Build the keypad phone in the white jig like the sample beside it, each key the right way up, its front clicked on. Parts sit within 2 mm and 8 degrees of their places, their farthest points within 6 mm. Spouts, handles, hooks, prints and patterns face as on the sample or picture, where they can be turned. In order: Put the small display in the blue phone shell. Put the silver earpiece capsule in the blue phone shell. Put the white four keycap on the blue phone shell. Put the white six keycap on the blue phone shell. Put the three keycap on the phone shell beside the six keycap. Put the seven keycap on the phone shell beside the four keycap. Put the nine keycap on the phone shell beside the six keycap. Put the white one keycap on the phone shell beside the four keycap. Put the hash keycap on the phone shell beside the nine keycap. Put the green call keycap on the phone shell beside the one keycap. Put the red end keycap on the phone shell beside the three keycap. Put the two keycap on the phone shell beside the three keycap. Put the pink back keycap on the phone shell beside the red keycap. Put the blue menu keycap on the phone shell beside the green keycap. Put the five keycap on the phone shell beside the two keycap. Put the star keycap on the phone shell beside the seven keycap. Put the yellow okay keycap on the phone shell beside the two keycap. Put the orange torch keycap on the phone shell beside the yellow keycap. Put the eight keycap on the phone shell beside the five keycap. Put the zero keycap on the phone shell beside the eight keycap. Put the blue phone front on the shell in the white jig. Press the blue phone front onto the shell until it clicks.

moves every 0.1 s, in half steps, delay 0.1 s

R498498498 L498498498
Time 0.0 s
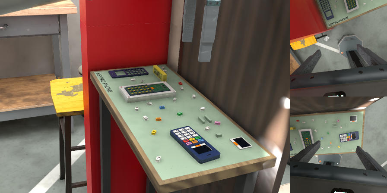C526 R530560435500600500513500401128e480506367 L441540504500600500514500401128e415492582

B500500506
B500500521
B500500539
B500500550
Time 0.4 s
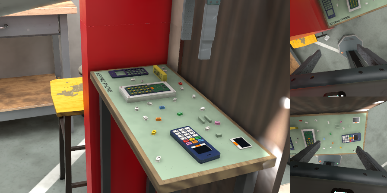C526 R530560446500600500519500402128e484506375 L437540509500600500520500402128e406492586

B500500550
B500500541
B500500523
hold
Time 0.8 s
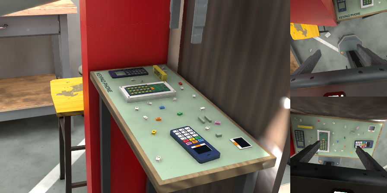C526 R527560468500600499531499405128e491506391 L427540520500600499531499405128e388492591

hold
hold
hold
hold
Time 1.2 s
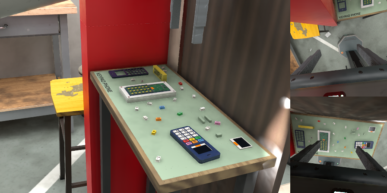C526 R528560467500600500531500405128e491506391 L428540519500600500531500405128e388492591

hold
hold
hold
R500500494500500500460
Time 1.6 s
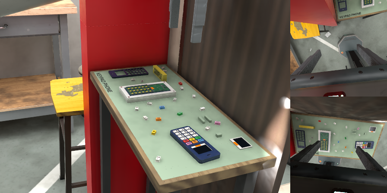C526 R527560467500600500531500405128e491506391 L428540519500600500531500405128e388492591

R510504480500500500460
R523514462500500500460
R543536433500498500500
R560560411
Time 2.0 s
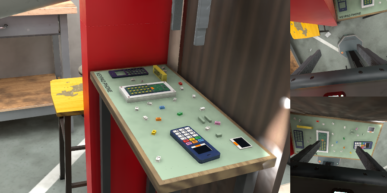C526 R531562463500600500531500405114e491508388 L428540519500600500531500405128e388492591

R570582395500498500460
R574592390502498500471
R574600390
R574604390500496498500
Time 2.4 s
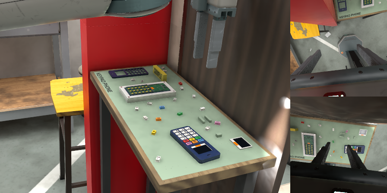C526 R543577446499600500532501405059e493517376 L428540519500600500531500405128e388492591

R574610390
R572614392
R566608403500498498500
R554598415
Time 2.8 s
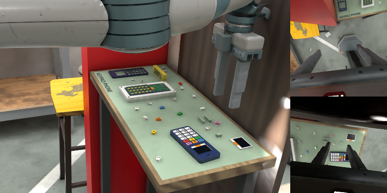C526 R554595428500600500534500406059e493527368 L428540519500600500531500405128e388492591

R541580437
R527560457
R513536476
hold
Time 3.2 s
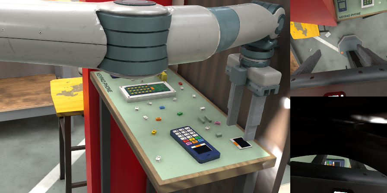C526 R560607420500600500534500406059e493534366 L428540519500600500531500405128e388492591

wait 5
R496496500
hold
hold
R496496500
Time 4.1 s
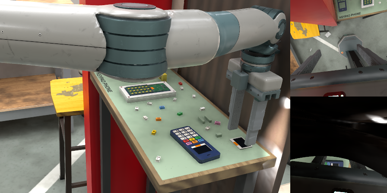C526 R560607419500600500534500406059e493534366 L428540519500600500531500405128e388492591

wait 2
R498514500500498500500
R498530502
R496536502500498502500
R498530500
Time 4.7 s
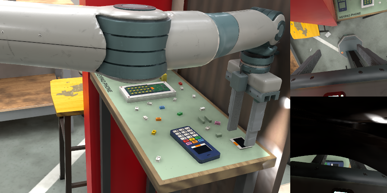C526 R560610420500600500535500406059e493536366 L428540519500600500531500405128e388492591

R498518500
hold
hold
hold
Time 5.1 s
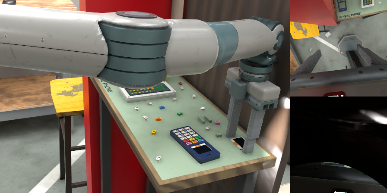C526 R560613420499600500535500406059e494537367 L428540519500600500531500405128e388492591

R496498498500500498483
hold
hold
hold
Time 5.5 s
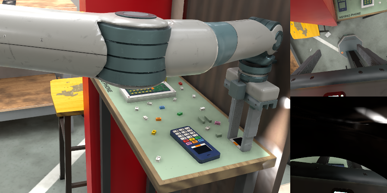C526 R560613420500600500535500406044e493537366 L428540519500600500531500405128e388492591

R498496500e504494514
R498486500
R496474504
R482466520
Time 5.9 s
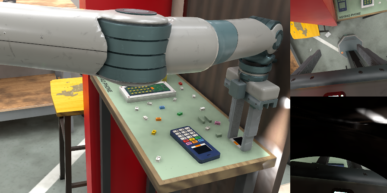C526 R560612420500600500535500406044e493536366 L428540519500600500531500405128e388492591

R465464543
R442464575
R422468602
R408474618
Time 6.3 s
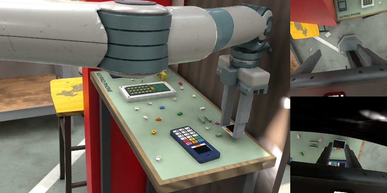C526 R553607430500600500535500406044e494532368 L428540519500600500531500405128e388492591

R403480624
R403484626
R403488626500500502500
R403492626e504494584
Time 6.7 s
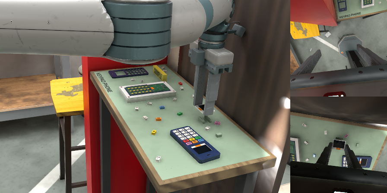C526 R538604451501600500535500406044e495531377 L428540519500600500531500405128e388492591

R403496626e502494592
R401500626e498494594
R403502624
R412504612
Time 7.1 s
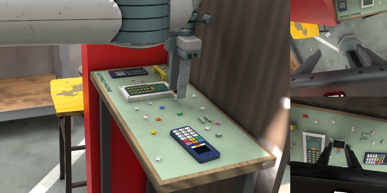C526 R522604472500600499535499406044e495529392 L428540519500600500531500405128e388493591

R426502596
R443510569
R461520545
R478520522
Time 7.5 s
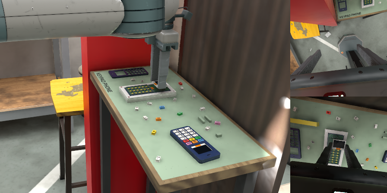C526 R512606486500600499535499406044e494530403 L428540519500600500531500405128e388493591

R490512508
hold
hold
hold
hold
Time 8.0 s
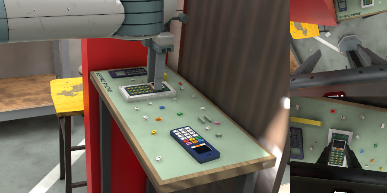C526 R511607487500600500535500406044e494531404 L428540519500600500531500405128e388493591

hold
R498498496
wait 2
R500502496500502498500
R500506496
hold
R500502496
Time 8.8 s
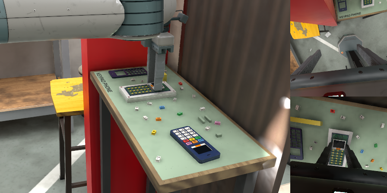C526 R511608487500600500535499406044e494532404 L428540519500600500531500405128e388493591

hold
hold
hold
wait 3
R498498498500500500505
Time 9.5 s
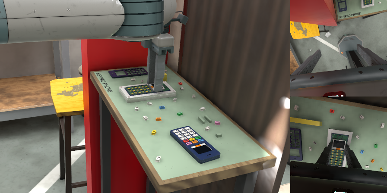C526 R512608487500600500535499406044e494532404 L428540519500600500531500405128e388493591

hold
hold
hold
R498492498
R498480496
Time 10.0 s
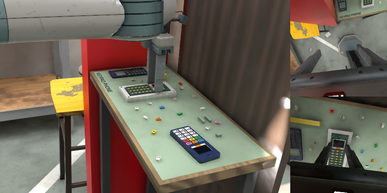C526 R512608487500600499535499406049e494532404 L428540519500600500531500405128e388493591

R494472506502508500500
R488472522502520500500
R477482546500540500500
R467496571500560500500
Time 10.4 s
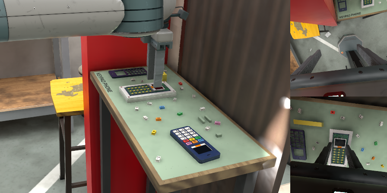C526 R510604490500600500525500403049e493530407 L428540519500600500531500405128e388493591

R464506583500570500500
R464510581500570500500
R469516565500558500500
R477526544502542500500
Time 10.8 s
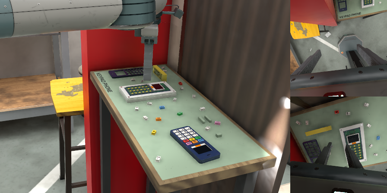C526 R505606503500600499488499401049e490531420 L428540519500600500531500405128e388493591

R487534526502526498500
R492540512
R498534504
R498522500
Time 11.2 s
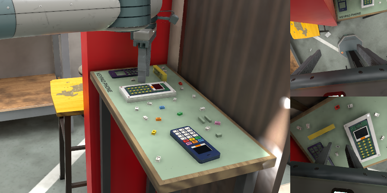C526 R503612507501600499477500403049e489534423 L428540519500600500531500405128e388492591

hold
hold
hold
R498498496500500500462
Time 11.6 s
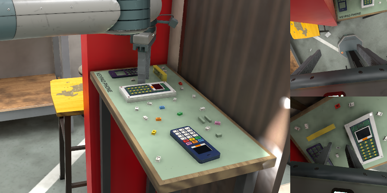C526 R503613507501600500477500403049e489535424 L428540519500600500531500405128e388492591

hold
hold
hold
R498492498
R498480498
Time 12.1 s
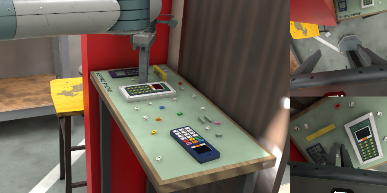C526 R503613507501600500477500403013e489535424 L428540519500600500531500405128e388493591

R506468490500492500500
R520460478500480500500
R541460457500460502500
R563464435500440502500
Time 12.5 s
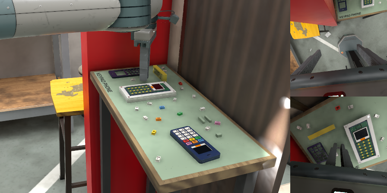C526 R505609505501600500483500401013e489532421 L428540519500600500531500405128e388492591

R572470424500430500500
R570476426500430500500
R555490441500442500500
R539510457500458500500
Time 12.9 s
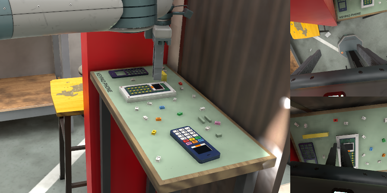C526 R516604494500600500520500402013e492531412 L428540519500600500531500405128e388493591

R523520474500474500500
R512516486
hold
hold
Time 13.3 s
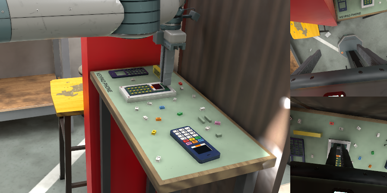C526 R520607490500600500534500406013e493533410 L428540519500600500531500405128e388493591

R498500496
hold
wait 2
R498504498
R498508498
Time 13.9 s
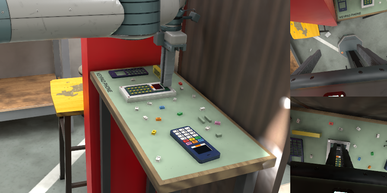C526 R520607490500600500534500406013e493533409 L428540519500600500531500405128e388493591

hold
hold
hold
hold
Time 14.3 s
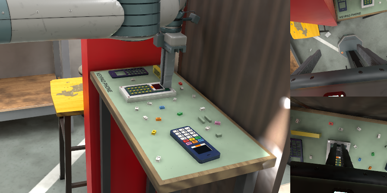C526 R520608490500600500534500406013e493533410 L428540519500600500531500405128e388493591

R498498498500500500510
hold
hold
hold
R498492496
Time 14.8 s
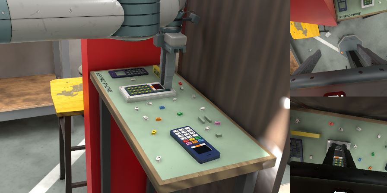C526 R520608490500600500534500406023e493533410 L428540519500600500531500405128e388493591

R498480496
R510470492500504496500
R528466485500516492500
R558474477502532486500
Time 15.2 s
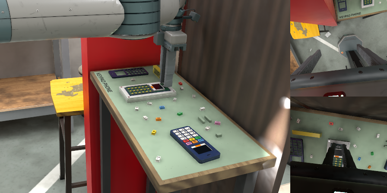C526 R521606490501600500533499406023e493531409 L428540519500600500531500405128e388493591

R585488466502548478500
R599504460503554474500
R597516462503552474500
R579524466504544478500
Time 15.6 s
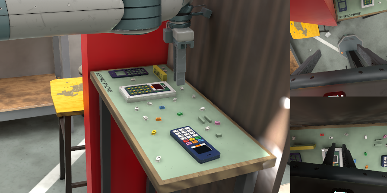C526 R535604485512599499508498400023e493530407 L428540519500600500531500405128e388493591

R558528477504532484500
R536530483504520490500
R518532490
R506526494
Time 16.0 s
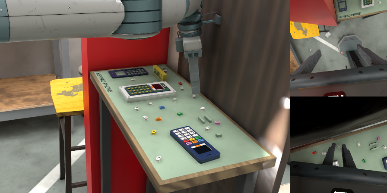C526 R544609481520598498490499400023e493533406 L428540519500600500531500405128e388493591

R500516496
hold
hold
hold
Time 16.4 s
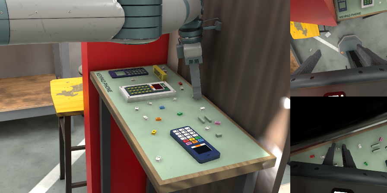C526 R544612481520598498490500401023e493534406 L428540519500600500531500405128e388493591

R498498498500500498487
hold
hold
hold
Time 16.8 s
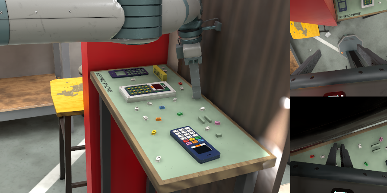C526 R544612481521598498490500401013e493534406 L428540519500600500531500405128e388493591

hold
R498486496
R494474498
R472462501500492500500
R442456503500484502500
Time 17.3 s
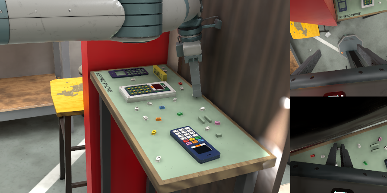C526 R543609481521598498490500400013e493532405 L428540519500600500531500405128e388493591

R402456508500472502500e503462468
R368462513500462502500
R346474515500456502500
R338486515500454502500
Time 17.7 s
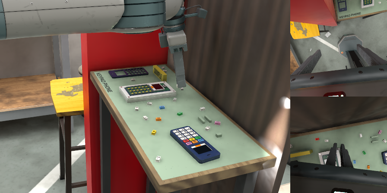C526 R525603484521598502509500400013e494526399 L428540519500600500531500405128e388492591

R350496513500458502500
R372502511500462500500
R404512508500472500500
R434522505500480502500
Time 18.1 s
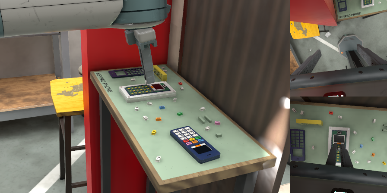C526 R504603486521598506530500405013e494525398 L428540519500600500531500405128e388492591

R462522503
hold
R492504498
hold
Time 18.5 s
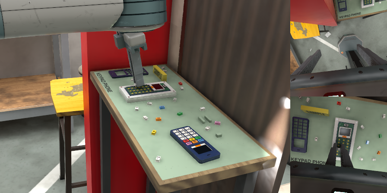C526 R500606487520598507535500406013e494526398 L428540519500600500531500405128e388492591

hold
hold
R500504496
R500508498
hold
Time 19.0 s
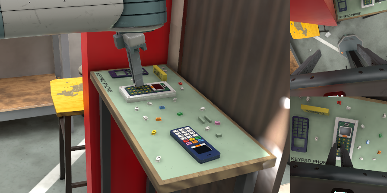C526 R499607487519598507535500406013e494527398 L428540519500600500531500405128e388492591

R498504498
hold
hold
hold
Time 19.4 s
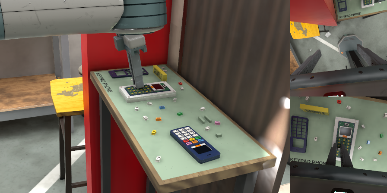C526 R499608487519598507535500406013e494527398 L428540519500600500531500405128e388492591

R498498496500500500505
hold
R500496496
R500486498
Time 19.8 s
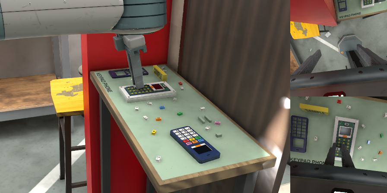C526 R499608487519598507535500406018e494527398 L428540519500600500531500405128e388492591

R500474502500498498500
R508466522502490498500
R519466548506480496500
R538472585510468494500
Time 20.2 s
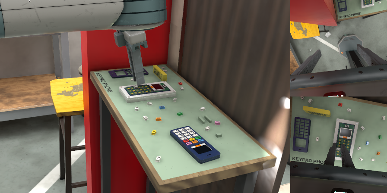C526 R501603490520598509539500408018e494525400 L428540519500600500531500405128e388492591

R550482615512456492500
R559492637514448490500
R561500645514444486500
R563510647516444484500
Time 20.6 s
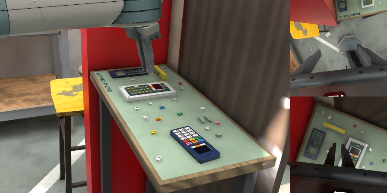C526 R510602510520596520562504421018e492528412 L428540519500600500531500405128e388492591

R563516645516446482500
R557520631516452482500
R548524613514458482500
R536526583510470484500
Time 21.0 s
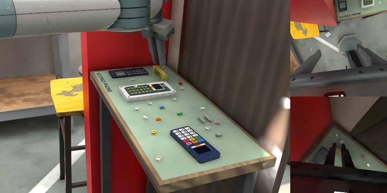C526 R520605532521592533581502442018e487535427 L428540519500600500531500405128e388492591

R525528555508480488500
R513530530
R504530512504494496500
R500522500
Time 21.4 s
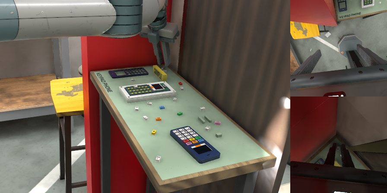C526 R523610540522590537586500450018e485540433 L428540519500600500531500405128e388492591

hold
hold
hold
hold
R498498498500500500490
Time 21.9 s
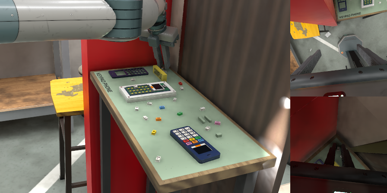C526 R523612540522590538587500450018e485541432 L428540519500600500531500405128e388492591

hold
hold
hold
R498490496
R498480496
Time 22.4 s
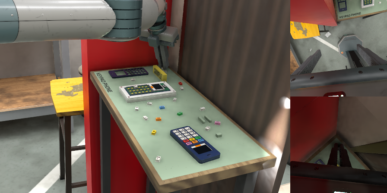C526 R523612540522590538587500450008e485541433 L428540519500600500531500405128e388492591

R496466486498510504500
R489456468496528510500
R479454440492556520500
R468462411489584528500
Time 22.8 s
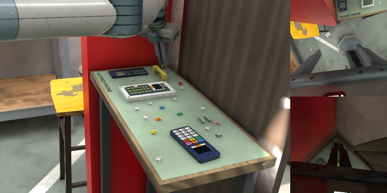C526 R522607537522591535582502443008e486536431 L428540519500600500531500405128e388492591

R462472389485606530500
R457484379483618528500
R457490375482626522500
R457492373480628514500e502464486
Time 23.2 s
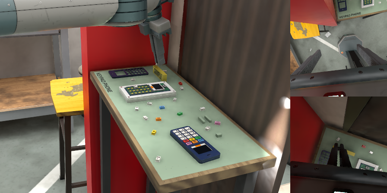C526 R516603521522596515537506407008e487530426 L428540519500600500531500405128e388492591

R457494373480628506500e502468490
R457494371478628498500
R455498371478628490500
R455502371478628482500
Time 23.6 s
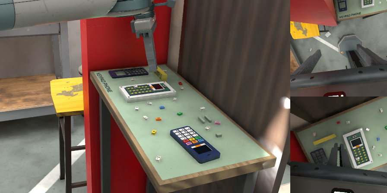C526 R509602501520598490466497406008e488524423 L428540519500600500531500405128e388492591

R457502379479620476500
R464502393481604474500
R470506415483582476500
R479516436488558482500
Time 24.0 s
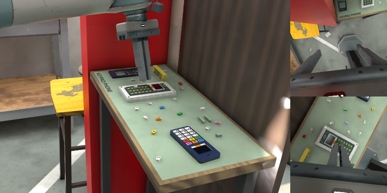C526 R503603482517593467416496446008e489523421 L428540519500600500531500405128e388492591

R485520460492536488500
R492516478
R494506490498508498500
hold
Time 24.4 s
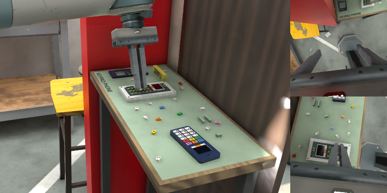C526 R501605476516590459406500465008e489524421 L428540519500600500531500405128e388492591

hold
hold
R500504498
R500510498
hold
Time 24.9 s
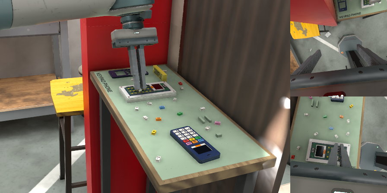C526 R501606476515590459406500465008e489525421 L428540519500600500531500405128e388492591

hold
R498500496
hold
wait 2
R498498498500500500516
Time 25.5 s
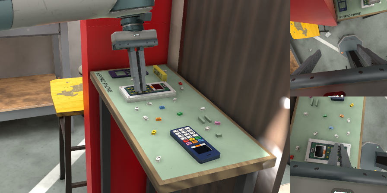C526 R501607476515590459406500465008e489525421 L428540519500600500531500405128e388492591

hold
hold
hold
hold
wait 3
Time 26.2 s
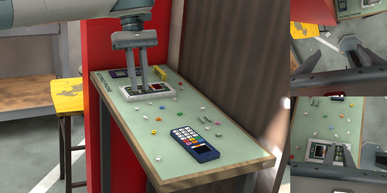C526 R501607476515590459406500465024e489525421 L428540519500600500531500405128e388492591

R500492496
R500480496
R502472484504510496500
R503468464510528490500
R509472430520554482500
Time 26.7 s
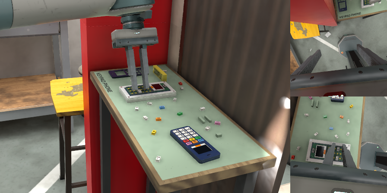C526 R501604475515590459405501468024e490523418 L428540519500600500531500405128e388492591

R514480396527582473500
R519488370535602469500
R519494358537614469500
R519500356537620473500e508500310
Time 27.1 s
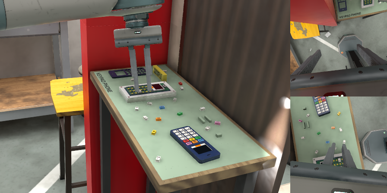C526 R503601459512594468402518513024e494520393 L428540519500600500531500405128e388492591

R519504356536622477500e494506312
R519506356534624481500e480512312
R519510354532624485500e466518313
R519514354530626489500e454526317
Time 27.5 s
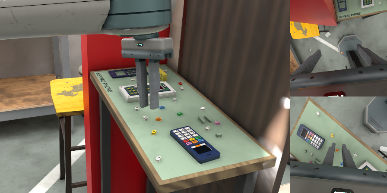C526 R507602436507598481437520575024e491521361 L428540519500600500531500405128e388493591

R519518354528626493500e442530323
R517522364526620497500e437534341
R515524380522606500500e437528367
R512524406516584502500e448528401
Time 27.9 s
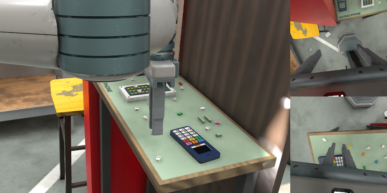C526 R510606412502600494501506600024e481526334 L428540519500600500531500405128e388492591

R509524432510560502500e463524435
R505526458506538502500e479516466
R502528480e492516486
R500526492500508500500
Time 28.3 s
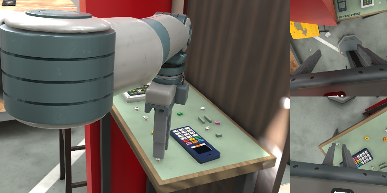C526 R512610401500600500534500594024e476529325 L428540519500600500531500405128e388493591

hold
hold
hold
hold
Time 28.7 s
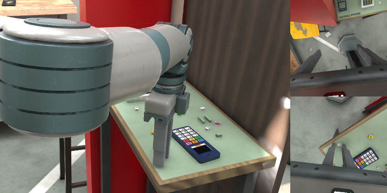C526 R512613401500600500536500593024e476530325 L428540519500600500531500405128e388492591

hold
hold
R498498502
R498498504
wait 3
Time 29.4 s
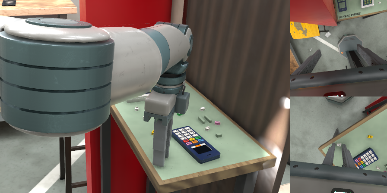C526 R512613401500600500536500593024e476530325 L428540519500600500531500405128e388492591

hold
R498498500500500500487
hold
hold
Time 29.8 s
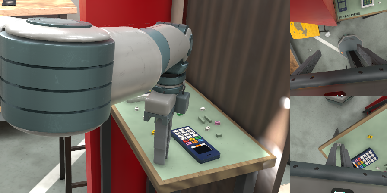C526 R512613401500600500536500593013e476530325 L428540519500600500531500405128e388492591

hold
R498492500
R496480500
R496470512500496500500
R493464534500490500500
R489464570500482500500
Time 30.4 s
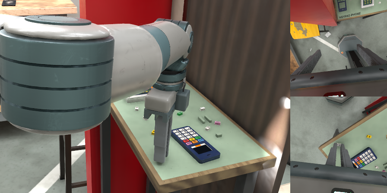C526 R512610402500600500535500594013e477529326 L428540519500600500531500405128e388492591

R486466606500472500500
R485470632500466500500e556480609
R483476644500462500500e557480623
R481480650500460500500
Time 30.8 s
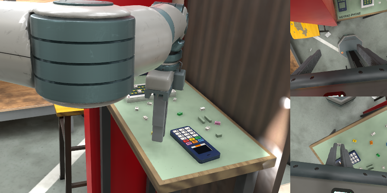C526 R510605419500600500521500598013e485526341 L428540519500600500531500405128e388492591

R481484650500460500500
R481488650502460500500
R481492650502460498500
R481494650502460498500
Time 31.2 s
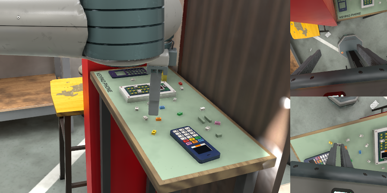C526 R508603443500600499498501600013e492525364 L428540519500600500531500405128e388492591

R481496650502460498500e517500646
R481496640502462500500
R483496624502466500500
R486504596502474500500
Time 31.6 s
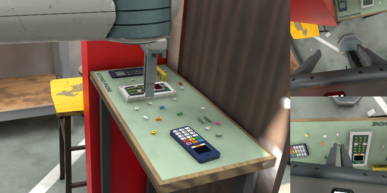C526 R505602468500600500476500597013e495525386 L428540519500600500531500405128e388492591

R491518568502482498500
R495524540502488498500
R496518520
hold
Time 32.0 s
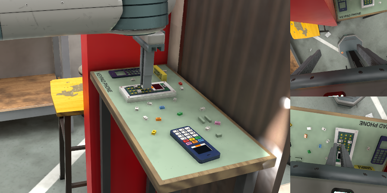C526 R504605479500600500466500594013e495527395 L428540519500600500531500405128e388492591

R498502500500500500500
hold
hold
R500506496
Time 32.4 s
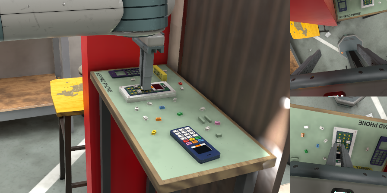C526 R504606480500600500465500594013e494527396 L428540519500600500531500405128e388492591

R500512496
R500514496
R498510496
hold
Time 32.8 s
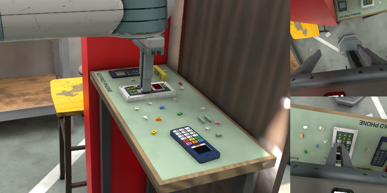C526 R504608480500600500465500594013e495529396 L428540519500600500531500405128e388492591

hold
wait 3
R500498496
R500498494
hold
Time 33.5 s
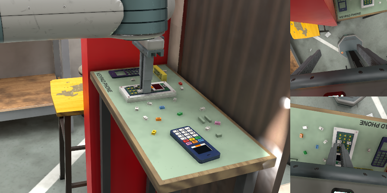C526 R504608480500600500465500594013e495529396 L428540519500600500531500405128e388492591

R498498496
hold
hold
R498498496500500500511
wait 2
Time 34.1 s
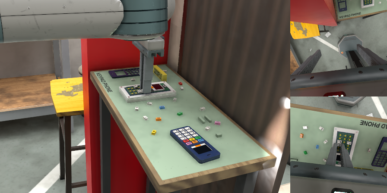C526 R504608479500600500465500594024e495529395 L428540519500600500531500405128e388492591

hold
R498492498
R498482498
R498470484500498500500
R499462458500494500500
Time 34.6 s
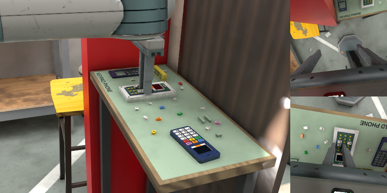C526 R504607479500600500465500594024e495528395 L428540519500600500531500405128e388492591

R498468418500486500500
R499484376500480500500
R499504356500476500500
R499520360500478500500e489508368
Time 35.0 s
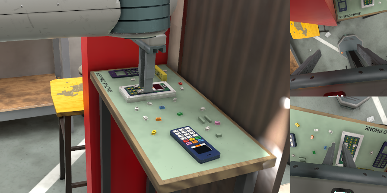C526 R504603466501600500458500591024e494526378 L428540519500600500531500405128e388492591

R498532386500482500500
R496536418500486502500
R497536450
R497536474
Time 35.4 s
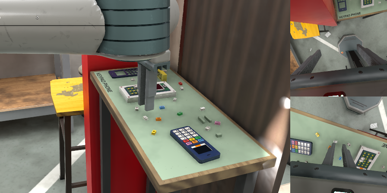C526 R504608448500600501449500586024e492528363 L428540519500600500531500405128e388493591

R498530490
R498520496
hold
hold
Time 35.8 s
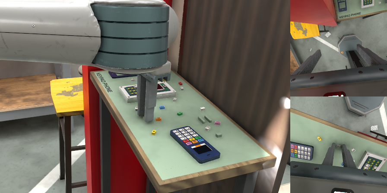C526 R504613446500600500448500586024e492531363 L428540519500600500531500405128e388493591

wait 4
R500498500
hold
hold
R498498500
hold
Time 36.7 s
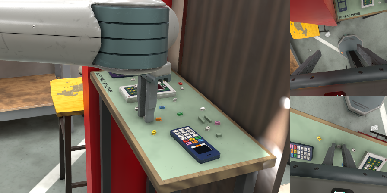C526 R504613446500600500448500586024e493531363 L428540519500600500531500405128e388493591

hold
R498498498500500500487
hold
hold
hold
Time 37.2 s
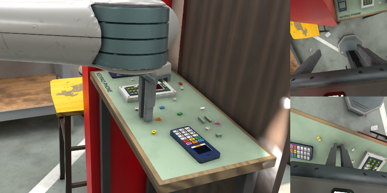C526 R504613446500600500448500586013e493531363 L428540519500600500531500405128e388493591

R498492498
R498480498
R496470504500488498500
R494466512500470498500
R491468526500442500500
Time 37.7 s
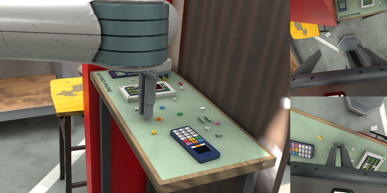C526 R504609447500600500443500582013e492529363 L428540519500600500531500405128e388493591

R487470538500414500500
R485474548500394500500e509490552
R483478554500382500500e507488556
R483482554500378500500
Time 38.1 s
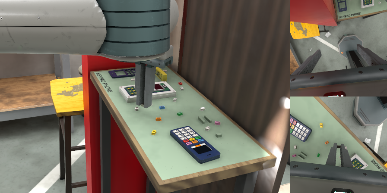C526 R502605454500600500409500542013e494527370 L428540519500600500531500405128e388492591

R483486554500376500500
R483486554500376500500
R483488556500374500500
R483492556500374500500
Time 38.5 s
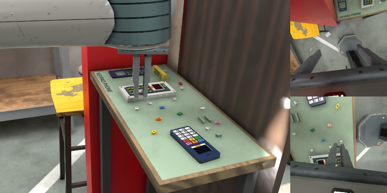C526 R500603463500600500404500474013e495527379 L428540519500600500531500405128e388493591

R483494554502376500500e503504558
R483496554502376500500
R483496554502376500500
R483500554500374498500
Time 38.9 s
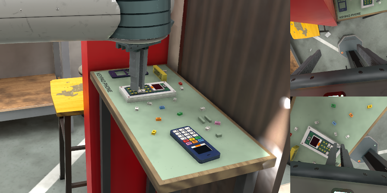C526 R497602473500600500443500418013e495527388 L428540519500600500531500405128e388492591

R483498554500376498500
R485498550500382498500
R485496544500396500500
R489504534500416500500
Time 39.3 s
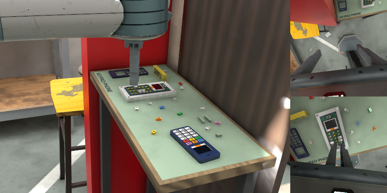C526 R495602481500600500507500400013e495529396 L428540519500600500531500405128e388492591

R493518524500440500500
R494524514502462500500
hold
hold
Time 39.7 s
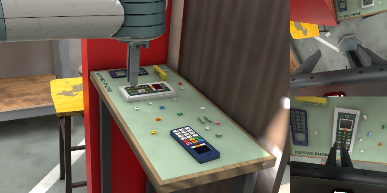C526 R494605485500600500534500406013e494531400 L428540519500600500531500405128e388492591

R498500498500498500500
hold
hold
R498504498
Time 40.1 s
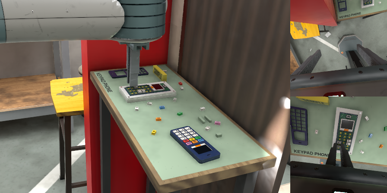C526 R494606485500600500535500406013e494531400 L428540519500600500531500405128e388492591

R498510498
hold
hold
hold
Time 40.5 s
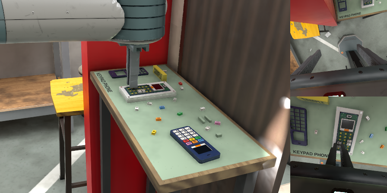C526 R494607485500600500535500406013e494532400 L428540519500600500531500405128e388492591

hold
hold
hold
R500498496
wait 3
R498498496
hold
hold
R500498496500500500511
hold
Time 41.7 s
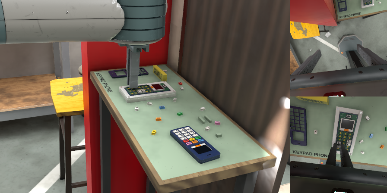C526 R494607485500600500535500406025e494532400 L428540519500600500531500405128e388492591

hold
hold
R498492498
R498480498
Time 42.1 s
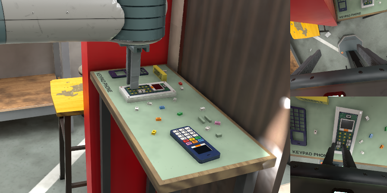C526 R494607485500600500535500406024e494532400 L428540519500600500531500405128e388492591

R508470494500506500500
R526466487500518500500
R556472479500534500500
R585482472500552500500
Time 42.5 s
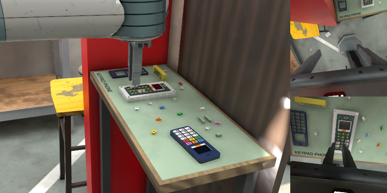C526 R498602484500600500527500404024e494530399 L428540519500600500531500405128e388492591

R605496466500564500500
R615510462500570500500
R611520462500568498500
R601522466500562498500
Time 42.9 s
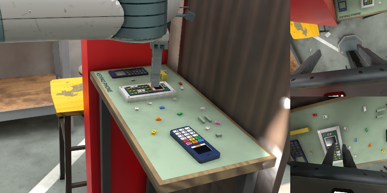C526 R516603478499600500490499401024e495531396 L428540519500600500531500405128e388492591

R579522472500550498500
R556520479502536498500
R534524487502522498500
R518528492
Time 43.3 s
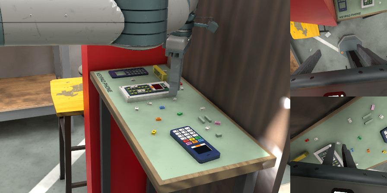C526 R527607475499600500467500406024e495533395 L428540519500600500531500405128e388492591

R506530496500504498500
R500528498
R498522498
hold
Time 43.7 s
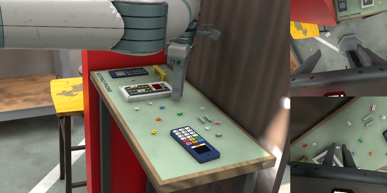C526 R528612474500600500465500406024e495536396 L428540519500600500531500405128e388492591

hold
hold
hold
R498498498500500500487
hold
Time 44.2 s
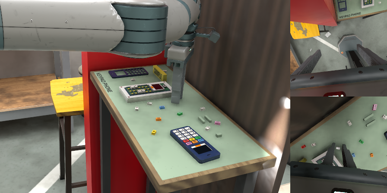C526 R528613474500600500465500406013e495536396 L428540519500600500531500405128e388492591

hold
hold
R498488498
R498470498
R494458498500512500500
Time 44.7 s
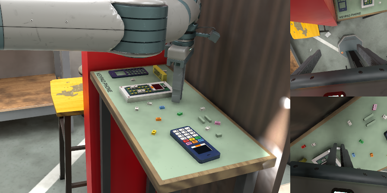C526 R528611474500600500465500406013e495536396 L428540519500600500531500405128e388492591

R484462498500532500500
R470470499500560500500
R456476501500590500500
R446478501500612500500e500482490
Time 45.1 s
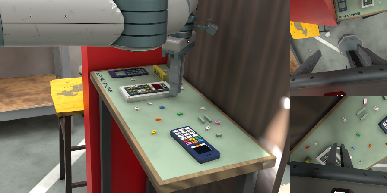C526 R524606474500600500441500420013e495532394 L428540519500600500531500405128e388492591

R440480501500622500500e500480492
R440482499500626500500
R440486499500628500500
R440488499502630500500
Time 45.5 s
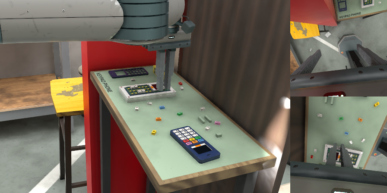C526 R515603475501600500403500476013e495529392 L428540519500600500531500405128e388492591

R440492501502630500500
R440494501502630502500
R438496501500630502500
R440496501500628502500e498486504
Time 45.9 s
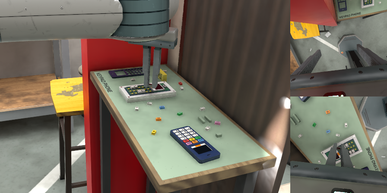C526 R505603476500600500412500547013e495528391 L428540519500600500531500405128e388492591

R444496501500616500500e498484504
R452496501500600500500
R464510499500576500500
R474522499500554500500
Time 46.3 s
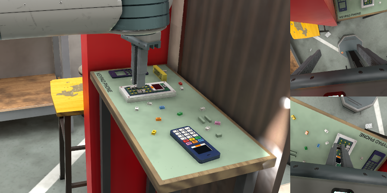C526 R497603476500600500453500588013e495525392 L428540519500600500531500405128e388492591

R486522498
R492514498500514500500
hold
hold
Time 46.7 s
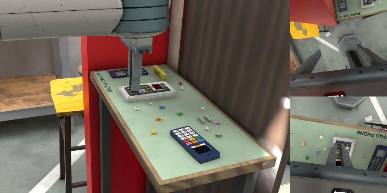C526 R496606476500600500465500594013e495527392 L428540519500600500531500405128e388492591

hold
hold
R500506496
R500512496
R500514496
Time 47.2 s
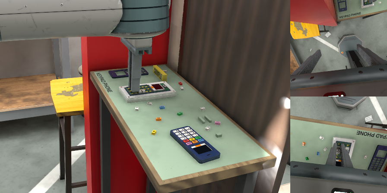C526 R496607476500600500465500594013e495527392 L428540519500600500531500405128e388492591

R500510498
hold
hold
R498500498
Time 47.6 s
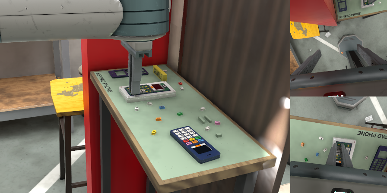C526 R496608476500600500465500594013e495528392 L428540519500600500531500405128e388492591

hold
hold
R498498498500500500505
hold
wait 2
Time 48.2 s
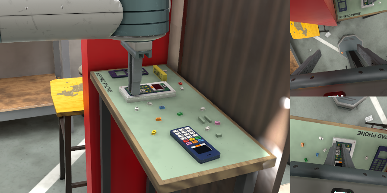C526 R496608476500600500465500594018e495528392 L428540519500600500531500405128e388492591

R498492498
R498480496
R512470494502500498500
R534466487504498494500
R566468481506498490500
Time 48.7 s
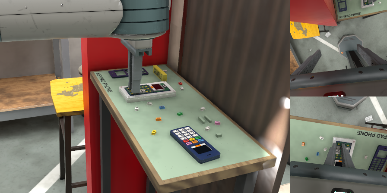C526 R497605476501600500465500594018e495526391 L428540519500600500531500405128e388492591

R599476472508496484500
R625486465510494480500
R639496461511494476500
R643504461511494474500
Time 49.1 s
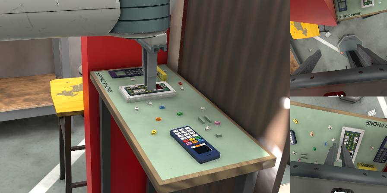C526 R513602472509599504463499593018e495526384 L428540519500600500531500405128e388492591

R643512461511494474500
R633516461509494476500e499518464
R619522465508496478500
R595524472506496482500
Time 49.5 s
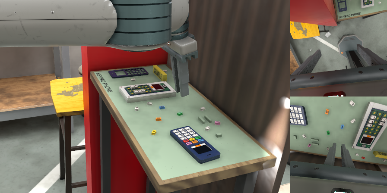C526 R536604466522597511460499591018e495529377 L428540519500600500531500405128e388492591

R568528481506498486500
R540528489504498490500
R520530494
R506526496
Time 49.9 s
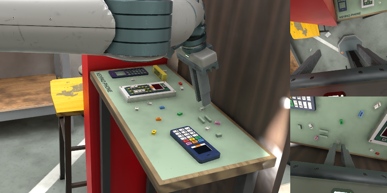C526 R547609463529595513458500591018e495532376 L428540519500600500531500405128e388492591

hold
hold
hold
hold
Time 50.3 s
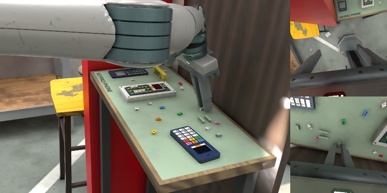C526 R547612463530594514458500591018e495533376 L428540519500600500531500405128e388492591

R498498498500500500490
hold
hold
R498498500500500500497
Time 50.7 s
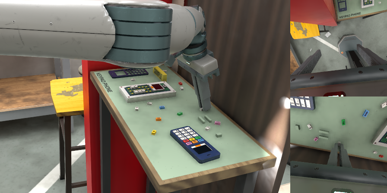C526 R547612462530595514458500591008e495533376 L428540519500600500531500405128e388492591

R498496500
R498486500
R494474500500498500500
R476464511498482502500
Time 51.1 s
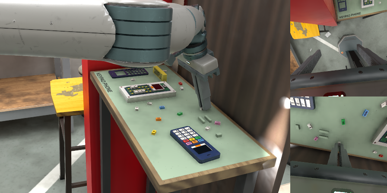C526 R547610463530595514458500591007e495533376 L428540519500600500531500405128e388492591

R452458523494460504500
R419458542492430508500
R389462556490404510500
R371472565492388510500
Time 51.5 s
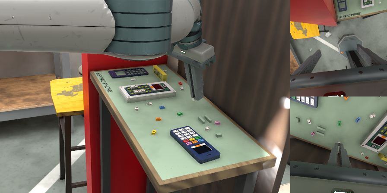C526 R537604468521596518431502573007e495529376 L428540519500600500531500405128e388492591

R363478569496382508500
R361486571502380506500e503510530
R363492569508380504500e503516534
R375496563512392502500
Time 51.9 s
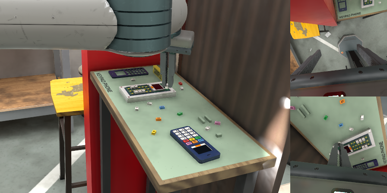C526 R515602480503597525401499514007e495530380 L428540519500600500531500405128e388492591

R393498552514408502500
R419508540512432500500
R445520525508454500500
R468520513506474500500
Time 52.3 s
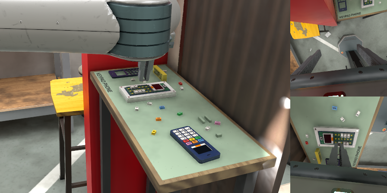C526 R501603488491595530404500471007e495534384 L428540519500600500531500405128e388492591

R486512504
hold
R498500498
hold
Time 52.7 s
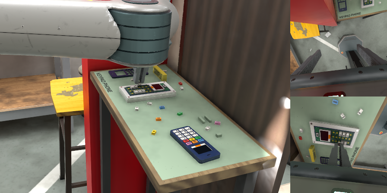C526 R499605489489594531406500466007e495536384 L428540519500600500531500405128e388492591

hold
R498504498
R498508498
R498508498
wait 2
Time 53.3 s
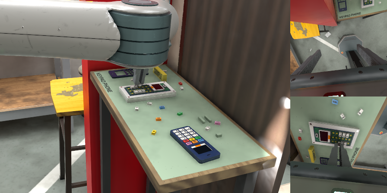C526 R499606489489594531406500466007e495537384 L428540519500600500531500405128e388492591

hold
R498498498500500500517
hold
hold
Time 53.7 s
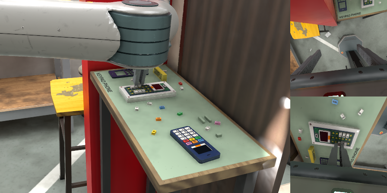C526 R499606489489595531406500466024e495537384 L428540519500600500531500405128e388492591

hold
R500496498
R500486498
R498476500
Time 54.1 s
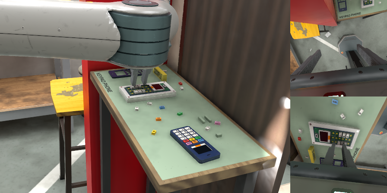C526 R499606489489595531406500466024e495537384 L428540519500600500531500405128e388492591

R494472516492502496500
R489478534484504494500
R481494564472508491500
R478510584464510489500
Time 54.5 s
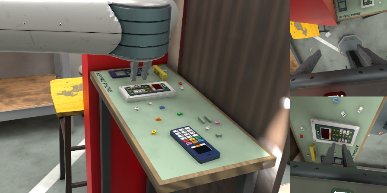C526 R498602492491596526406500467024e495532393 L428540519500600500531500405128e388492591

R478522590462510487500
R480530580466510487500
R485530558474508489500
R489530536484506492500
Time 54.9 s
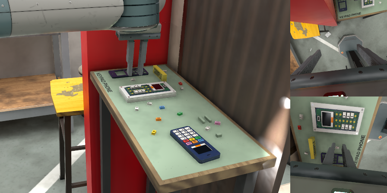C526 R495606507497600506404499472024e490529420 L428540520500600500531500405128e388492591

R494532516
R496532506496502498500
hold
R498512500
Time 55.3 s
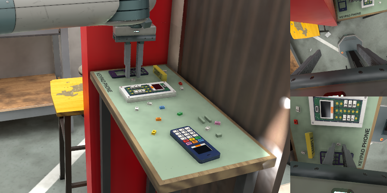C526 R494612510500600500403500474024e487532426 L428540519500600500531500405128e389492591

hold
hold
hold
hold
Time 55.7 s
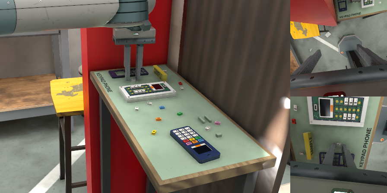C526 R494613511500600500403500474024e487532426 L428540519500600500531500405128e388492591

R498498496500500500487
hold
hold
hold
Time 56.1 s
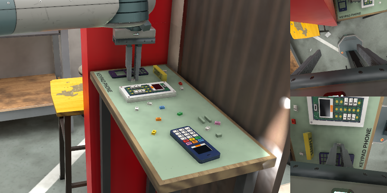C526 R494613510500600500403500474013e487532426 L428540519500600500531500405128e388492591

R500492498
R500480498
R500468490502488498500
R497460474502468498500
R497458450500438500500
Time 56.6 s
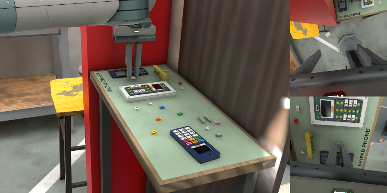C526 R494609509500600500405500468013e488530425 L428540519500600500531500405128e388492591

R496460426500408500500
R496466410500384500500
R496474402500372500500
R496482400498366500500e520488412
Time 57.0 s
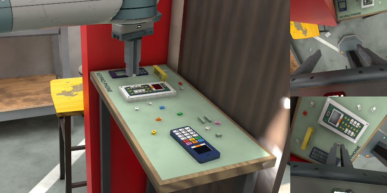C526 R494604497501600501438501422013e492527411 L428540519500600500531500405128e388492591

R496490400498366500500
R496494406498374500500
R496496416498388502500
R497502432498410502500
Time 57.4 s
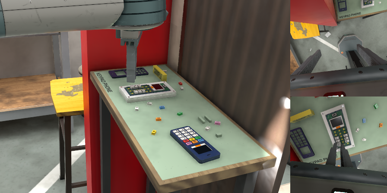C526 R493602482501600501505501400013e494526397 L428540519500600500531500405128e388492591

R497518450498434502500
R497524468500460500500
R498518482500480500500
hold
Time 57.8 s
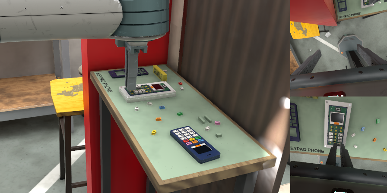C526 R493605475500600501534500406013e495528390 L428540519500600500531500405128e388492591

hold
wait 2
R500506498
R500514498
R498516498
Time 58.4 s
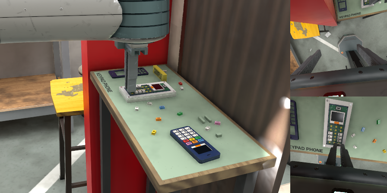C526 R493606475500600500534500406013e495529390 L428540519500600500531500405128e388492591

R498510498
R498504498
hold
hold
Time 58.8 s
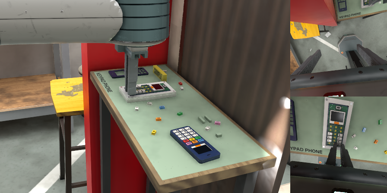C526 R493608475500600500534500406013e495530391 L428540519500600500531500405128e388492591

R498498498500500500511
hold
hold
hold
R498492498
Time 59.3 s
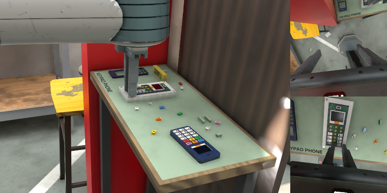C526 R493608475500600500534500406024e495530391 L428540519500600500531500405128e388492591

R498482498
R510470492500510500500
R530466479500528500500
R561470461500556500500
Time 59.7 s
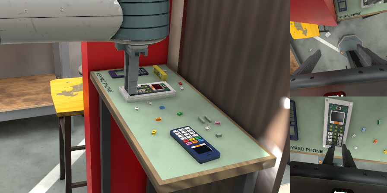C526 R494605475500600500532500405024e495528390 L428540519500600500531500405128e388492591

R591480440500586500500
R614492426500608500500e499492442
R624506417500620500500
R620516421500616500500
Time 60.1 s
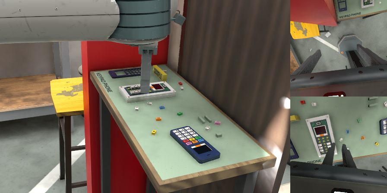C526 R509603466500600500485500401024e495527381 L428540519500600500531500405128e388492591

R609524430500604498500
R585530444500582498500
R561532461500560498500
R537532475500536498500
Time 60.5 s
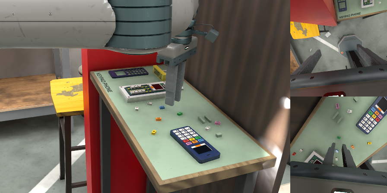C526 R526607455499600500434500425024e495529376 L428540519500600500531500405128e388492591

R518534486500518498500
R506528492
hold
R498506498
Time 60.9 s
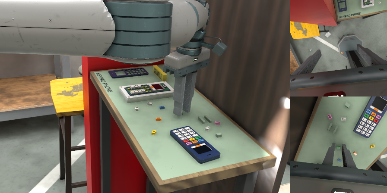C526 R529612453500600500426500433024e495532375 L428540519500600500531500405128e388492591

hold
hold
hold
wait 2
R498498500500500500487
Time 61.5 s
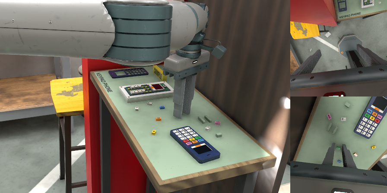C526 R529613453500600500426500433024e495532375 L428540519500600500531500405128e388492591

hold
hold
hold
R498492498
R498480498
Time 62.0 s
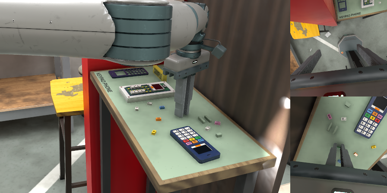C526 R529613453500600500426500433013e495532375 L428540519500600500531500405128e388492591

R490466508500490500500
R477456528500472500500
R455454559500444500500
R434458589500414500500
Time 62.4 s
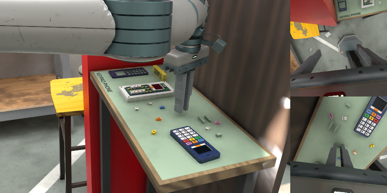C526 R527608455500600500432500427013e495529378 L428540519500600500531500405128e388492591

R416466612500392500500
R409476624500380500500e498490608
R413486620500384500500e494494608
R420490606500396500500
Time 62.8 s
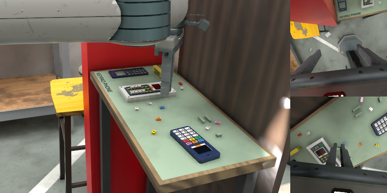C526 R515603473500600500484500401013e495527393 L428540519500600500531500405128e388492591

R436502581500416500500
R453516557500440500500
R473524535502462500500
R486518516
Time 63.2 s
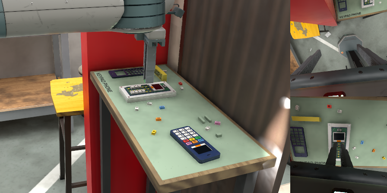C526 R505604487500600499530499405013e494529404 L428540519500600500531500405128e388492591

hold
hold
hold
hold
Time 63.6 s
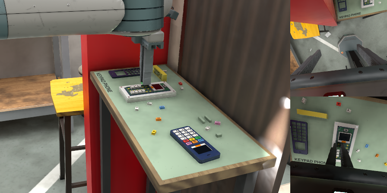C526 R504606489500600500535500406013e494529404 L428540519500600500531500405128e388492591

R498506498
R496514498
R498516496
R498510496
hold
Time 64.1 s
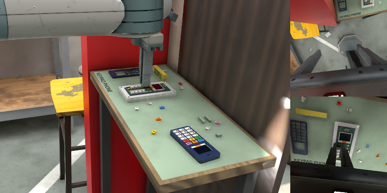C526 R504608489500600500535500406013e494531404 L428540519500600500531500405128e388492591

R498500498
hold
hold
R498498498500500500511
hold
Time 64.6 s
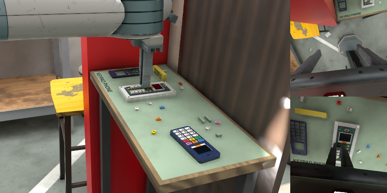C526 R504608489500600500535500406014e494531404 L428540519500600500531500405128e388492591

hold
hold
R500492496
R498482496
R508470502500500498500
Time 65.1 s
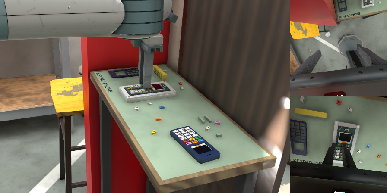C526 R504607489500600500535500406024e494531404 L428540519500600500531500405128e388492591

R526464513502502494500
R553466529504502490500
R581478542506504486500
R601492552506504482500
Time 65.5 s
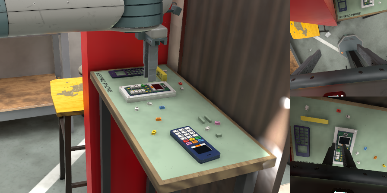C526 R511602493504600502534500406024e493528408 L428540519500600500531500405128e388492591

R613504558508506480500
R609516556508506480500
R597524550508504480500
R577528540506502484500
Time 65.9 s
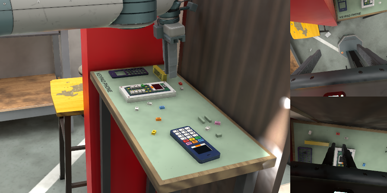C526 R529605502514599505531500405024e490530418 L428540519500600500531500405128e388492591

R555530527504502488500
R534532515504502492500
R516534506
R506528500502500496500
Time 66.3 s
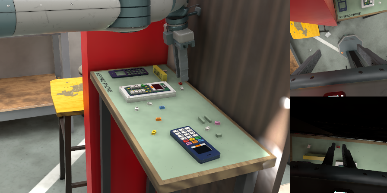C526 R536610506519598506530500405024e488534424 L428540519500600500531500405128e388492591

hold
hold
R498500498
hold
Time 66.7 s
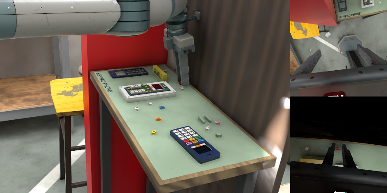C526 R537612506520598506530500405024e488536424 L428540519500600500531500405128e388492591

hold
R498498498500500500487
hold
hold
hold
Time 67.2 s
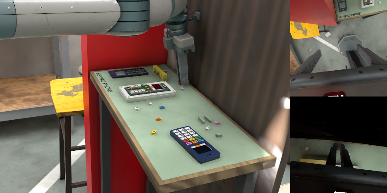C526 R537612506520598506530500405013e488536424 L428540519500600500531500405128e388492591

R498492496
R498480496
R494470494502512502500
R486466488504530506500
R476466479508558512500
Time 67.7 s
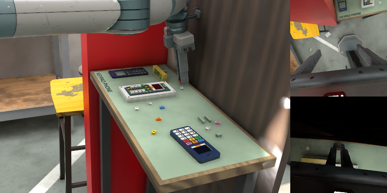C526 R536610506520598506527500404013e489534423 L428540519500600500531500405128e388492591

R465468469510588516500
R457472461512612520500
R451478457510624520500
R449482457508628520500
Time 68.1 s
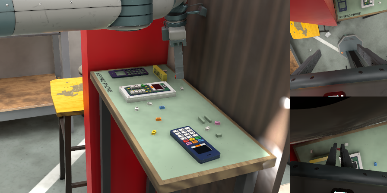C526 R531605501513599504478507403013e490531419 L428540519500600500531500405128e388492591

R449484457506630520500
R449486457502632520500e508492478
R449488457500632518500e508490478
R449492457496632516500
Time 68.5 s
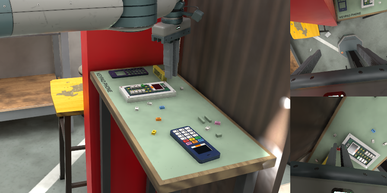C526 R523603495504600501418504442013e492529413 L428540519500600500531500405128e388491591

R449494457492630516500
R451494457490630514500
R449496459486630514500
R449498457484632512500
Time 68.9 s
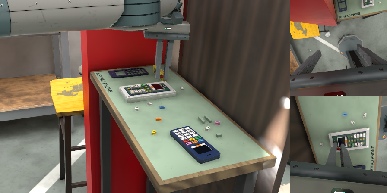C526 R515602489495600498401495512013e493528408 L428540519500600500531500405128e388492591

R449498457480632510500
R453496459480622508500
R457496465480608508500
R465504471482586506500e502496488
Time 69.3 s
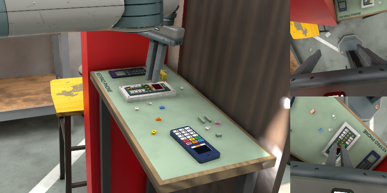C526 R507602482486599494434495575013e494527403 L428540519500600500531500405128e388492591

R476518479486562504500e500500494
R484522486490540502500e500508500
R492516492e500510504
hold
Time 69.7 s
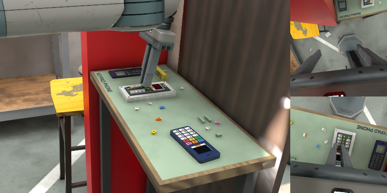C526 R503604479481598493464500593013e494528402 L428540519500600500531500405128e388492591

R498502496
hold
hold
R498504498
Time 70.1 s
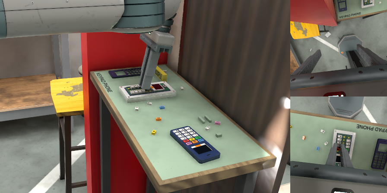C526 R503605479481598492465500594013e494528402 L428540519500600500531500405128e388492591

R498508498
R498510496
R498508496
hold
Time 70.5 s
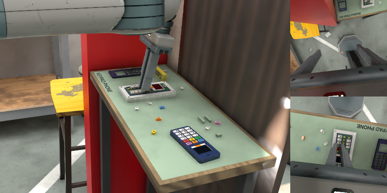C526 R503607479481598492465500594013e494529402 L428540519500600500531500405128e388492591

hold
hold
hold
R498498498502500500511
hold
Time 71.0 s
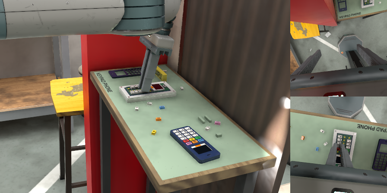C526 R503607479481598493465500594015e494529402 L428540519500600500531500405128e388492591

hold
R498498498500500500500
R498492498
R498482498
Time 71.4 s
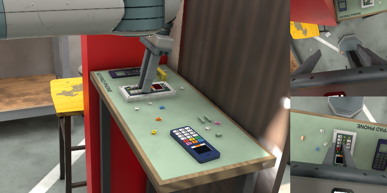C526 R503607479481598493465500594024e494529402 L428540519500600500531500405128e388492591

R500476492502490498500
R504478480508472496500
R509488464514444490500
R515502448520414486500
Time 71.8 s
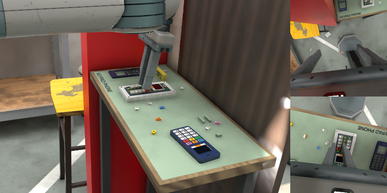C526 R504604477484599494453498588024e494527398 L428540519500600500531500405128e388492591

R517510442520400482500
R515512444518402482500
R511512454512420484500
R507516466508442488500
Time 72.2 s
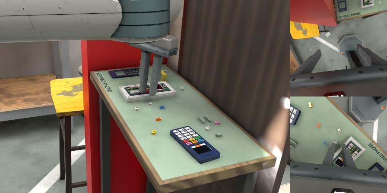C526 R506606468496600499415498552024e495528386 L428540519500600500531500405128e388492591

R504522478504462492500
R502526488
R500528494
R498526496
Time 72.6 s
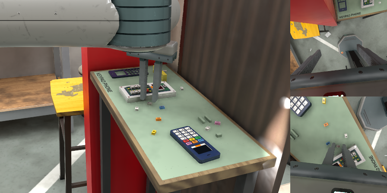C526 R507610466500600500407500537024e495530382 L428540519500600500531500405128e388492591

R498520498
hold
R498504498
hold
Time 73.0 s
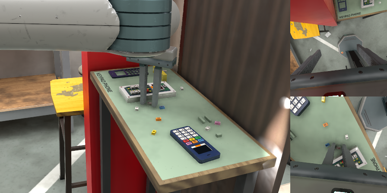C526 R507613466500600500407500537024e495532382 L428540519500600500531500405128e388492591

hold
hold
R498498498500500500487
hold
hold
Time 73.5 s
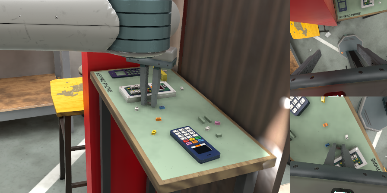C526 R507613466500600500407500537013e495532382 L428540519500600500531500405128e388492591

hold
R498496498
R498484498
R498468500502504500500
R494460512502520500500e498472512
R487458528500542500500e499472530
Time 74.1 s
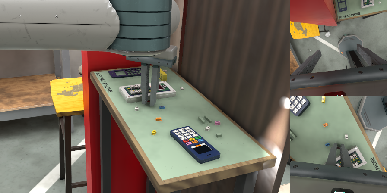C526 R507610466500600500408500538013e495530382 L428540519500600500531500405128e388492591

R475464549500572500500e499478554
R467470565500596500500e497480568
R467474569500600500500
R469478563500592500500
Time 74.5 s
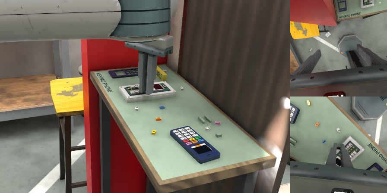C526 R503605474500600500430500571013e495525391 L428540519500600500531500405128e388492591

R477496546500570500500
R485514530500548500500
R490520514500526500500
hold
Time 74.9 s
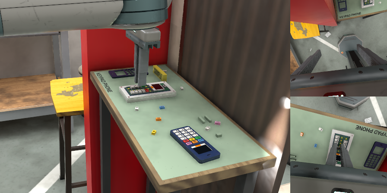C526 R500604482500600500462500592013e494525398 L428540519500600500531500405128e388492591

R496504500502504500500
hold
R498498498
hold
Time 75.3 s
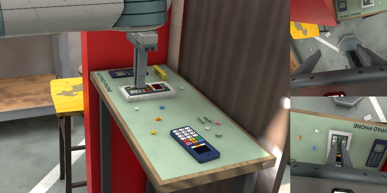C526 R500606482500600500465500594013e494526398 L428540519500600500531500405128e388492591

R500502498
R500508498
R500510498
hold
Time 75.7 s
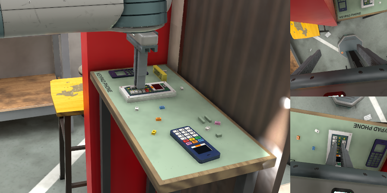C526 R500607483500600500465500594013e494527398 L428540519500600500531500405128e388492591

hold
hold
hold
R498498496
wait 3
R498498498500502498505
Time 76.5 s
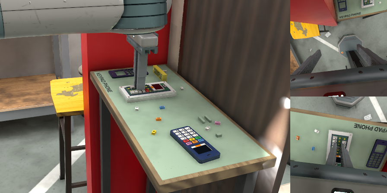C526 R500607482500600500465500594013e494527398 L428540519500600500531500405128e388492591

hold
hold
R498498496500500500500
R498496496
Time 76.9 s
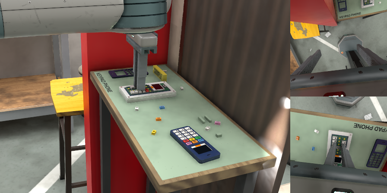C526 R500607483501600500466500594018e494527398 L428540519500600500531500405128e388492591

R498486496
R502474494
R520468484500506496500
R541468467498512492500
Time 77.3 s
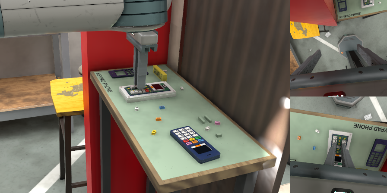C526 R501604482501600500466500594018e494525397 L428540519500600500531500405128e388492591

R573474444498524488500
R598482426498532484500
R616490412500536480500
R622498407500538478500
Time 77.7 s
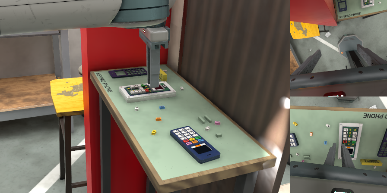C526 R515601472508600498481503598018e494522389 L428540519500600500531500405128e388492591

R624504405500538478500
R624508407499538476500
R624512407501538476500e499508452
R620518409503538476500e499510458
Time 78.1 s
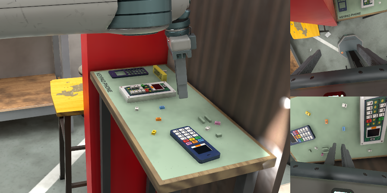C526 R535602457520598495503504600018e494523380 L428540519500600500531500405128e388492591

R610522416504534478500
R595524428504528480500
R569524447504520486500
R545526463502514490500
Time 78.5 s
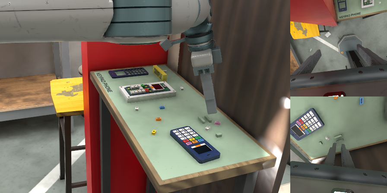C526 R551607444529595493520501598018e494525374 L428540519500600500531500405128e388492591

R524528479
R510528492500504496500
R502520496
hold
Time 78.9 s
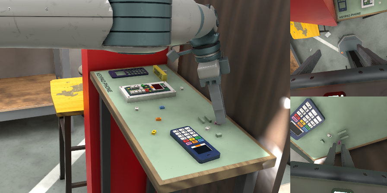C526 R555611442531595492524500597018e494528374 L428540519500600500531500405128e388492591

hold
R498500500
hold
hold
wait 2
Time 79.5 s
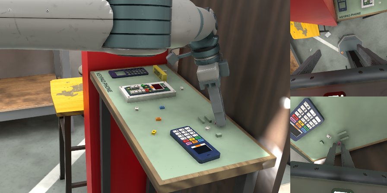C526 R555612442532595492524500597018e494529374 L428540519500600500531500405128e388492591

hold
R498496500
hold
hold
R498498500500500500490
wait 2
R498498498502500500497
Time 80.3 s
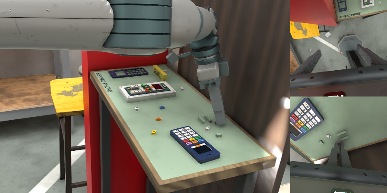C526 R555612442532595492524500597008e494528374 L428540519500600500531500405128e388492591

R498492498
R498482498
R490470504498490502500
R476464517496472506500
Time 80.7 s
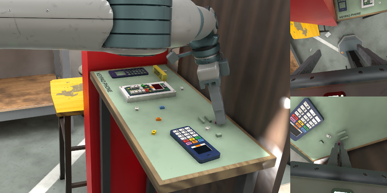C526 R555610442532595493524500597007e494527373 L428540519500600500531500405128e388492591

R455464535494446512500
R433466553492418518500
R417470566492398522500
R410474574494386522500
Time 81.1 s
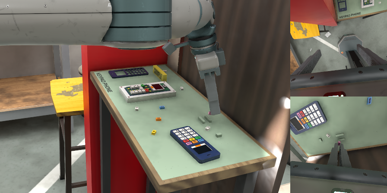C526 R547605449526597499492504600007e494525373 L428540519500600500531500405128e388492591

R408480576498382518500e502500518
R406486578502380516500e502504520
R406488576506378512500
R406492576510378508500
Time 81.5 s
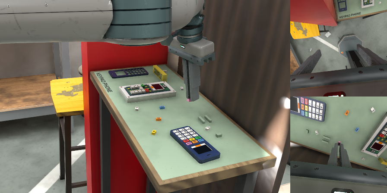C526 R533602461513599510432501573007e494525376 L428540519500600500531500405128e388492591

R406494576514378504500
R408496576520380502500
R411498572522386500500
R421496564522400496500
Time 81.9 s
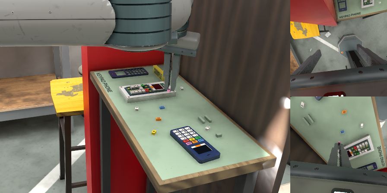C526 R518601474499598522401496514007e495530378 L428540519500600500531500405128e388492591

R437504551520420496500
R455516535516444496500
R470524521510466498500
R484518508506482498500
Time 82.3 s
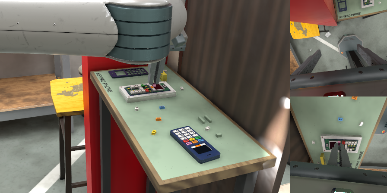C526 R508603483490595530404499470007e495535380 L428540519500600500531500405128e388492591

hold
hold
R498498498
hold
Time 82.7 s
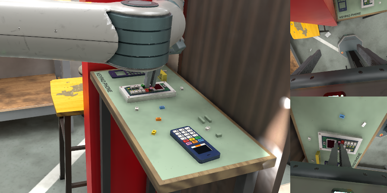C526 R507605484489595531406500465007e495536380 L428540519500600500531500405128e388492591

hold
R500502498
R500508498
hold
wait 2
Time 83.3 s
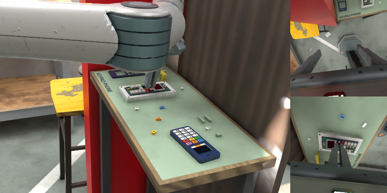C526 R507606484489595531406500465007e495537380 L428540519500600500531500405128e388492591

hold
hold
R496498496
hold
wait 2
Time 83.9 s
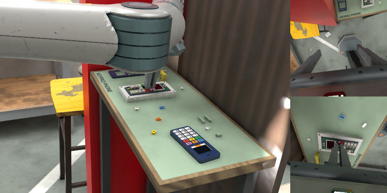C526 R507606483489595531406500465007e495537380 L428540519500600500531500405128e388492591

hold
hold
R500498498500500500517
hold
hold
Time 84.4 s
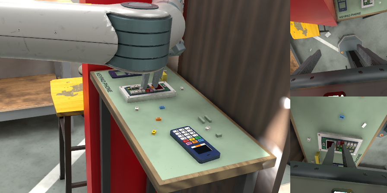C526 R507606483489595531406500465024e495537380 L428540519500600500531500405128e388492591

hold
R498496498
R498486498
R498476496
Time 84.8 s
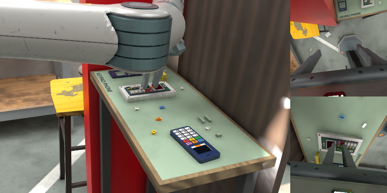C526 R507606483489595531406500465024e495537380 L428540519500600500531500405128e388492591

R506472482494502498500
R513476462484506496500
R527492435472510493500e500460508
R534508415464514489500e498456506
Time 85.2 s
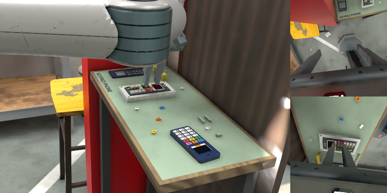C526 R509602478491597524405499468024e495532379 L428540519500600500531500405128e388492591

R538522409462514487500e500468512
R532532417464512489500
R525532437472508491500
R517534456482506492500
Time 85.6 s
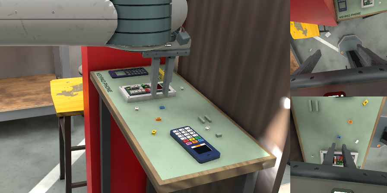C526 R515607465498600505403500475024e495528380 L428540519500600500531500405128e388491591

R507534474490504496500
R504530488
R500522494
hold
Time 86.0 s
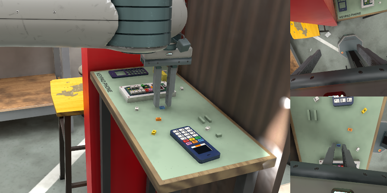C526 R516612462500600500403500476024e495530381 L428540519500600500531500405128e388491591

hold
hold
hold
R498498498500500500487
hold
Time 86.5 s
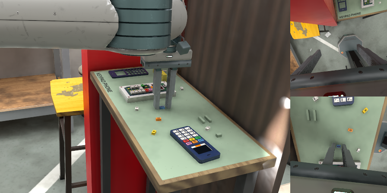C526 R516613462500600500403500476021e495530381 L428540519500600500531500405128e388491591

hold
hold
R498492498
R498480498
R496470506500488498500
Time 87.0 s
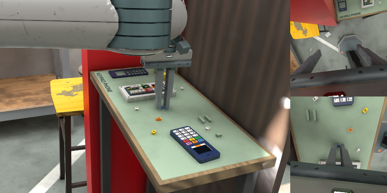C526 R516612462500600500403500476013e495530381 L428540519500600500531500405128e388491591

R490462516500468498500
R483462534500438500500
R475464551500406500500
R471470565500382500500
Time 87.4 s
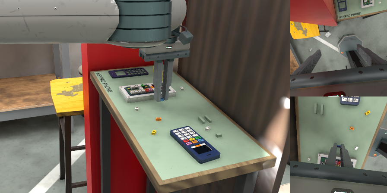C526 R514606467500600500414500450013e495527384 L428540519500600500531500405128e388491591

R467476571500370500500
R466482573500366500500
R466488573500364500500e494502576
R467492567500372500500e491498570
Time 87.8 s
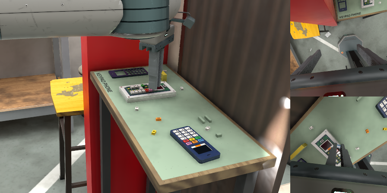C526 R509603479500600500470500405013e495527395 L428540519500600500531500405128e388491591

R471492559500386498500e491498560
R477498546500410498500e493508550
R483514532500434500500e495518536
R488522518500460500500
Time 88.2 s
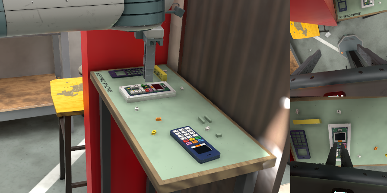C526 R505603488500600500526500403013e494527404 L428540519500600500531500405128e388492591

R496518508502480500500
hold
hold
hold
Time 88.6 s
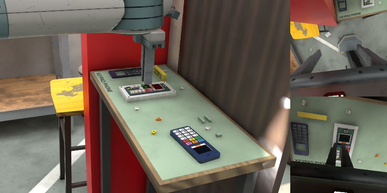C526 R505606489500600500534500406013e493529405 L428540519500600500531500405128e388492591

hold
R498504498500500500500
R498510496
hold
R498504496500498500500
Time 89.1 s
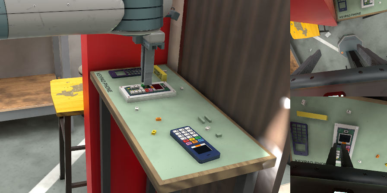C526 R505607489500600500534500406013e493530405 L428540519500600500531500405128e388492591

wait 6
R498498496
hold
hold
hold
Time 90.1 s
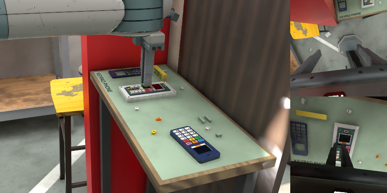C526 R505607489500600500535500406013e494530405 L428540519500600500531500405128e388492591

R498498496500500500511
hold
hold
hold
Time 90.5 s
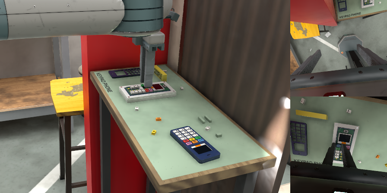C526 R505607489500600500535500406024e494530405 L428540519500600500531500405128e388492591

R500492498
R500480498
R510472502500504500500
R532468505500506500500
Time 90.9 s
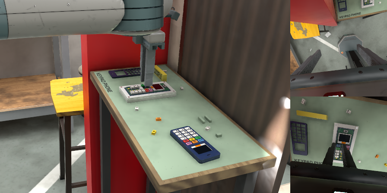C526 R505605489500600500534500406024e493529405 L428540519500600500531500405128e388492591

R564478513500512500500
R598492520500518500500
R615510524500522500500
R611524524500522498500
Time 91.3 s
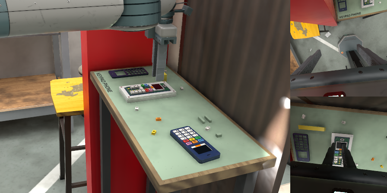C526 R519603492499600500526500404024e492529411 L428540519500600500531500405128e388492591

R590532518500518498500
R566534513502512498500
R540536505502508498500
R520536502
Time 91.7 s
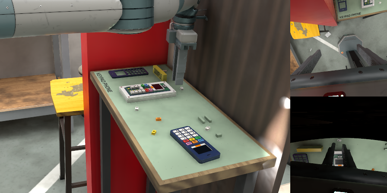C526 R532609495499600500518500402024e490534421 L428540519500600500531500405128e388492591

R508528498
R502518498
hold
hold
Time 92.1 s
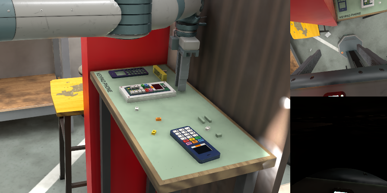C526 R533613495500600500517500402024e489536422 L428540519500600500531500405128e388492591

hold
hold
R498498496500500500487
hold
hold
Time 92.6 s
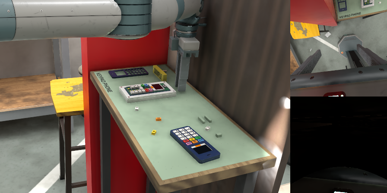C526 R533613495500600500517500402013e489536422 L428540519500600500531500405128e388492591

hold
R498492498
R498480498
R486466492500498498500
R468456485500496498500
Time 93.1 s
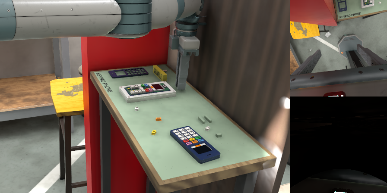C526 R533610495500600500518500402013e489535421 L428540519500600500531500405128e388492591

R437454473500492500500
R409456462500488500500
R387466452500484502500
R375476447500482502500
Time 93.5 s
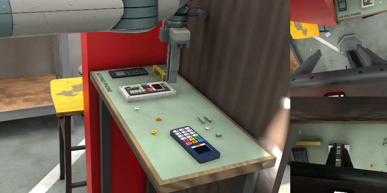C526 R520604490501600500523500403013e493530409 L428540519500600500531500405128e388492591

R377484449500482502500e513482430
R389490454500484502500e509486444
R411502464500486502500e505496464
R435518473e503508474
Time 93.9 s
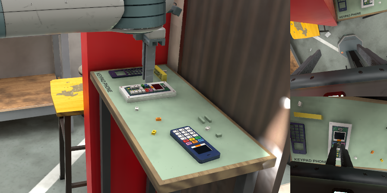C526 R502602484501600500532500405013e494527399 L428540519500600500531500405128e388491591

R460526481
R478518490
R490508494500498502500
hold
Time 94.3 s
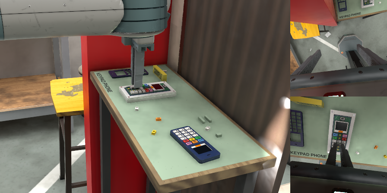C526 R498605482501600500534500406013e495528397 L428540519500600500531500405128e388492591

hold
hold
R498504498
R498510498
R498510498
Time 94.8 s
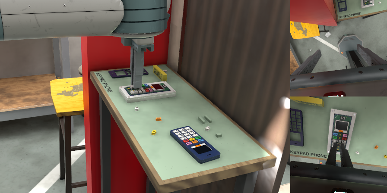C526 R497606482500600500535500406013e495529397 L428540519500600500531500405128e388492591

hold
hold
hold
R498498496500500500505
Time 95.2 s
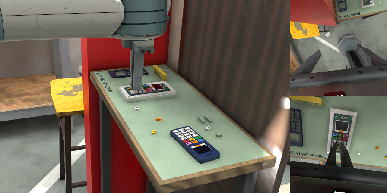C526 R497607482500600500535500406013e495529397 L428540519500600500531500405128e388492591

hold
hold
hold
R498496498
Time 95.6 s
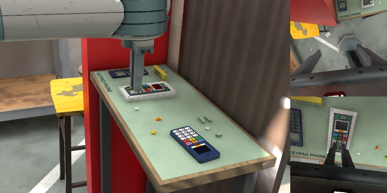C526 R497607481500600500535500406018e495529397 L428540519500600500531500405128e388492591

R498486498
R500476502
R510468520500506496500
R525468543502512494500
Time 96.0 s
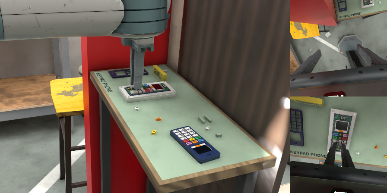C526 R498604482500600500534500406018e494528397 L428540519500600500531500405128e388492591

R544474579504520490500
R560484607506528486500
R571494627506532484500
R575502632508534482500
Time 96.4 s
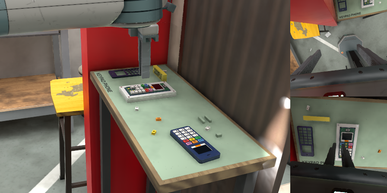C526 R507601497506600501521500402018e492526412 L428540519500600500531500405128e388492591

R575506634510534482500
R575508632512534482500
R569512619512530484500
R558518601510526486500
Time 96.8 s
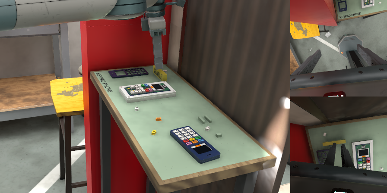C526 R519603519515599504503503400018e483530435 L428540519500600500531500405128e389492591

R544530575508518488500
R529538549506514490500
R517542526
R508538510
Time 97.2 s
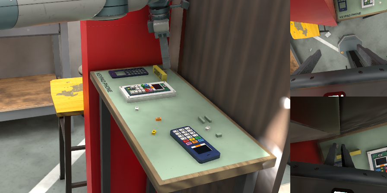C526 R525609530520598505494506400018e475535448 L428540519500600500531500405128e389492591

R502526502
hold
hold
hold
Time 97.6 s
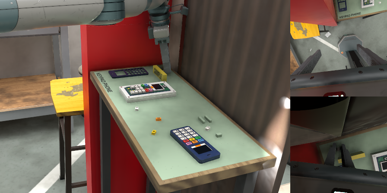C526 R526612530521598505493507400018e475537450 L428540519500600500531500405128e389492591

hold
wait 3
R498496494
hold
hold
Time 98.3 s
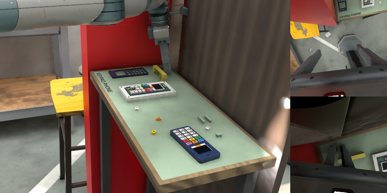C526 R526612530521598505493507400018e475537449 L428540519500600500531500405128e389492591

hold
R496498496500500500490
hold
hold
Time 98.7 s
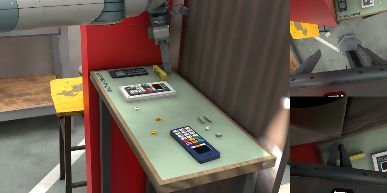C526 R526612530521598505493507400008e475537449 L428540519500600500531500405128e389492591

R498498496500500500497
R498496496
R498482496
R496466492500502500500
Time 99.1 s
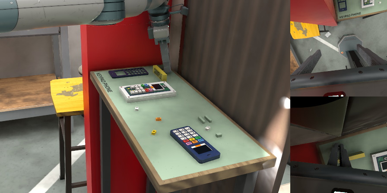C526 R526612530521598505493507400007e475537449 L428540519500600500531500405128e389492591

R483448474500514502500
R467442449500530504500
R444454415500554506500
R426472386500572508500
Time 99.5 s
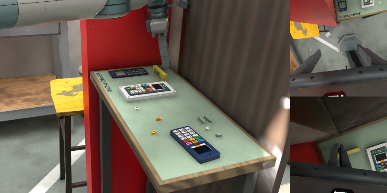C526 R522604524521598502479507402007e480530441 L428540519500600500531500405128e389492591

R413486368498586510500
R407490360496592508500e544468399
R405492358494594506500
R407494360492592504500
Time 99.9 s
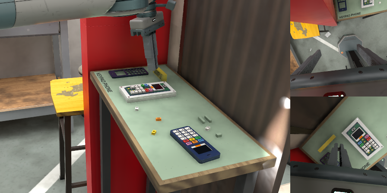C526 R507602503516598493436505424007e488525424 L428540519500600500531500405128e388492591

R415496372492584502500
R428498389492572500500
R444510417494554500500
R461522441494538500500
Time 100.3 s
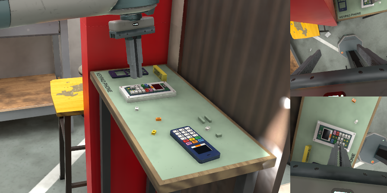C526 R495602485511598484410503456007e491522412 L428540519500600500531500405128e388492591

R477522466496522500500
hold
R494506492
hold
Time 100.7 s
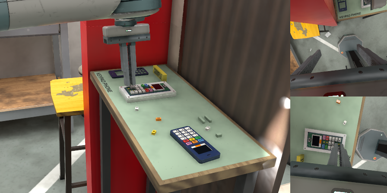C526 R493605481510598481406503465007e492523410 L428540519500600500531500405128e388492591

hold
hold
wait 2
R500498500
hold
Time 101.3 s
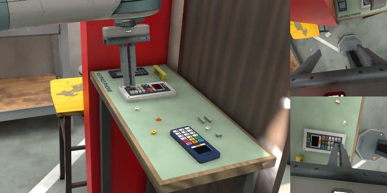C526 R492605481509598481406502465007e492523410 L428540519500600500531500405128e388492591

hold
hold
R498504498
R498508498
R498510498
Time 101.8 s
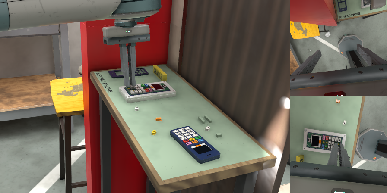C526 R493606481509598481406502465007e492524410 L428540519500600500531500405128e388492591

hold
hold
hold
hold
R498498498500500500512
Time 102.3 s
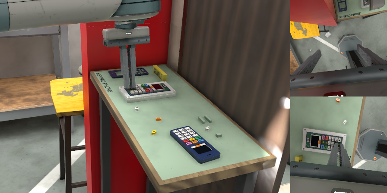C526 R493607481509598481406502465007e492525411 L428540519500600500531500405128e388492591

hold
hold
hold
R500490498
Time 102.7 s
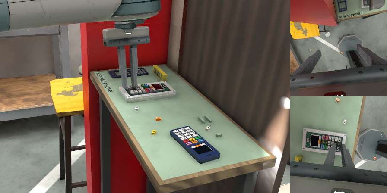C526 R493607482509598481406502465019e492525411 L428540519500600500531500405128e388492591

R500480498
R504470484502494502500
R509466462502486504500
R520468428504470508500
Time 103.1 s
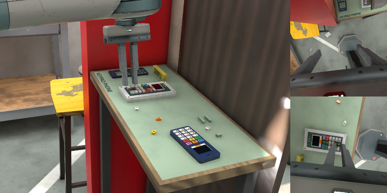C526 R493603480509598482407502463019e492522408 L428540519500600500531500405128e388492591

R532476393506456514500
R541486367508444516500
R545496355510438516500
R545504351512436514500
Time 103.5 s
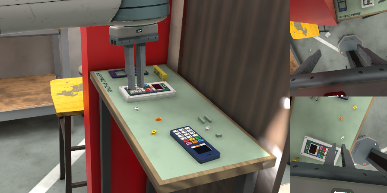C526 R499600461506599489421498438019e495522384 L428540519500600500531500405128e388492591

R545512351512434514500e482520322
R541518361512438512500
R535524375510444510500
R528526401508456506500
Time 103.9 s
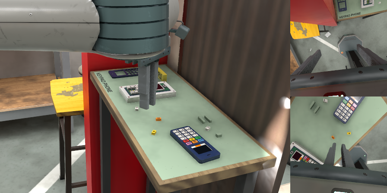C526 R506603438502600497448499415019e491526357 L428540519500600500531500405128e388492591

R521526430506468504500
R511522456502480502500
hold
hold
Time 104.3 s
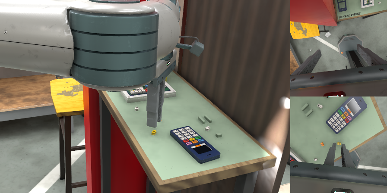C526 R509607429500600500461500408019e488529347 L428540519500600500531500405128e388492591

R500500498
hold
hold
R498498498500500500505
hold
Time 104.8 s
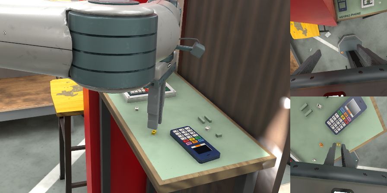C526 R509607429500600500461500408019e488530347 L428540519500600500531500405128e388492591

hold
R498498500
R498500500
R498512500
R498526500
R498532500
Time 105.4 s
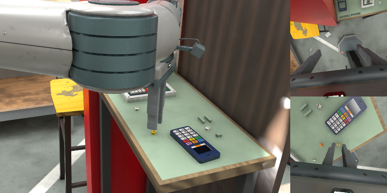C526 R509608429500600500461500408024e488530347 L428540519500600500531500405128e388492591

R498528498
hold
hold
hold
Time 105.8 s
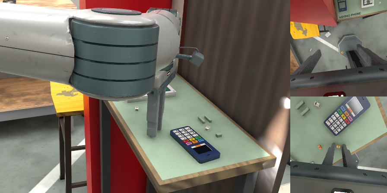C526 R509613429500600500461500408024e488532347 L428540519500600500531500405128e388492591

R498500500
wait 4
R496498500
hold
hold
R498498500
hold
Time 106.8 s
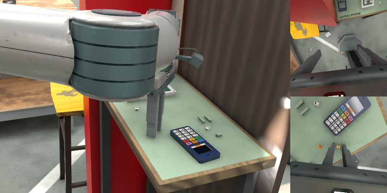C526 R509613429500600500461500408024e488533347 L428540519500600500531500405128e388492591

hold
R498498500500500500487
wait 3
R498492498
R498480498
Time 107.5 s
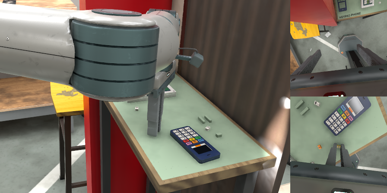C526 R509613429500600500461500408013e488533347 L428540519500600500531500405128e388492591

R496470508500512500500
R495464524500532500500
R493464548500562500500e515480546
R492466574500592500500e522478572
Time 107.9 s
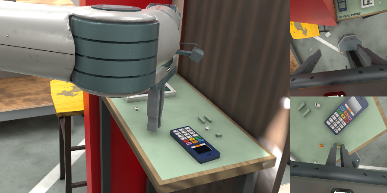C526 R509609431500600500452500412013e489530350 L428540519500600500531500405128e388492591

R490470592500614498500e524482586
R486476602500626498500e524486600
R486480606502630498500e520486600
R486484604502632500500
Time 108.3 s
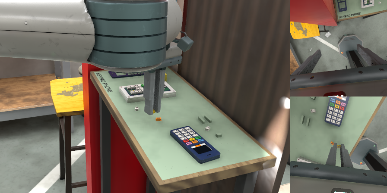C526 R508604446500600499410500457013e493527365 L428540519500600500531500405128e388492591

R486488604502632500500
R486492604502632500500
R488494604500634500500
R488496604500634500500
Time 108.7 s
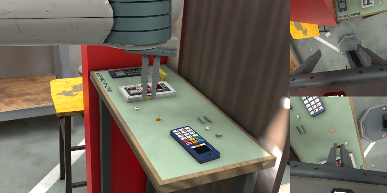C526 R506602463500600500404500529013e495526381 L428540519500600500531500405128e388492591

R488498598500626498500e496492602
R488498586502610498500
R489504568502588498500
R493516548502564498500
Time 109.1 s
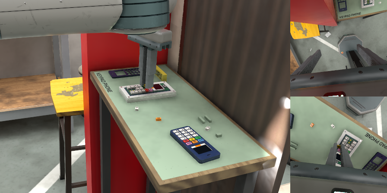C526 R504602479500600500444500583013e494525396 L428540519500600500531500405128e388492591

R497522528500540500500
R498518512500520500500
hold
hold
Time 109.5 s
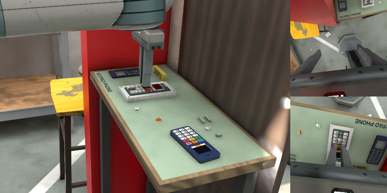C526 R504606484500600500465500594013e494526400 L428540519500600500531500405128e388492591

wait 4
R498498496
hold
hold
hold
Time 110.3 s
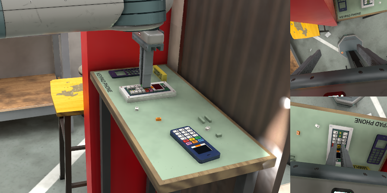C526 R504606484500600500465500594013e494526400 L428540519500600500531500405128e388492591

R500504496
R500508496
hold
R498504496
hold
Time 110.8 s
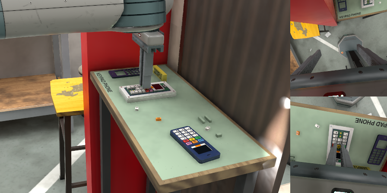C526 R504607484500600500465500594013e494527400 L428540519500600500531500405128e388492591

hold
R498498498
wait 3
R498498498
hold
hold
R498498498502500500511
hold
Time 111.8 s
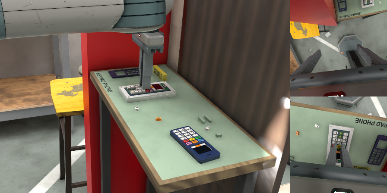C526 R504607484500600500465500594013e494527400 L428540519500600500531500405128e388492591

hold
hold
R498492496
R498480498
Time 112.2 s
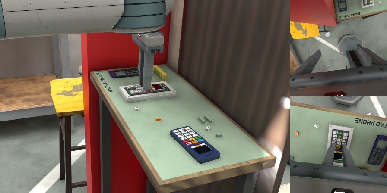C526 R504607484500600501465499594024e494527400 L428540519500600500531500405128e388492591

R502470488500492500500
R505466472500476500500
R511472446500450500500
R516480422500424500500
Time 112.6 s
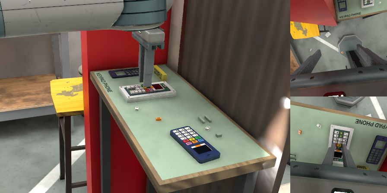C526 R504603482500600500458500591024e494525396 L428540519500600500531500405128e388492591

R522490402500404500500
R524500393500394500500
R524510389500392500500e500512404
R524518389500390500500e496512404
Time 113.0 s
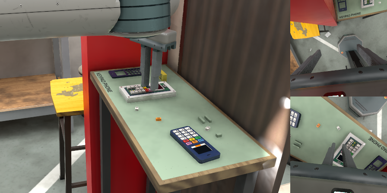C526 R508602467500600500418500558024e495526380 L428540519500600500531500405128e388492591

R522524398500396500500
R518528408500408500500
R514530428498426500500
R511528448498446500500
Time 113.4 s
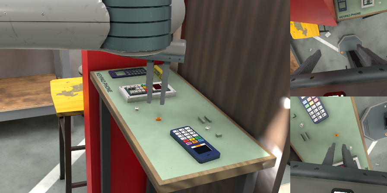C526 R511606451500600501400500505024e493528366 L428540519500600500531500405128e388492591

R505530468500466500500
R502532482
R498528492
hold
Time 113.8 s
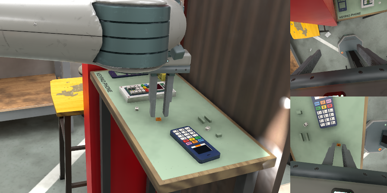C526 R513611445500600500401500486024e493532363 L428540519500600500531500405128e388492591

R500506498500500498500
hold
hold
hold
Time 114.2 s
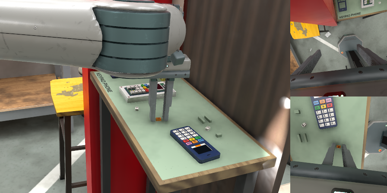C526 R513613445500600500401500485024e493532363 L428540519500600500531500405128e388492591

hold
hold
R498498500
R498498502
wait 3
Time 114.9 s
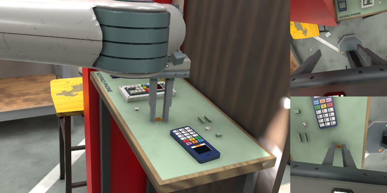C526 R513613446500600500401500486024e493532363 L428540519500600500531500405128e388492591

hold
R498498498500500500487
hold
hold
hold
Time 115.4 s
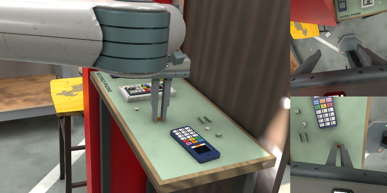C526 R513613445500600500401500486013e493532363 L428540519500600500531500405128e388492591

R498492498
R498480498
R496468508500508500500
R493460526500526500500
R489458552500550500500
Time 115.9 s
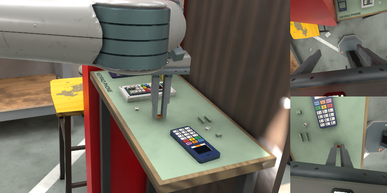C526 R513609447500600500400500490013e493530364 L428540519500600500531500405128e388492591

R486460578500576500500
R482468596500596500500e510478596
R480474606500606500500
R480482608500610500500
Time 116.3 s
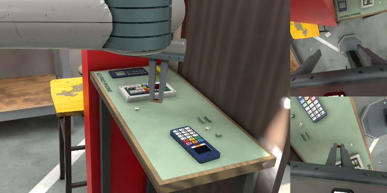C526 R511604461500600500407500537013e495526378 L428540519500600500531500405128e388492591

R478488608500610500500
R480494602500604500500
R482494590502592498500
R485502570502574498500
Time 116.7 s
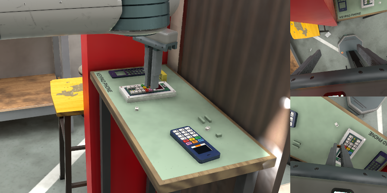C526 R508602478500600500443500582013e494525395 L428540519500600500531500405128e388492591

R489518550502552498500
R493524528500534500500
R496518512
R498508504
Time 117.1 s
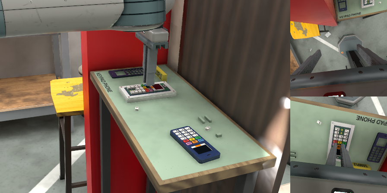C526 R507605485500600500465500594013e494527401 L428540519500600500531500405128e388492591

hold
hold
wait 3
R498498494
hold
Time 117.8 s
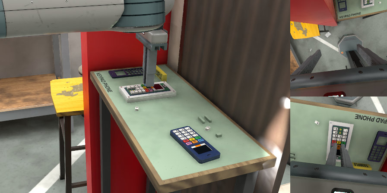C526 R507606485500600500466500594013e494527402 L428540519500600500531500405128e388492591

hold
hold
hold
R500504496
R500508496
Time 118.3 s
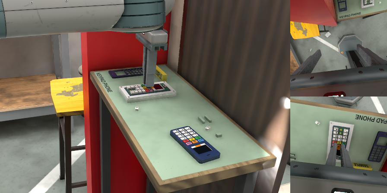C526 R507606485500600500466500594013e494527401 L428540519500600500531500405128e388492591

R500508496
R498504498
hold
hold
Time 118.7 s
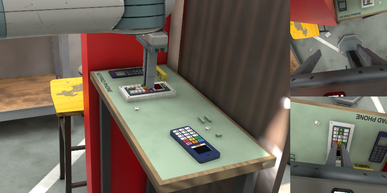C526 R507607485500600500466500594013e494528401 L428540519500600500531500405128e388492591

hold
R498498498502500500511
hold
hold
hold
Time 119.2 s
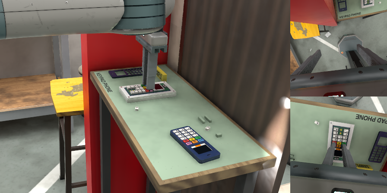C526 R507607485500600500466500594024e494528401 L428540519500600500531500405128e388492591

R500496496
R500486496
R502476494500502500500
R515468476500512500500
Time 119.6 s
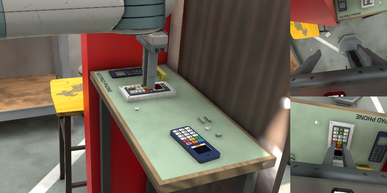C526 R507606485500600500466500594024e494527401 L428540519500600500531500405128e388492591

R533468451500528500500
R560474415500550500500
R584486386500566500500e506490416
R597496368500578500500e504494406
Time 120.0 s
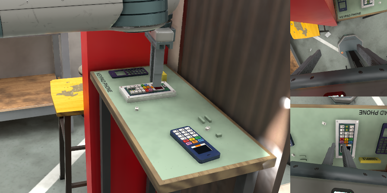C526 R515602474500600500488500599024e495525391 L428540519500600500531500405128e388492591

R603506362500582500500
R603514360500584500500
R601520362500582500500
R591524374500574500500
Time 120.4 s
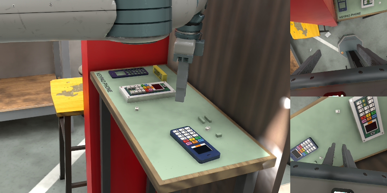C526 R532603452500600501534499594024e494526375 L428540519500600500531500405128e388492591

R578528392498562498500
R556530421498546498500
R539530445498532498500
R521530470
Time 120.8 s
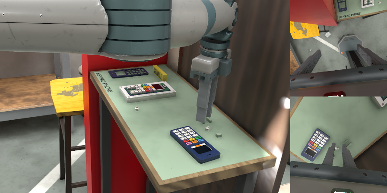C526 R543608437500600500561500580024e494529368 L428540519500600500531500405128e388492591

R510530486
R502522496
R498512498
hold
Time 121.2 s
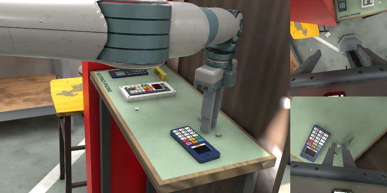C526 R544613435500600500563500578024e494531367 L428540519500600500531500405128e388492591

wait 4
R498498500
R498496502
hold
hold
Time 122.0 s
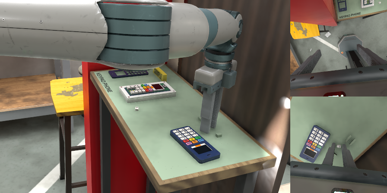C526 R544613435500600500563500578024e494531368 L428540519500600500531500405128e388492591

hold
hold
R498498498500502500487
hold
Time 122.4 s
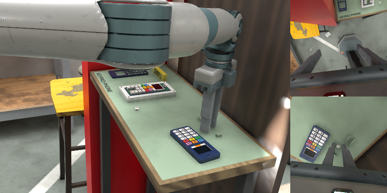C526 R544613435500600500563500577013e494531368 L428540519500600500531500405128e388492591

hold
hold
R498492500
R498482500
R488470508500494500500
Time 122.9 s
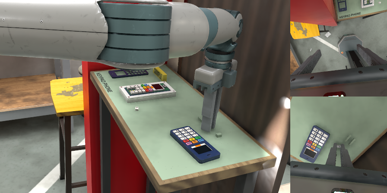C526 R544612435500600500564500577013e494531368 L428540519500600500531500405128e388492591

R470462523500482500500
R445460547500468500500
R419462572500452500500
R402468590500442500500e503476540
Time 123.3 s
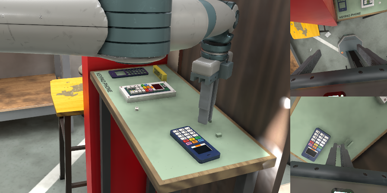C526 R539607440500600500555500584013e494527369 L428540519500600500531500405128e388492591

R392474596500434500500
R388482600500432502500
R386486600500432502500
R386490600500432502500
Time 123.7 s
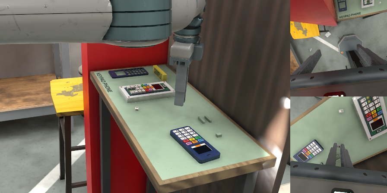C526 R522603456500600500521500598013e494524378 L428540519500600500531500405128e388492591

R386494600500432500500
R394496594502436500500
R404496584502444500500
R423502566502456502500
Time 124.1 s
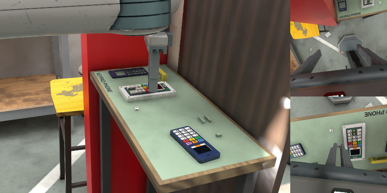C526 R505602473501600500484500599013e495524390 L428540519500600500531500405128e388492591

R445516545500468502500
R467524527500480502500
hold
hold
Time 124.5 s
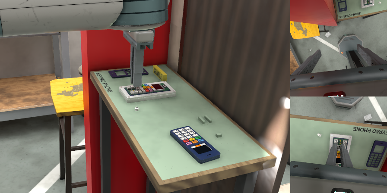C526 R496605481500600500466500594013e494526397 L428540519500600500531500405128e388492591

hold
hold
hold
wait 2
R498500496
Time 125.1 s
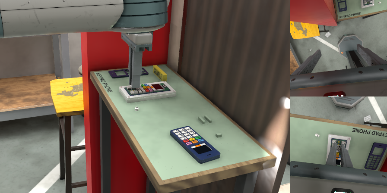C526 R496605481500600500466500594013e494526397 L428540519500600500531500405128e388492591

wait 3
R500502496
R500506498
R500508498
R498506498
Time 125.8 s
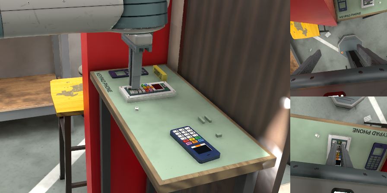C526 R496606481500600500466500594013e494527397 L428540519500600500531500405128e388492591

hold
hold
hold
R500498498500500498511
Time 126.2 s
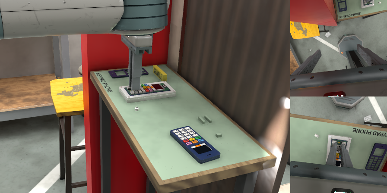C526 R496607481500600500466500594013e494527397 L428540519500600500531500405128e388492591

hold
hold
R498498496
hold
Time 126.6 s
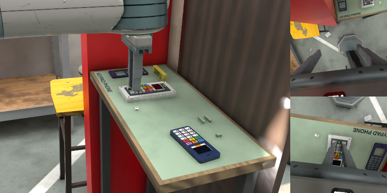C526 R496607481501600500466500594024e494527397 L428540519500600500531500405128e388492591

R498488496
R498476494
R500470480502508500500e500478484
R503476460502520500500
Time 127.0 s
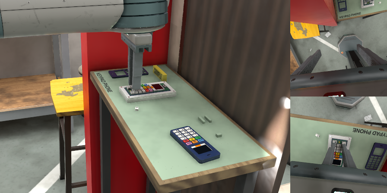C526 R496604480501600500466500594024e494525396 L428540519500600500531500405128e388492591

R507490430500534500500
R508504408500544502500
R508518404500546502500
R508528412500542502500
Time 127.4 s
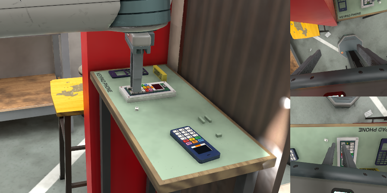C526 R497604468500600500487500599024e495524383 L428540519500600500531500405128e388492591

R505532434500532500500
R503532454500524500500
R499532474
R500530488
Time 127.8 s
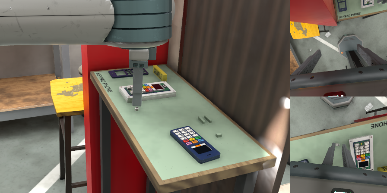C526 R498610459500600501503499600024e494527375 L428540519500600500531500405128e388492591

R498522494
hold
hold
hold
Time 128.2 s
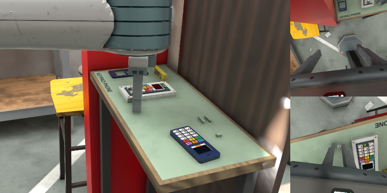C526 R498613459500600500504500600024e494529375 L428540519500600500531500405128e388492591

hold
R498498500500500500487
hold
hold
hold
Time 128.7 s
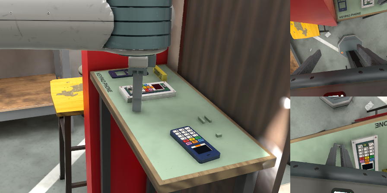C526 R498613459500600500504500600013e494529375 L428540519500600500531500405128e388492591

R498492498
R498482498
R496470506500496500500
R492460522500486500500
R487458548500474500500
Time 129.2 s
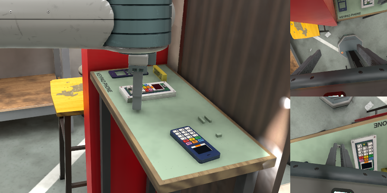C526 R498610459500600500503500600013e494527376 L428540519500600500531500405128e388492591

R480462576500460500500
R476468589500454500500
R476472587500454498500e498486588
R481484570500462498500e496490576
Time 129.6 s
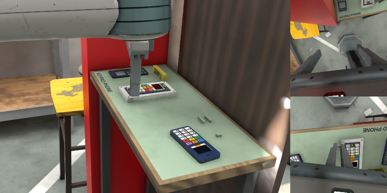C526 R495604471500600500481500598013e495524388 L428540519500600500531500405128e388492591

R485506550500472498500
R489520528500482500500
hold
R498508504
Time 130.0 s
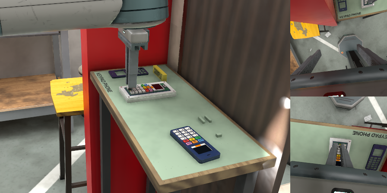C526 R493605480500600499466501594013e494525396 L428540519500600500531500405128e388492591

hold
hold
hold
R498504498
R498508496
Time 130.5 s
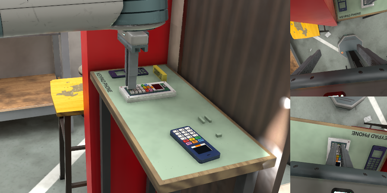C526 R493606480500600500465500594013e494525396 L428540519500600500531500405128e388492591

R498510496
hold
hold
hold
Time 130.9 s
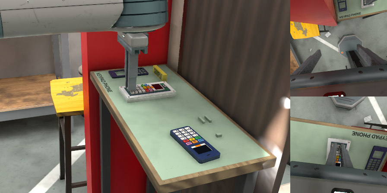C526 R493607480500600500465500594013e494526396 L428540519500600500531500405128e388492591

hold
R498498498502500500512
hold
hold
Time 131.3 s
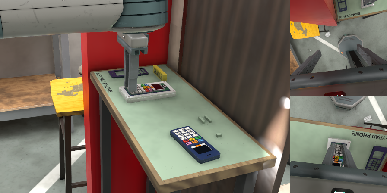C526 R493607480500600500465500594025e494526396 L428540519500600500531500405128e388492591

R498498498500500500500
R498492498
R498480498
R498470510
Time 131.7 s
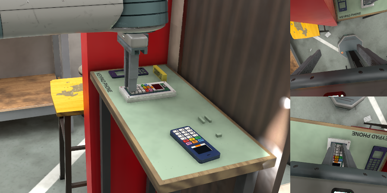C526 R493606480500600500465500594025e494525396 L428540519500600500531500405128e388492591

R497464532
R495466566
R494476604
R493490630
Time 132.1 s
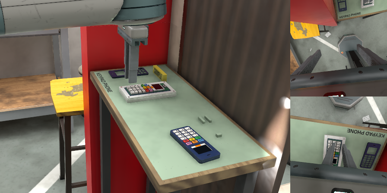C526 R493601489500600500465500594025e493523405 L428540519500600500531500405128e388492591

R491504644500502500500
R489514638
R491520622
R492526596
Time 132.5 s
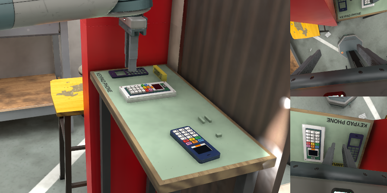C526 R492603512499600499466500594025e487526427 L428540519500600500531500405128e388492591

R495530568
R497526542
hold
hold
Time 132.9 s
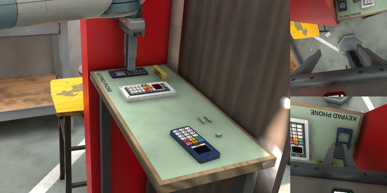C526 R492607521499600500466500594025e482530437 L428540519500600500531500405128e389492591

hold
hold
R498498498500500498540
R498498498500500498540
R498498498500500500540
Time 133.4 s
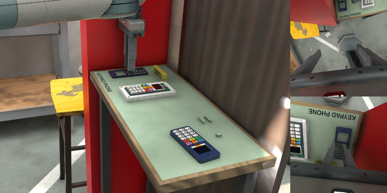C526 R492608522500600500466500594049e482530437 L428540519500600500531500405128e388492591

R500498496500500500531
hold
hold
R498500496
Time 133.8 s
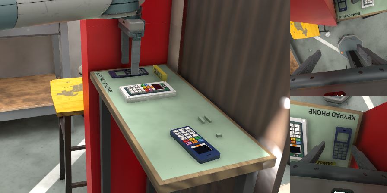C526 R492608522500600500466500594095e482530437 L428540519500600500531500405128e388492591

R498512498
R498526498
R498530498
R500526496
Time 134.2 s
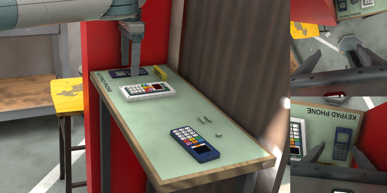C526 R492611522500600500466500594095e482532437 L428540519500600500531500405128e389492591

hold
R498506496
hold
hold
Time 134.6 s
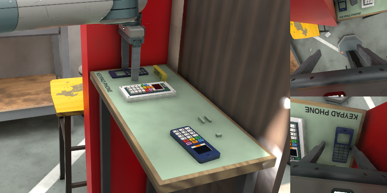C526 R492613521500600500466500594095e482533437 L428540519500600500531500405128e389492591

hold
R498498498502500500460
R498498498502500500460
R498498498500500500477
R498498496500500500500
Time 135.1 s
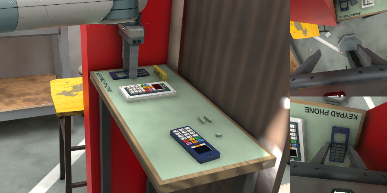C526 R492613522500600500466500594058e482533437 L428540519500600500531500405128e389492591

R498496496
R498486496
R500476496500496500500
R502468490500478500500
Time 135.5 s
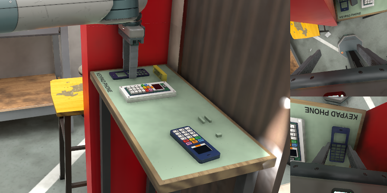C526 R492612521500600500466500594058e482532437 L428540519500600500531500405128e389492591

R506466480500456500500
R511468466500424500500
R517470454500396500500
R519474448500378500500
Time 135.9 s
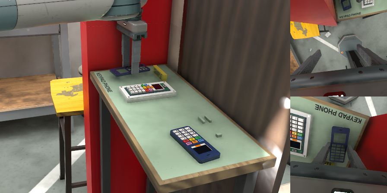C526 R493607518500600500441500581058e485530432 L428540519500600500531500405128e389492591

R519478444500370500500
R519484444500368500500
R521486444500368500500
R521488444498368500500
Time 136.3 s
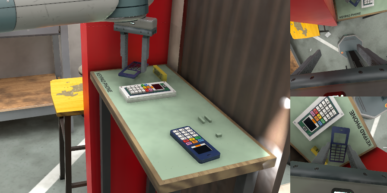C526 R496604510500600501402500522058e488529423 L428540519500600500531500405128e388492591

R521490444498366500500
R519492444498366500500
R519494444500366500500
R519496444500368500500e513498454
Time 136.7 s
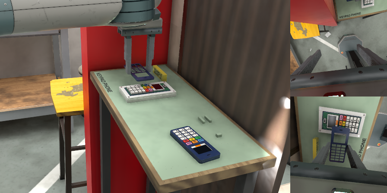C526 R500603501500600500414500449058e491529415 L428540519500600500531500405128e388492591

R521496444500368500500
R521496444498368500500
R519496446498368500500
R519496450498382500500
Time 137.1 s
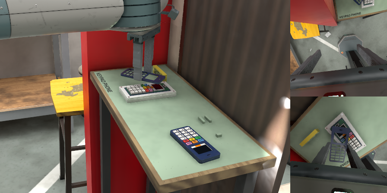C526 R503603492500600500471500404058e493529406 L428540519500600500531500405128e388493591

R515500456500398500500
R511510466500424500500
R505522476500448500500
R502522486500470500500
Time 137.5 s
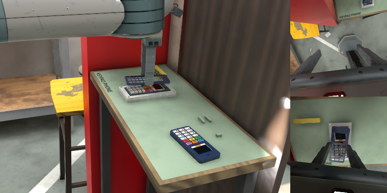C526 R506603486500600500525500403058e494531401 L428540519500600500531500405128e388493591

hold
hold
hold
hold
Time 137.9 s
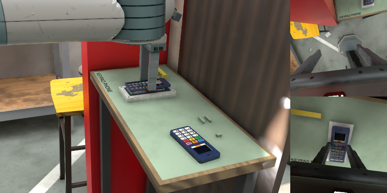C526 R506606485500600500534500406058e494532400 L428540519500600500531500405128e388493591

R498506498
R498514498
R498516498
hold
R498504498
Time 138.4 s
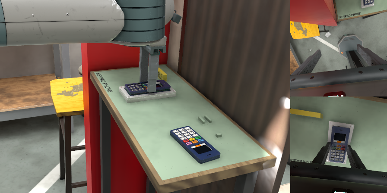C526 R506608485500600500534500406058e494533400 L428540519500600500531500405128e388493591

hold
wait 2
R498500498500500500510
R498500498500500500505
hold
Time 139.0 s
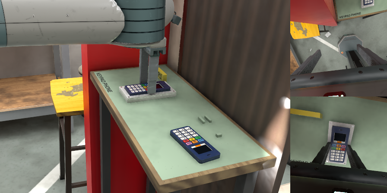C526 R506609485500600500534500406058e494533401 L428540519500600500531500405128e388493591

hold
hold
hold
R498492496
R498486496
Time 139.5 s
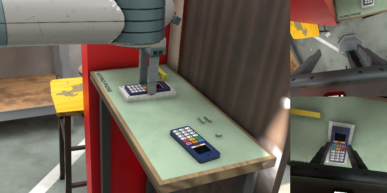C526 R506609485500600500534500406063e494533401 L428540519500600500531500405128e388493591

R508482500
R524486507
R534490511
R534494511
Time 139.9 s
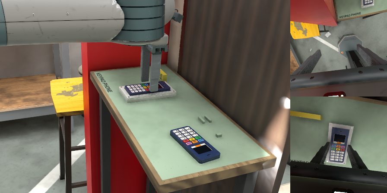C526 R509606486500600500534500406063e494533402 L428540519500600500531500405128e388493591

R524496507
hold
hold
hold
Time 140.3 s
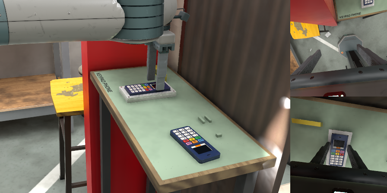C526 R512606487500600500534500406063e494533404 L428540519500600500531500405128e388493591

hold
hold
R498498498500500500474
hold
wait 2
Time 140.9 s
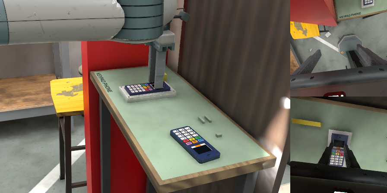C526 R512606487500600500534500406037e494533404 L428540519500600500531500405128e388493591

R500498496
R500504496
R500510496
R498516498
R498522498
R498526498
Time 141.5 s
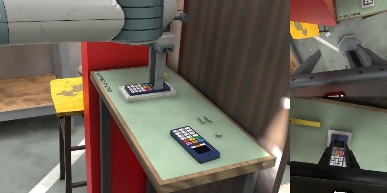C526 R512608487500600500534500406037e494533404 L428540519500600500531500405128e388493591

R498534498
hold
R498532498
R498520498
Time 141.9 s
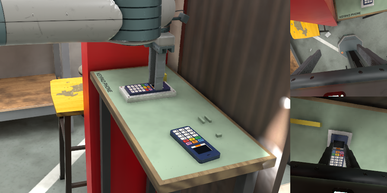C526 R512608487501600500534500406037e494534404 L427540519500600500531500405128e388493591

R498506498
R498502498
hold
hold
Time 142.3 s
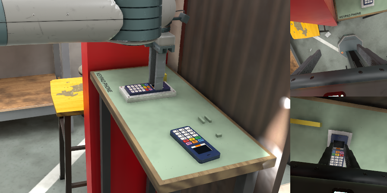C526 R512608487500600500534500406037e494534404 L428540519500600500531500405128e388493591

hold
hold
hold
R498498498500498500531
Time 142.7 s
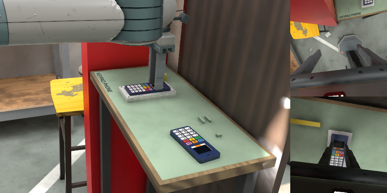C526 R512608487500600500534500406037e494534404 L428540519500600500531500405128e388493591

R496492496
R488492494
R480494490
R480504490
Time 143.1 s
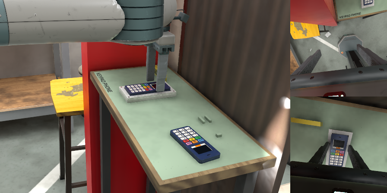C526 R511607487500600500535500406068e494533403 L428540519500600500531500405128e388493591

R486510492
R494512494
hold
hold
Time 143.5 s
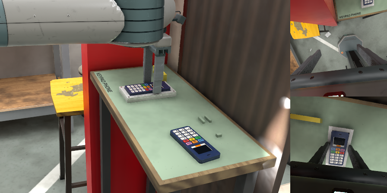C526 R509609486500600500535500406068e494534403 L428540519500600500531500405128e388493591

hold
hold
R498498498502500500487
hold
hold
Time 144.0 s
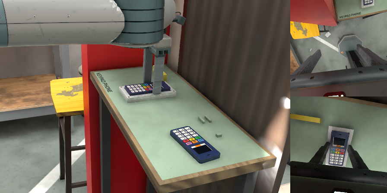C526 R509609486500600500535500406058e494534402 L428540519500600500531500405128e388493591

hold
R498496498
R498492498
hold
hold
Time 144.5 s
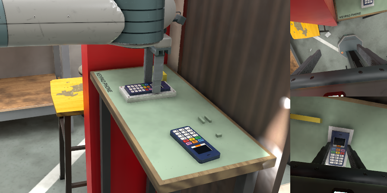C526 R509608486500600500535500406058e494534402 L428540519500600500531500405128e388493591

R498496496
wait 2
R498502498
R498504498
R498506498
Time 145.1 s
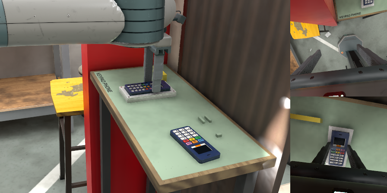C526 R509608486500600500535500406058e494534402 L428540519500600500531500405128e388493591

hold
hold
hold
R500498498500502500505
hold
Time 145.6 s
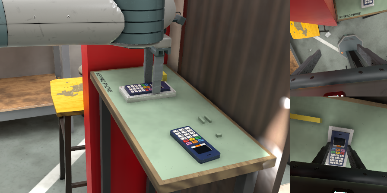C526 R509609486500600500535500406058e494534402 L428540519500600500531500405128e388493591

hold
R498498496
R498494496
R498486496
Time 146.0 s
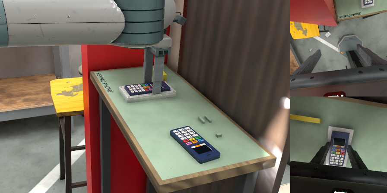C526 R509609486500600500534500406063e494534402 L428540519500600500531500405128e388493591

R504482500
R514482504
R516488506
R512492502
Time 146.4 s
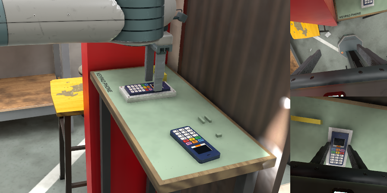C526 R511606487500600500534500406063e494533403 L428540519500600500531500405128e388493591

hold
hold
hold
R500498498500500498475
hold
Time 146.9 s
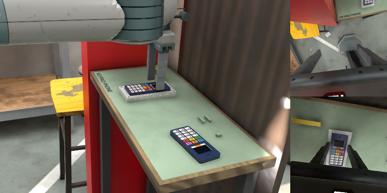C526 R512606487500600500534500406063e494533403 L428540519500600500531500405128e388493591

hold
hold
hold
R498504496
R498510496
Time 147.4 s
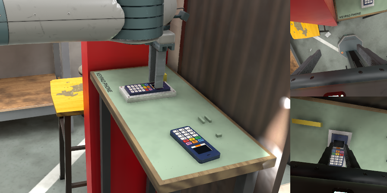C526 R512606487501600500534500406038e494533404 L428540519500600500531500405128e388493591

R498518498
R498522498
R498530498
R498542498
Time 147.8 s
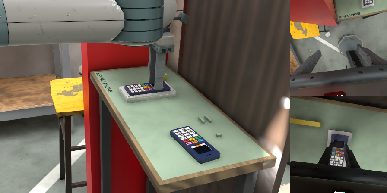C526 R512608487501600500534500406038e494534404 L428540519500600500531500405128e388493591

R498544498
R498542498
R498524498
R498504498
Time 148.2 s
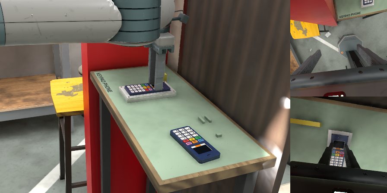C526 R512608487501600500534500406037e494534404 L427540519500600500531500405128e389493591

R498500498
hold
hold
hold
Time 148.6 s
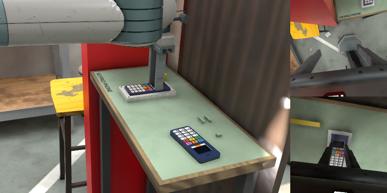C526 R512608487500600500534500406038e494534404 L428540519500600500531500405128e388493591

hold
hold
R498494498500500500530
R496490496
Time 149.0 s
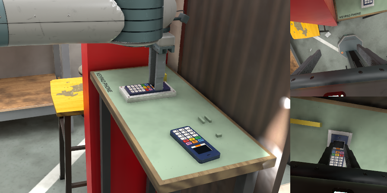C526 R512608487501600500534500406038e494534404 L428540519500600500531500405128e388493591

R488490494
R480494490
R480504490
R488512492
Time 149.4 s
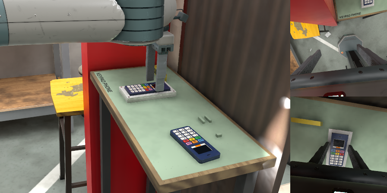C526 R510607487501600500534500406068e494533403 L428540519500600500531500405128e388493591

hold
hold
hold
hold
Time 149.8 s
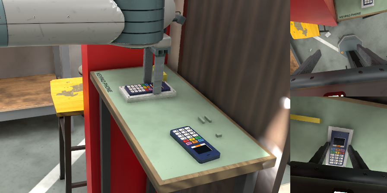C526 R510609486500600500534500406068e494534402 L428540519500600500531500405128e388493591

hold
R498498498500500500487
hold
hold
hold
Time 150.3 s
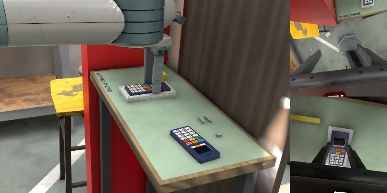C526 R510609486500600500534500406058e494534402 L428540519500600500531500405128e388493591

R498498496
R498494496
R498492496
hold
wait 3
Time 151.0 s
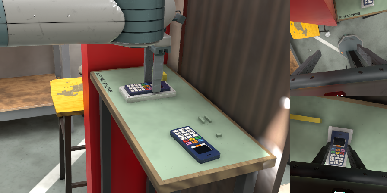C526 R510608486500600500534500406058e494534402 L428540519500600500531500405128e388493591

R498502498
R498506498
hold
hold
hold
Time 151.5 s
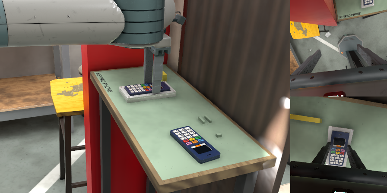C526 R509609486500600500534500406058e494534402 L428540519500600500531500405128e388493591

hold
R498500498502498500514
hold
hold
R500498496500500500500
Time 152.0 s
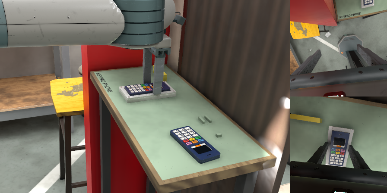C526 R509609486500600500535500406072e494535402 L428540519500600500531500405128e388493591

R498496496
R498484498
R496466498
R488436494
R474410489
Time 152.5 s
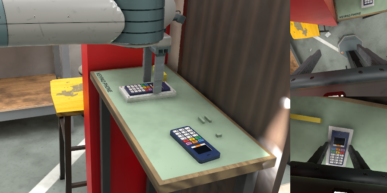C526 R509606486500600500535500406072e494532402 L428540519500600500531500405128e388493591

R456384483e498432482
R440372477e496424480
R438382477e494430480
R444408477e494446484
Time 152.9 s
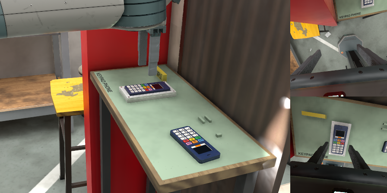C526 R502588484501600501535500406072e493520398 L428540519500600500531500405128e388492591

R456444483e496468490
R470474489e498486494
R482492492e498494498
Re500502502
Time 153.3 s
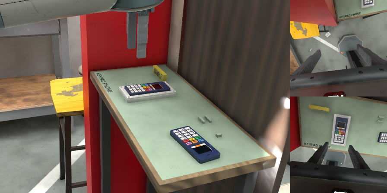C526 R496579482501600500535500406072e493516396 L428540519500600500531500405128e388493591

R496498496
hold
hold
hold
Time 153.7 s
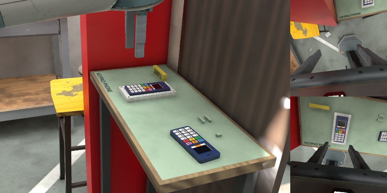C526 R495579482500600500535500406072e493516396 L428540519500600500531500405128e388493591

hold
hold
hold
hold
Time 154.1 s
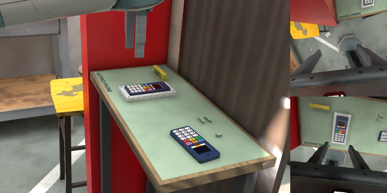C526 R495579482500600500535500406072e493516396 L428540519500600500531500405128e388493591

hold
hold
hold
hold
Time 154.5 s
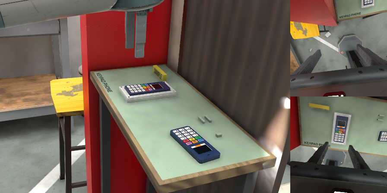C526 R495579482500600500535500406072e493516396 L428540519500600500531500405128e388493591

done
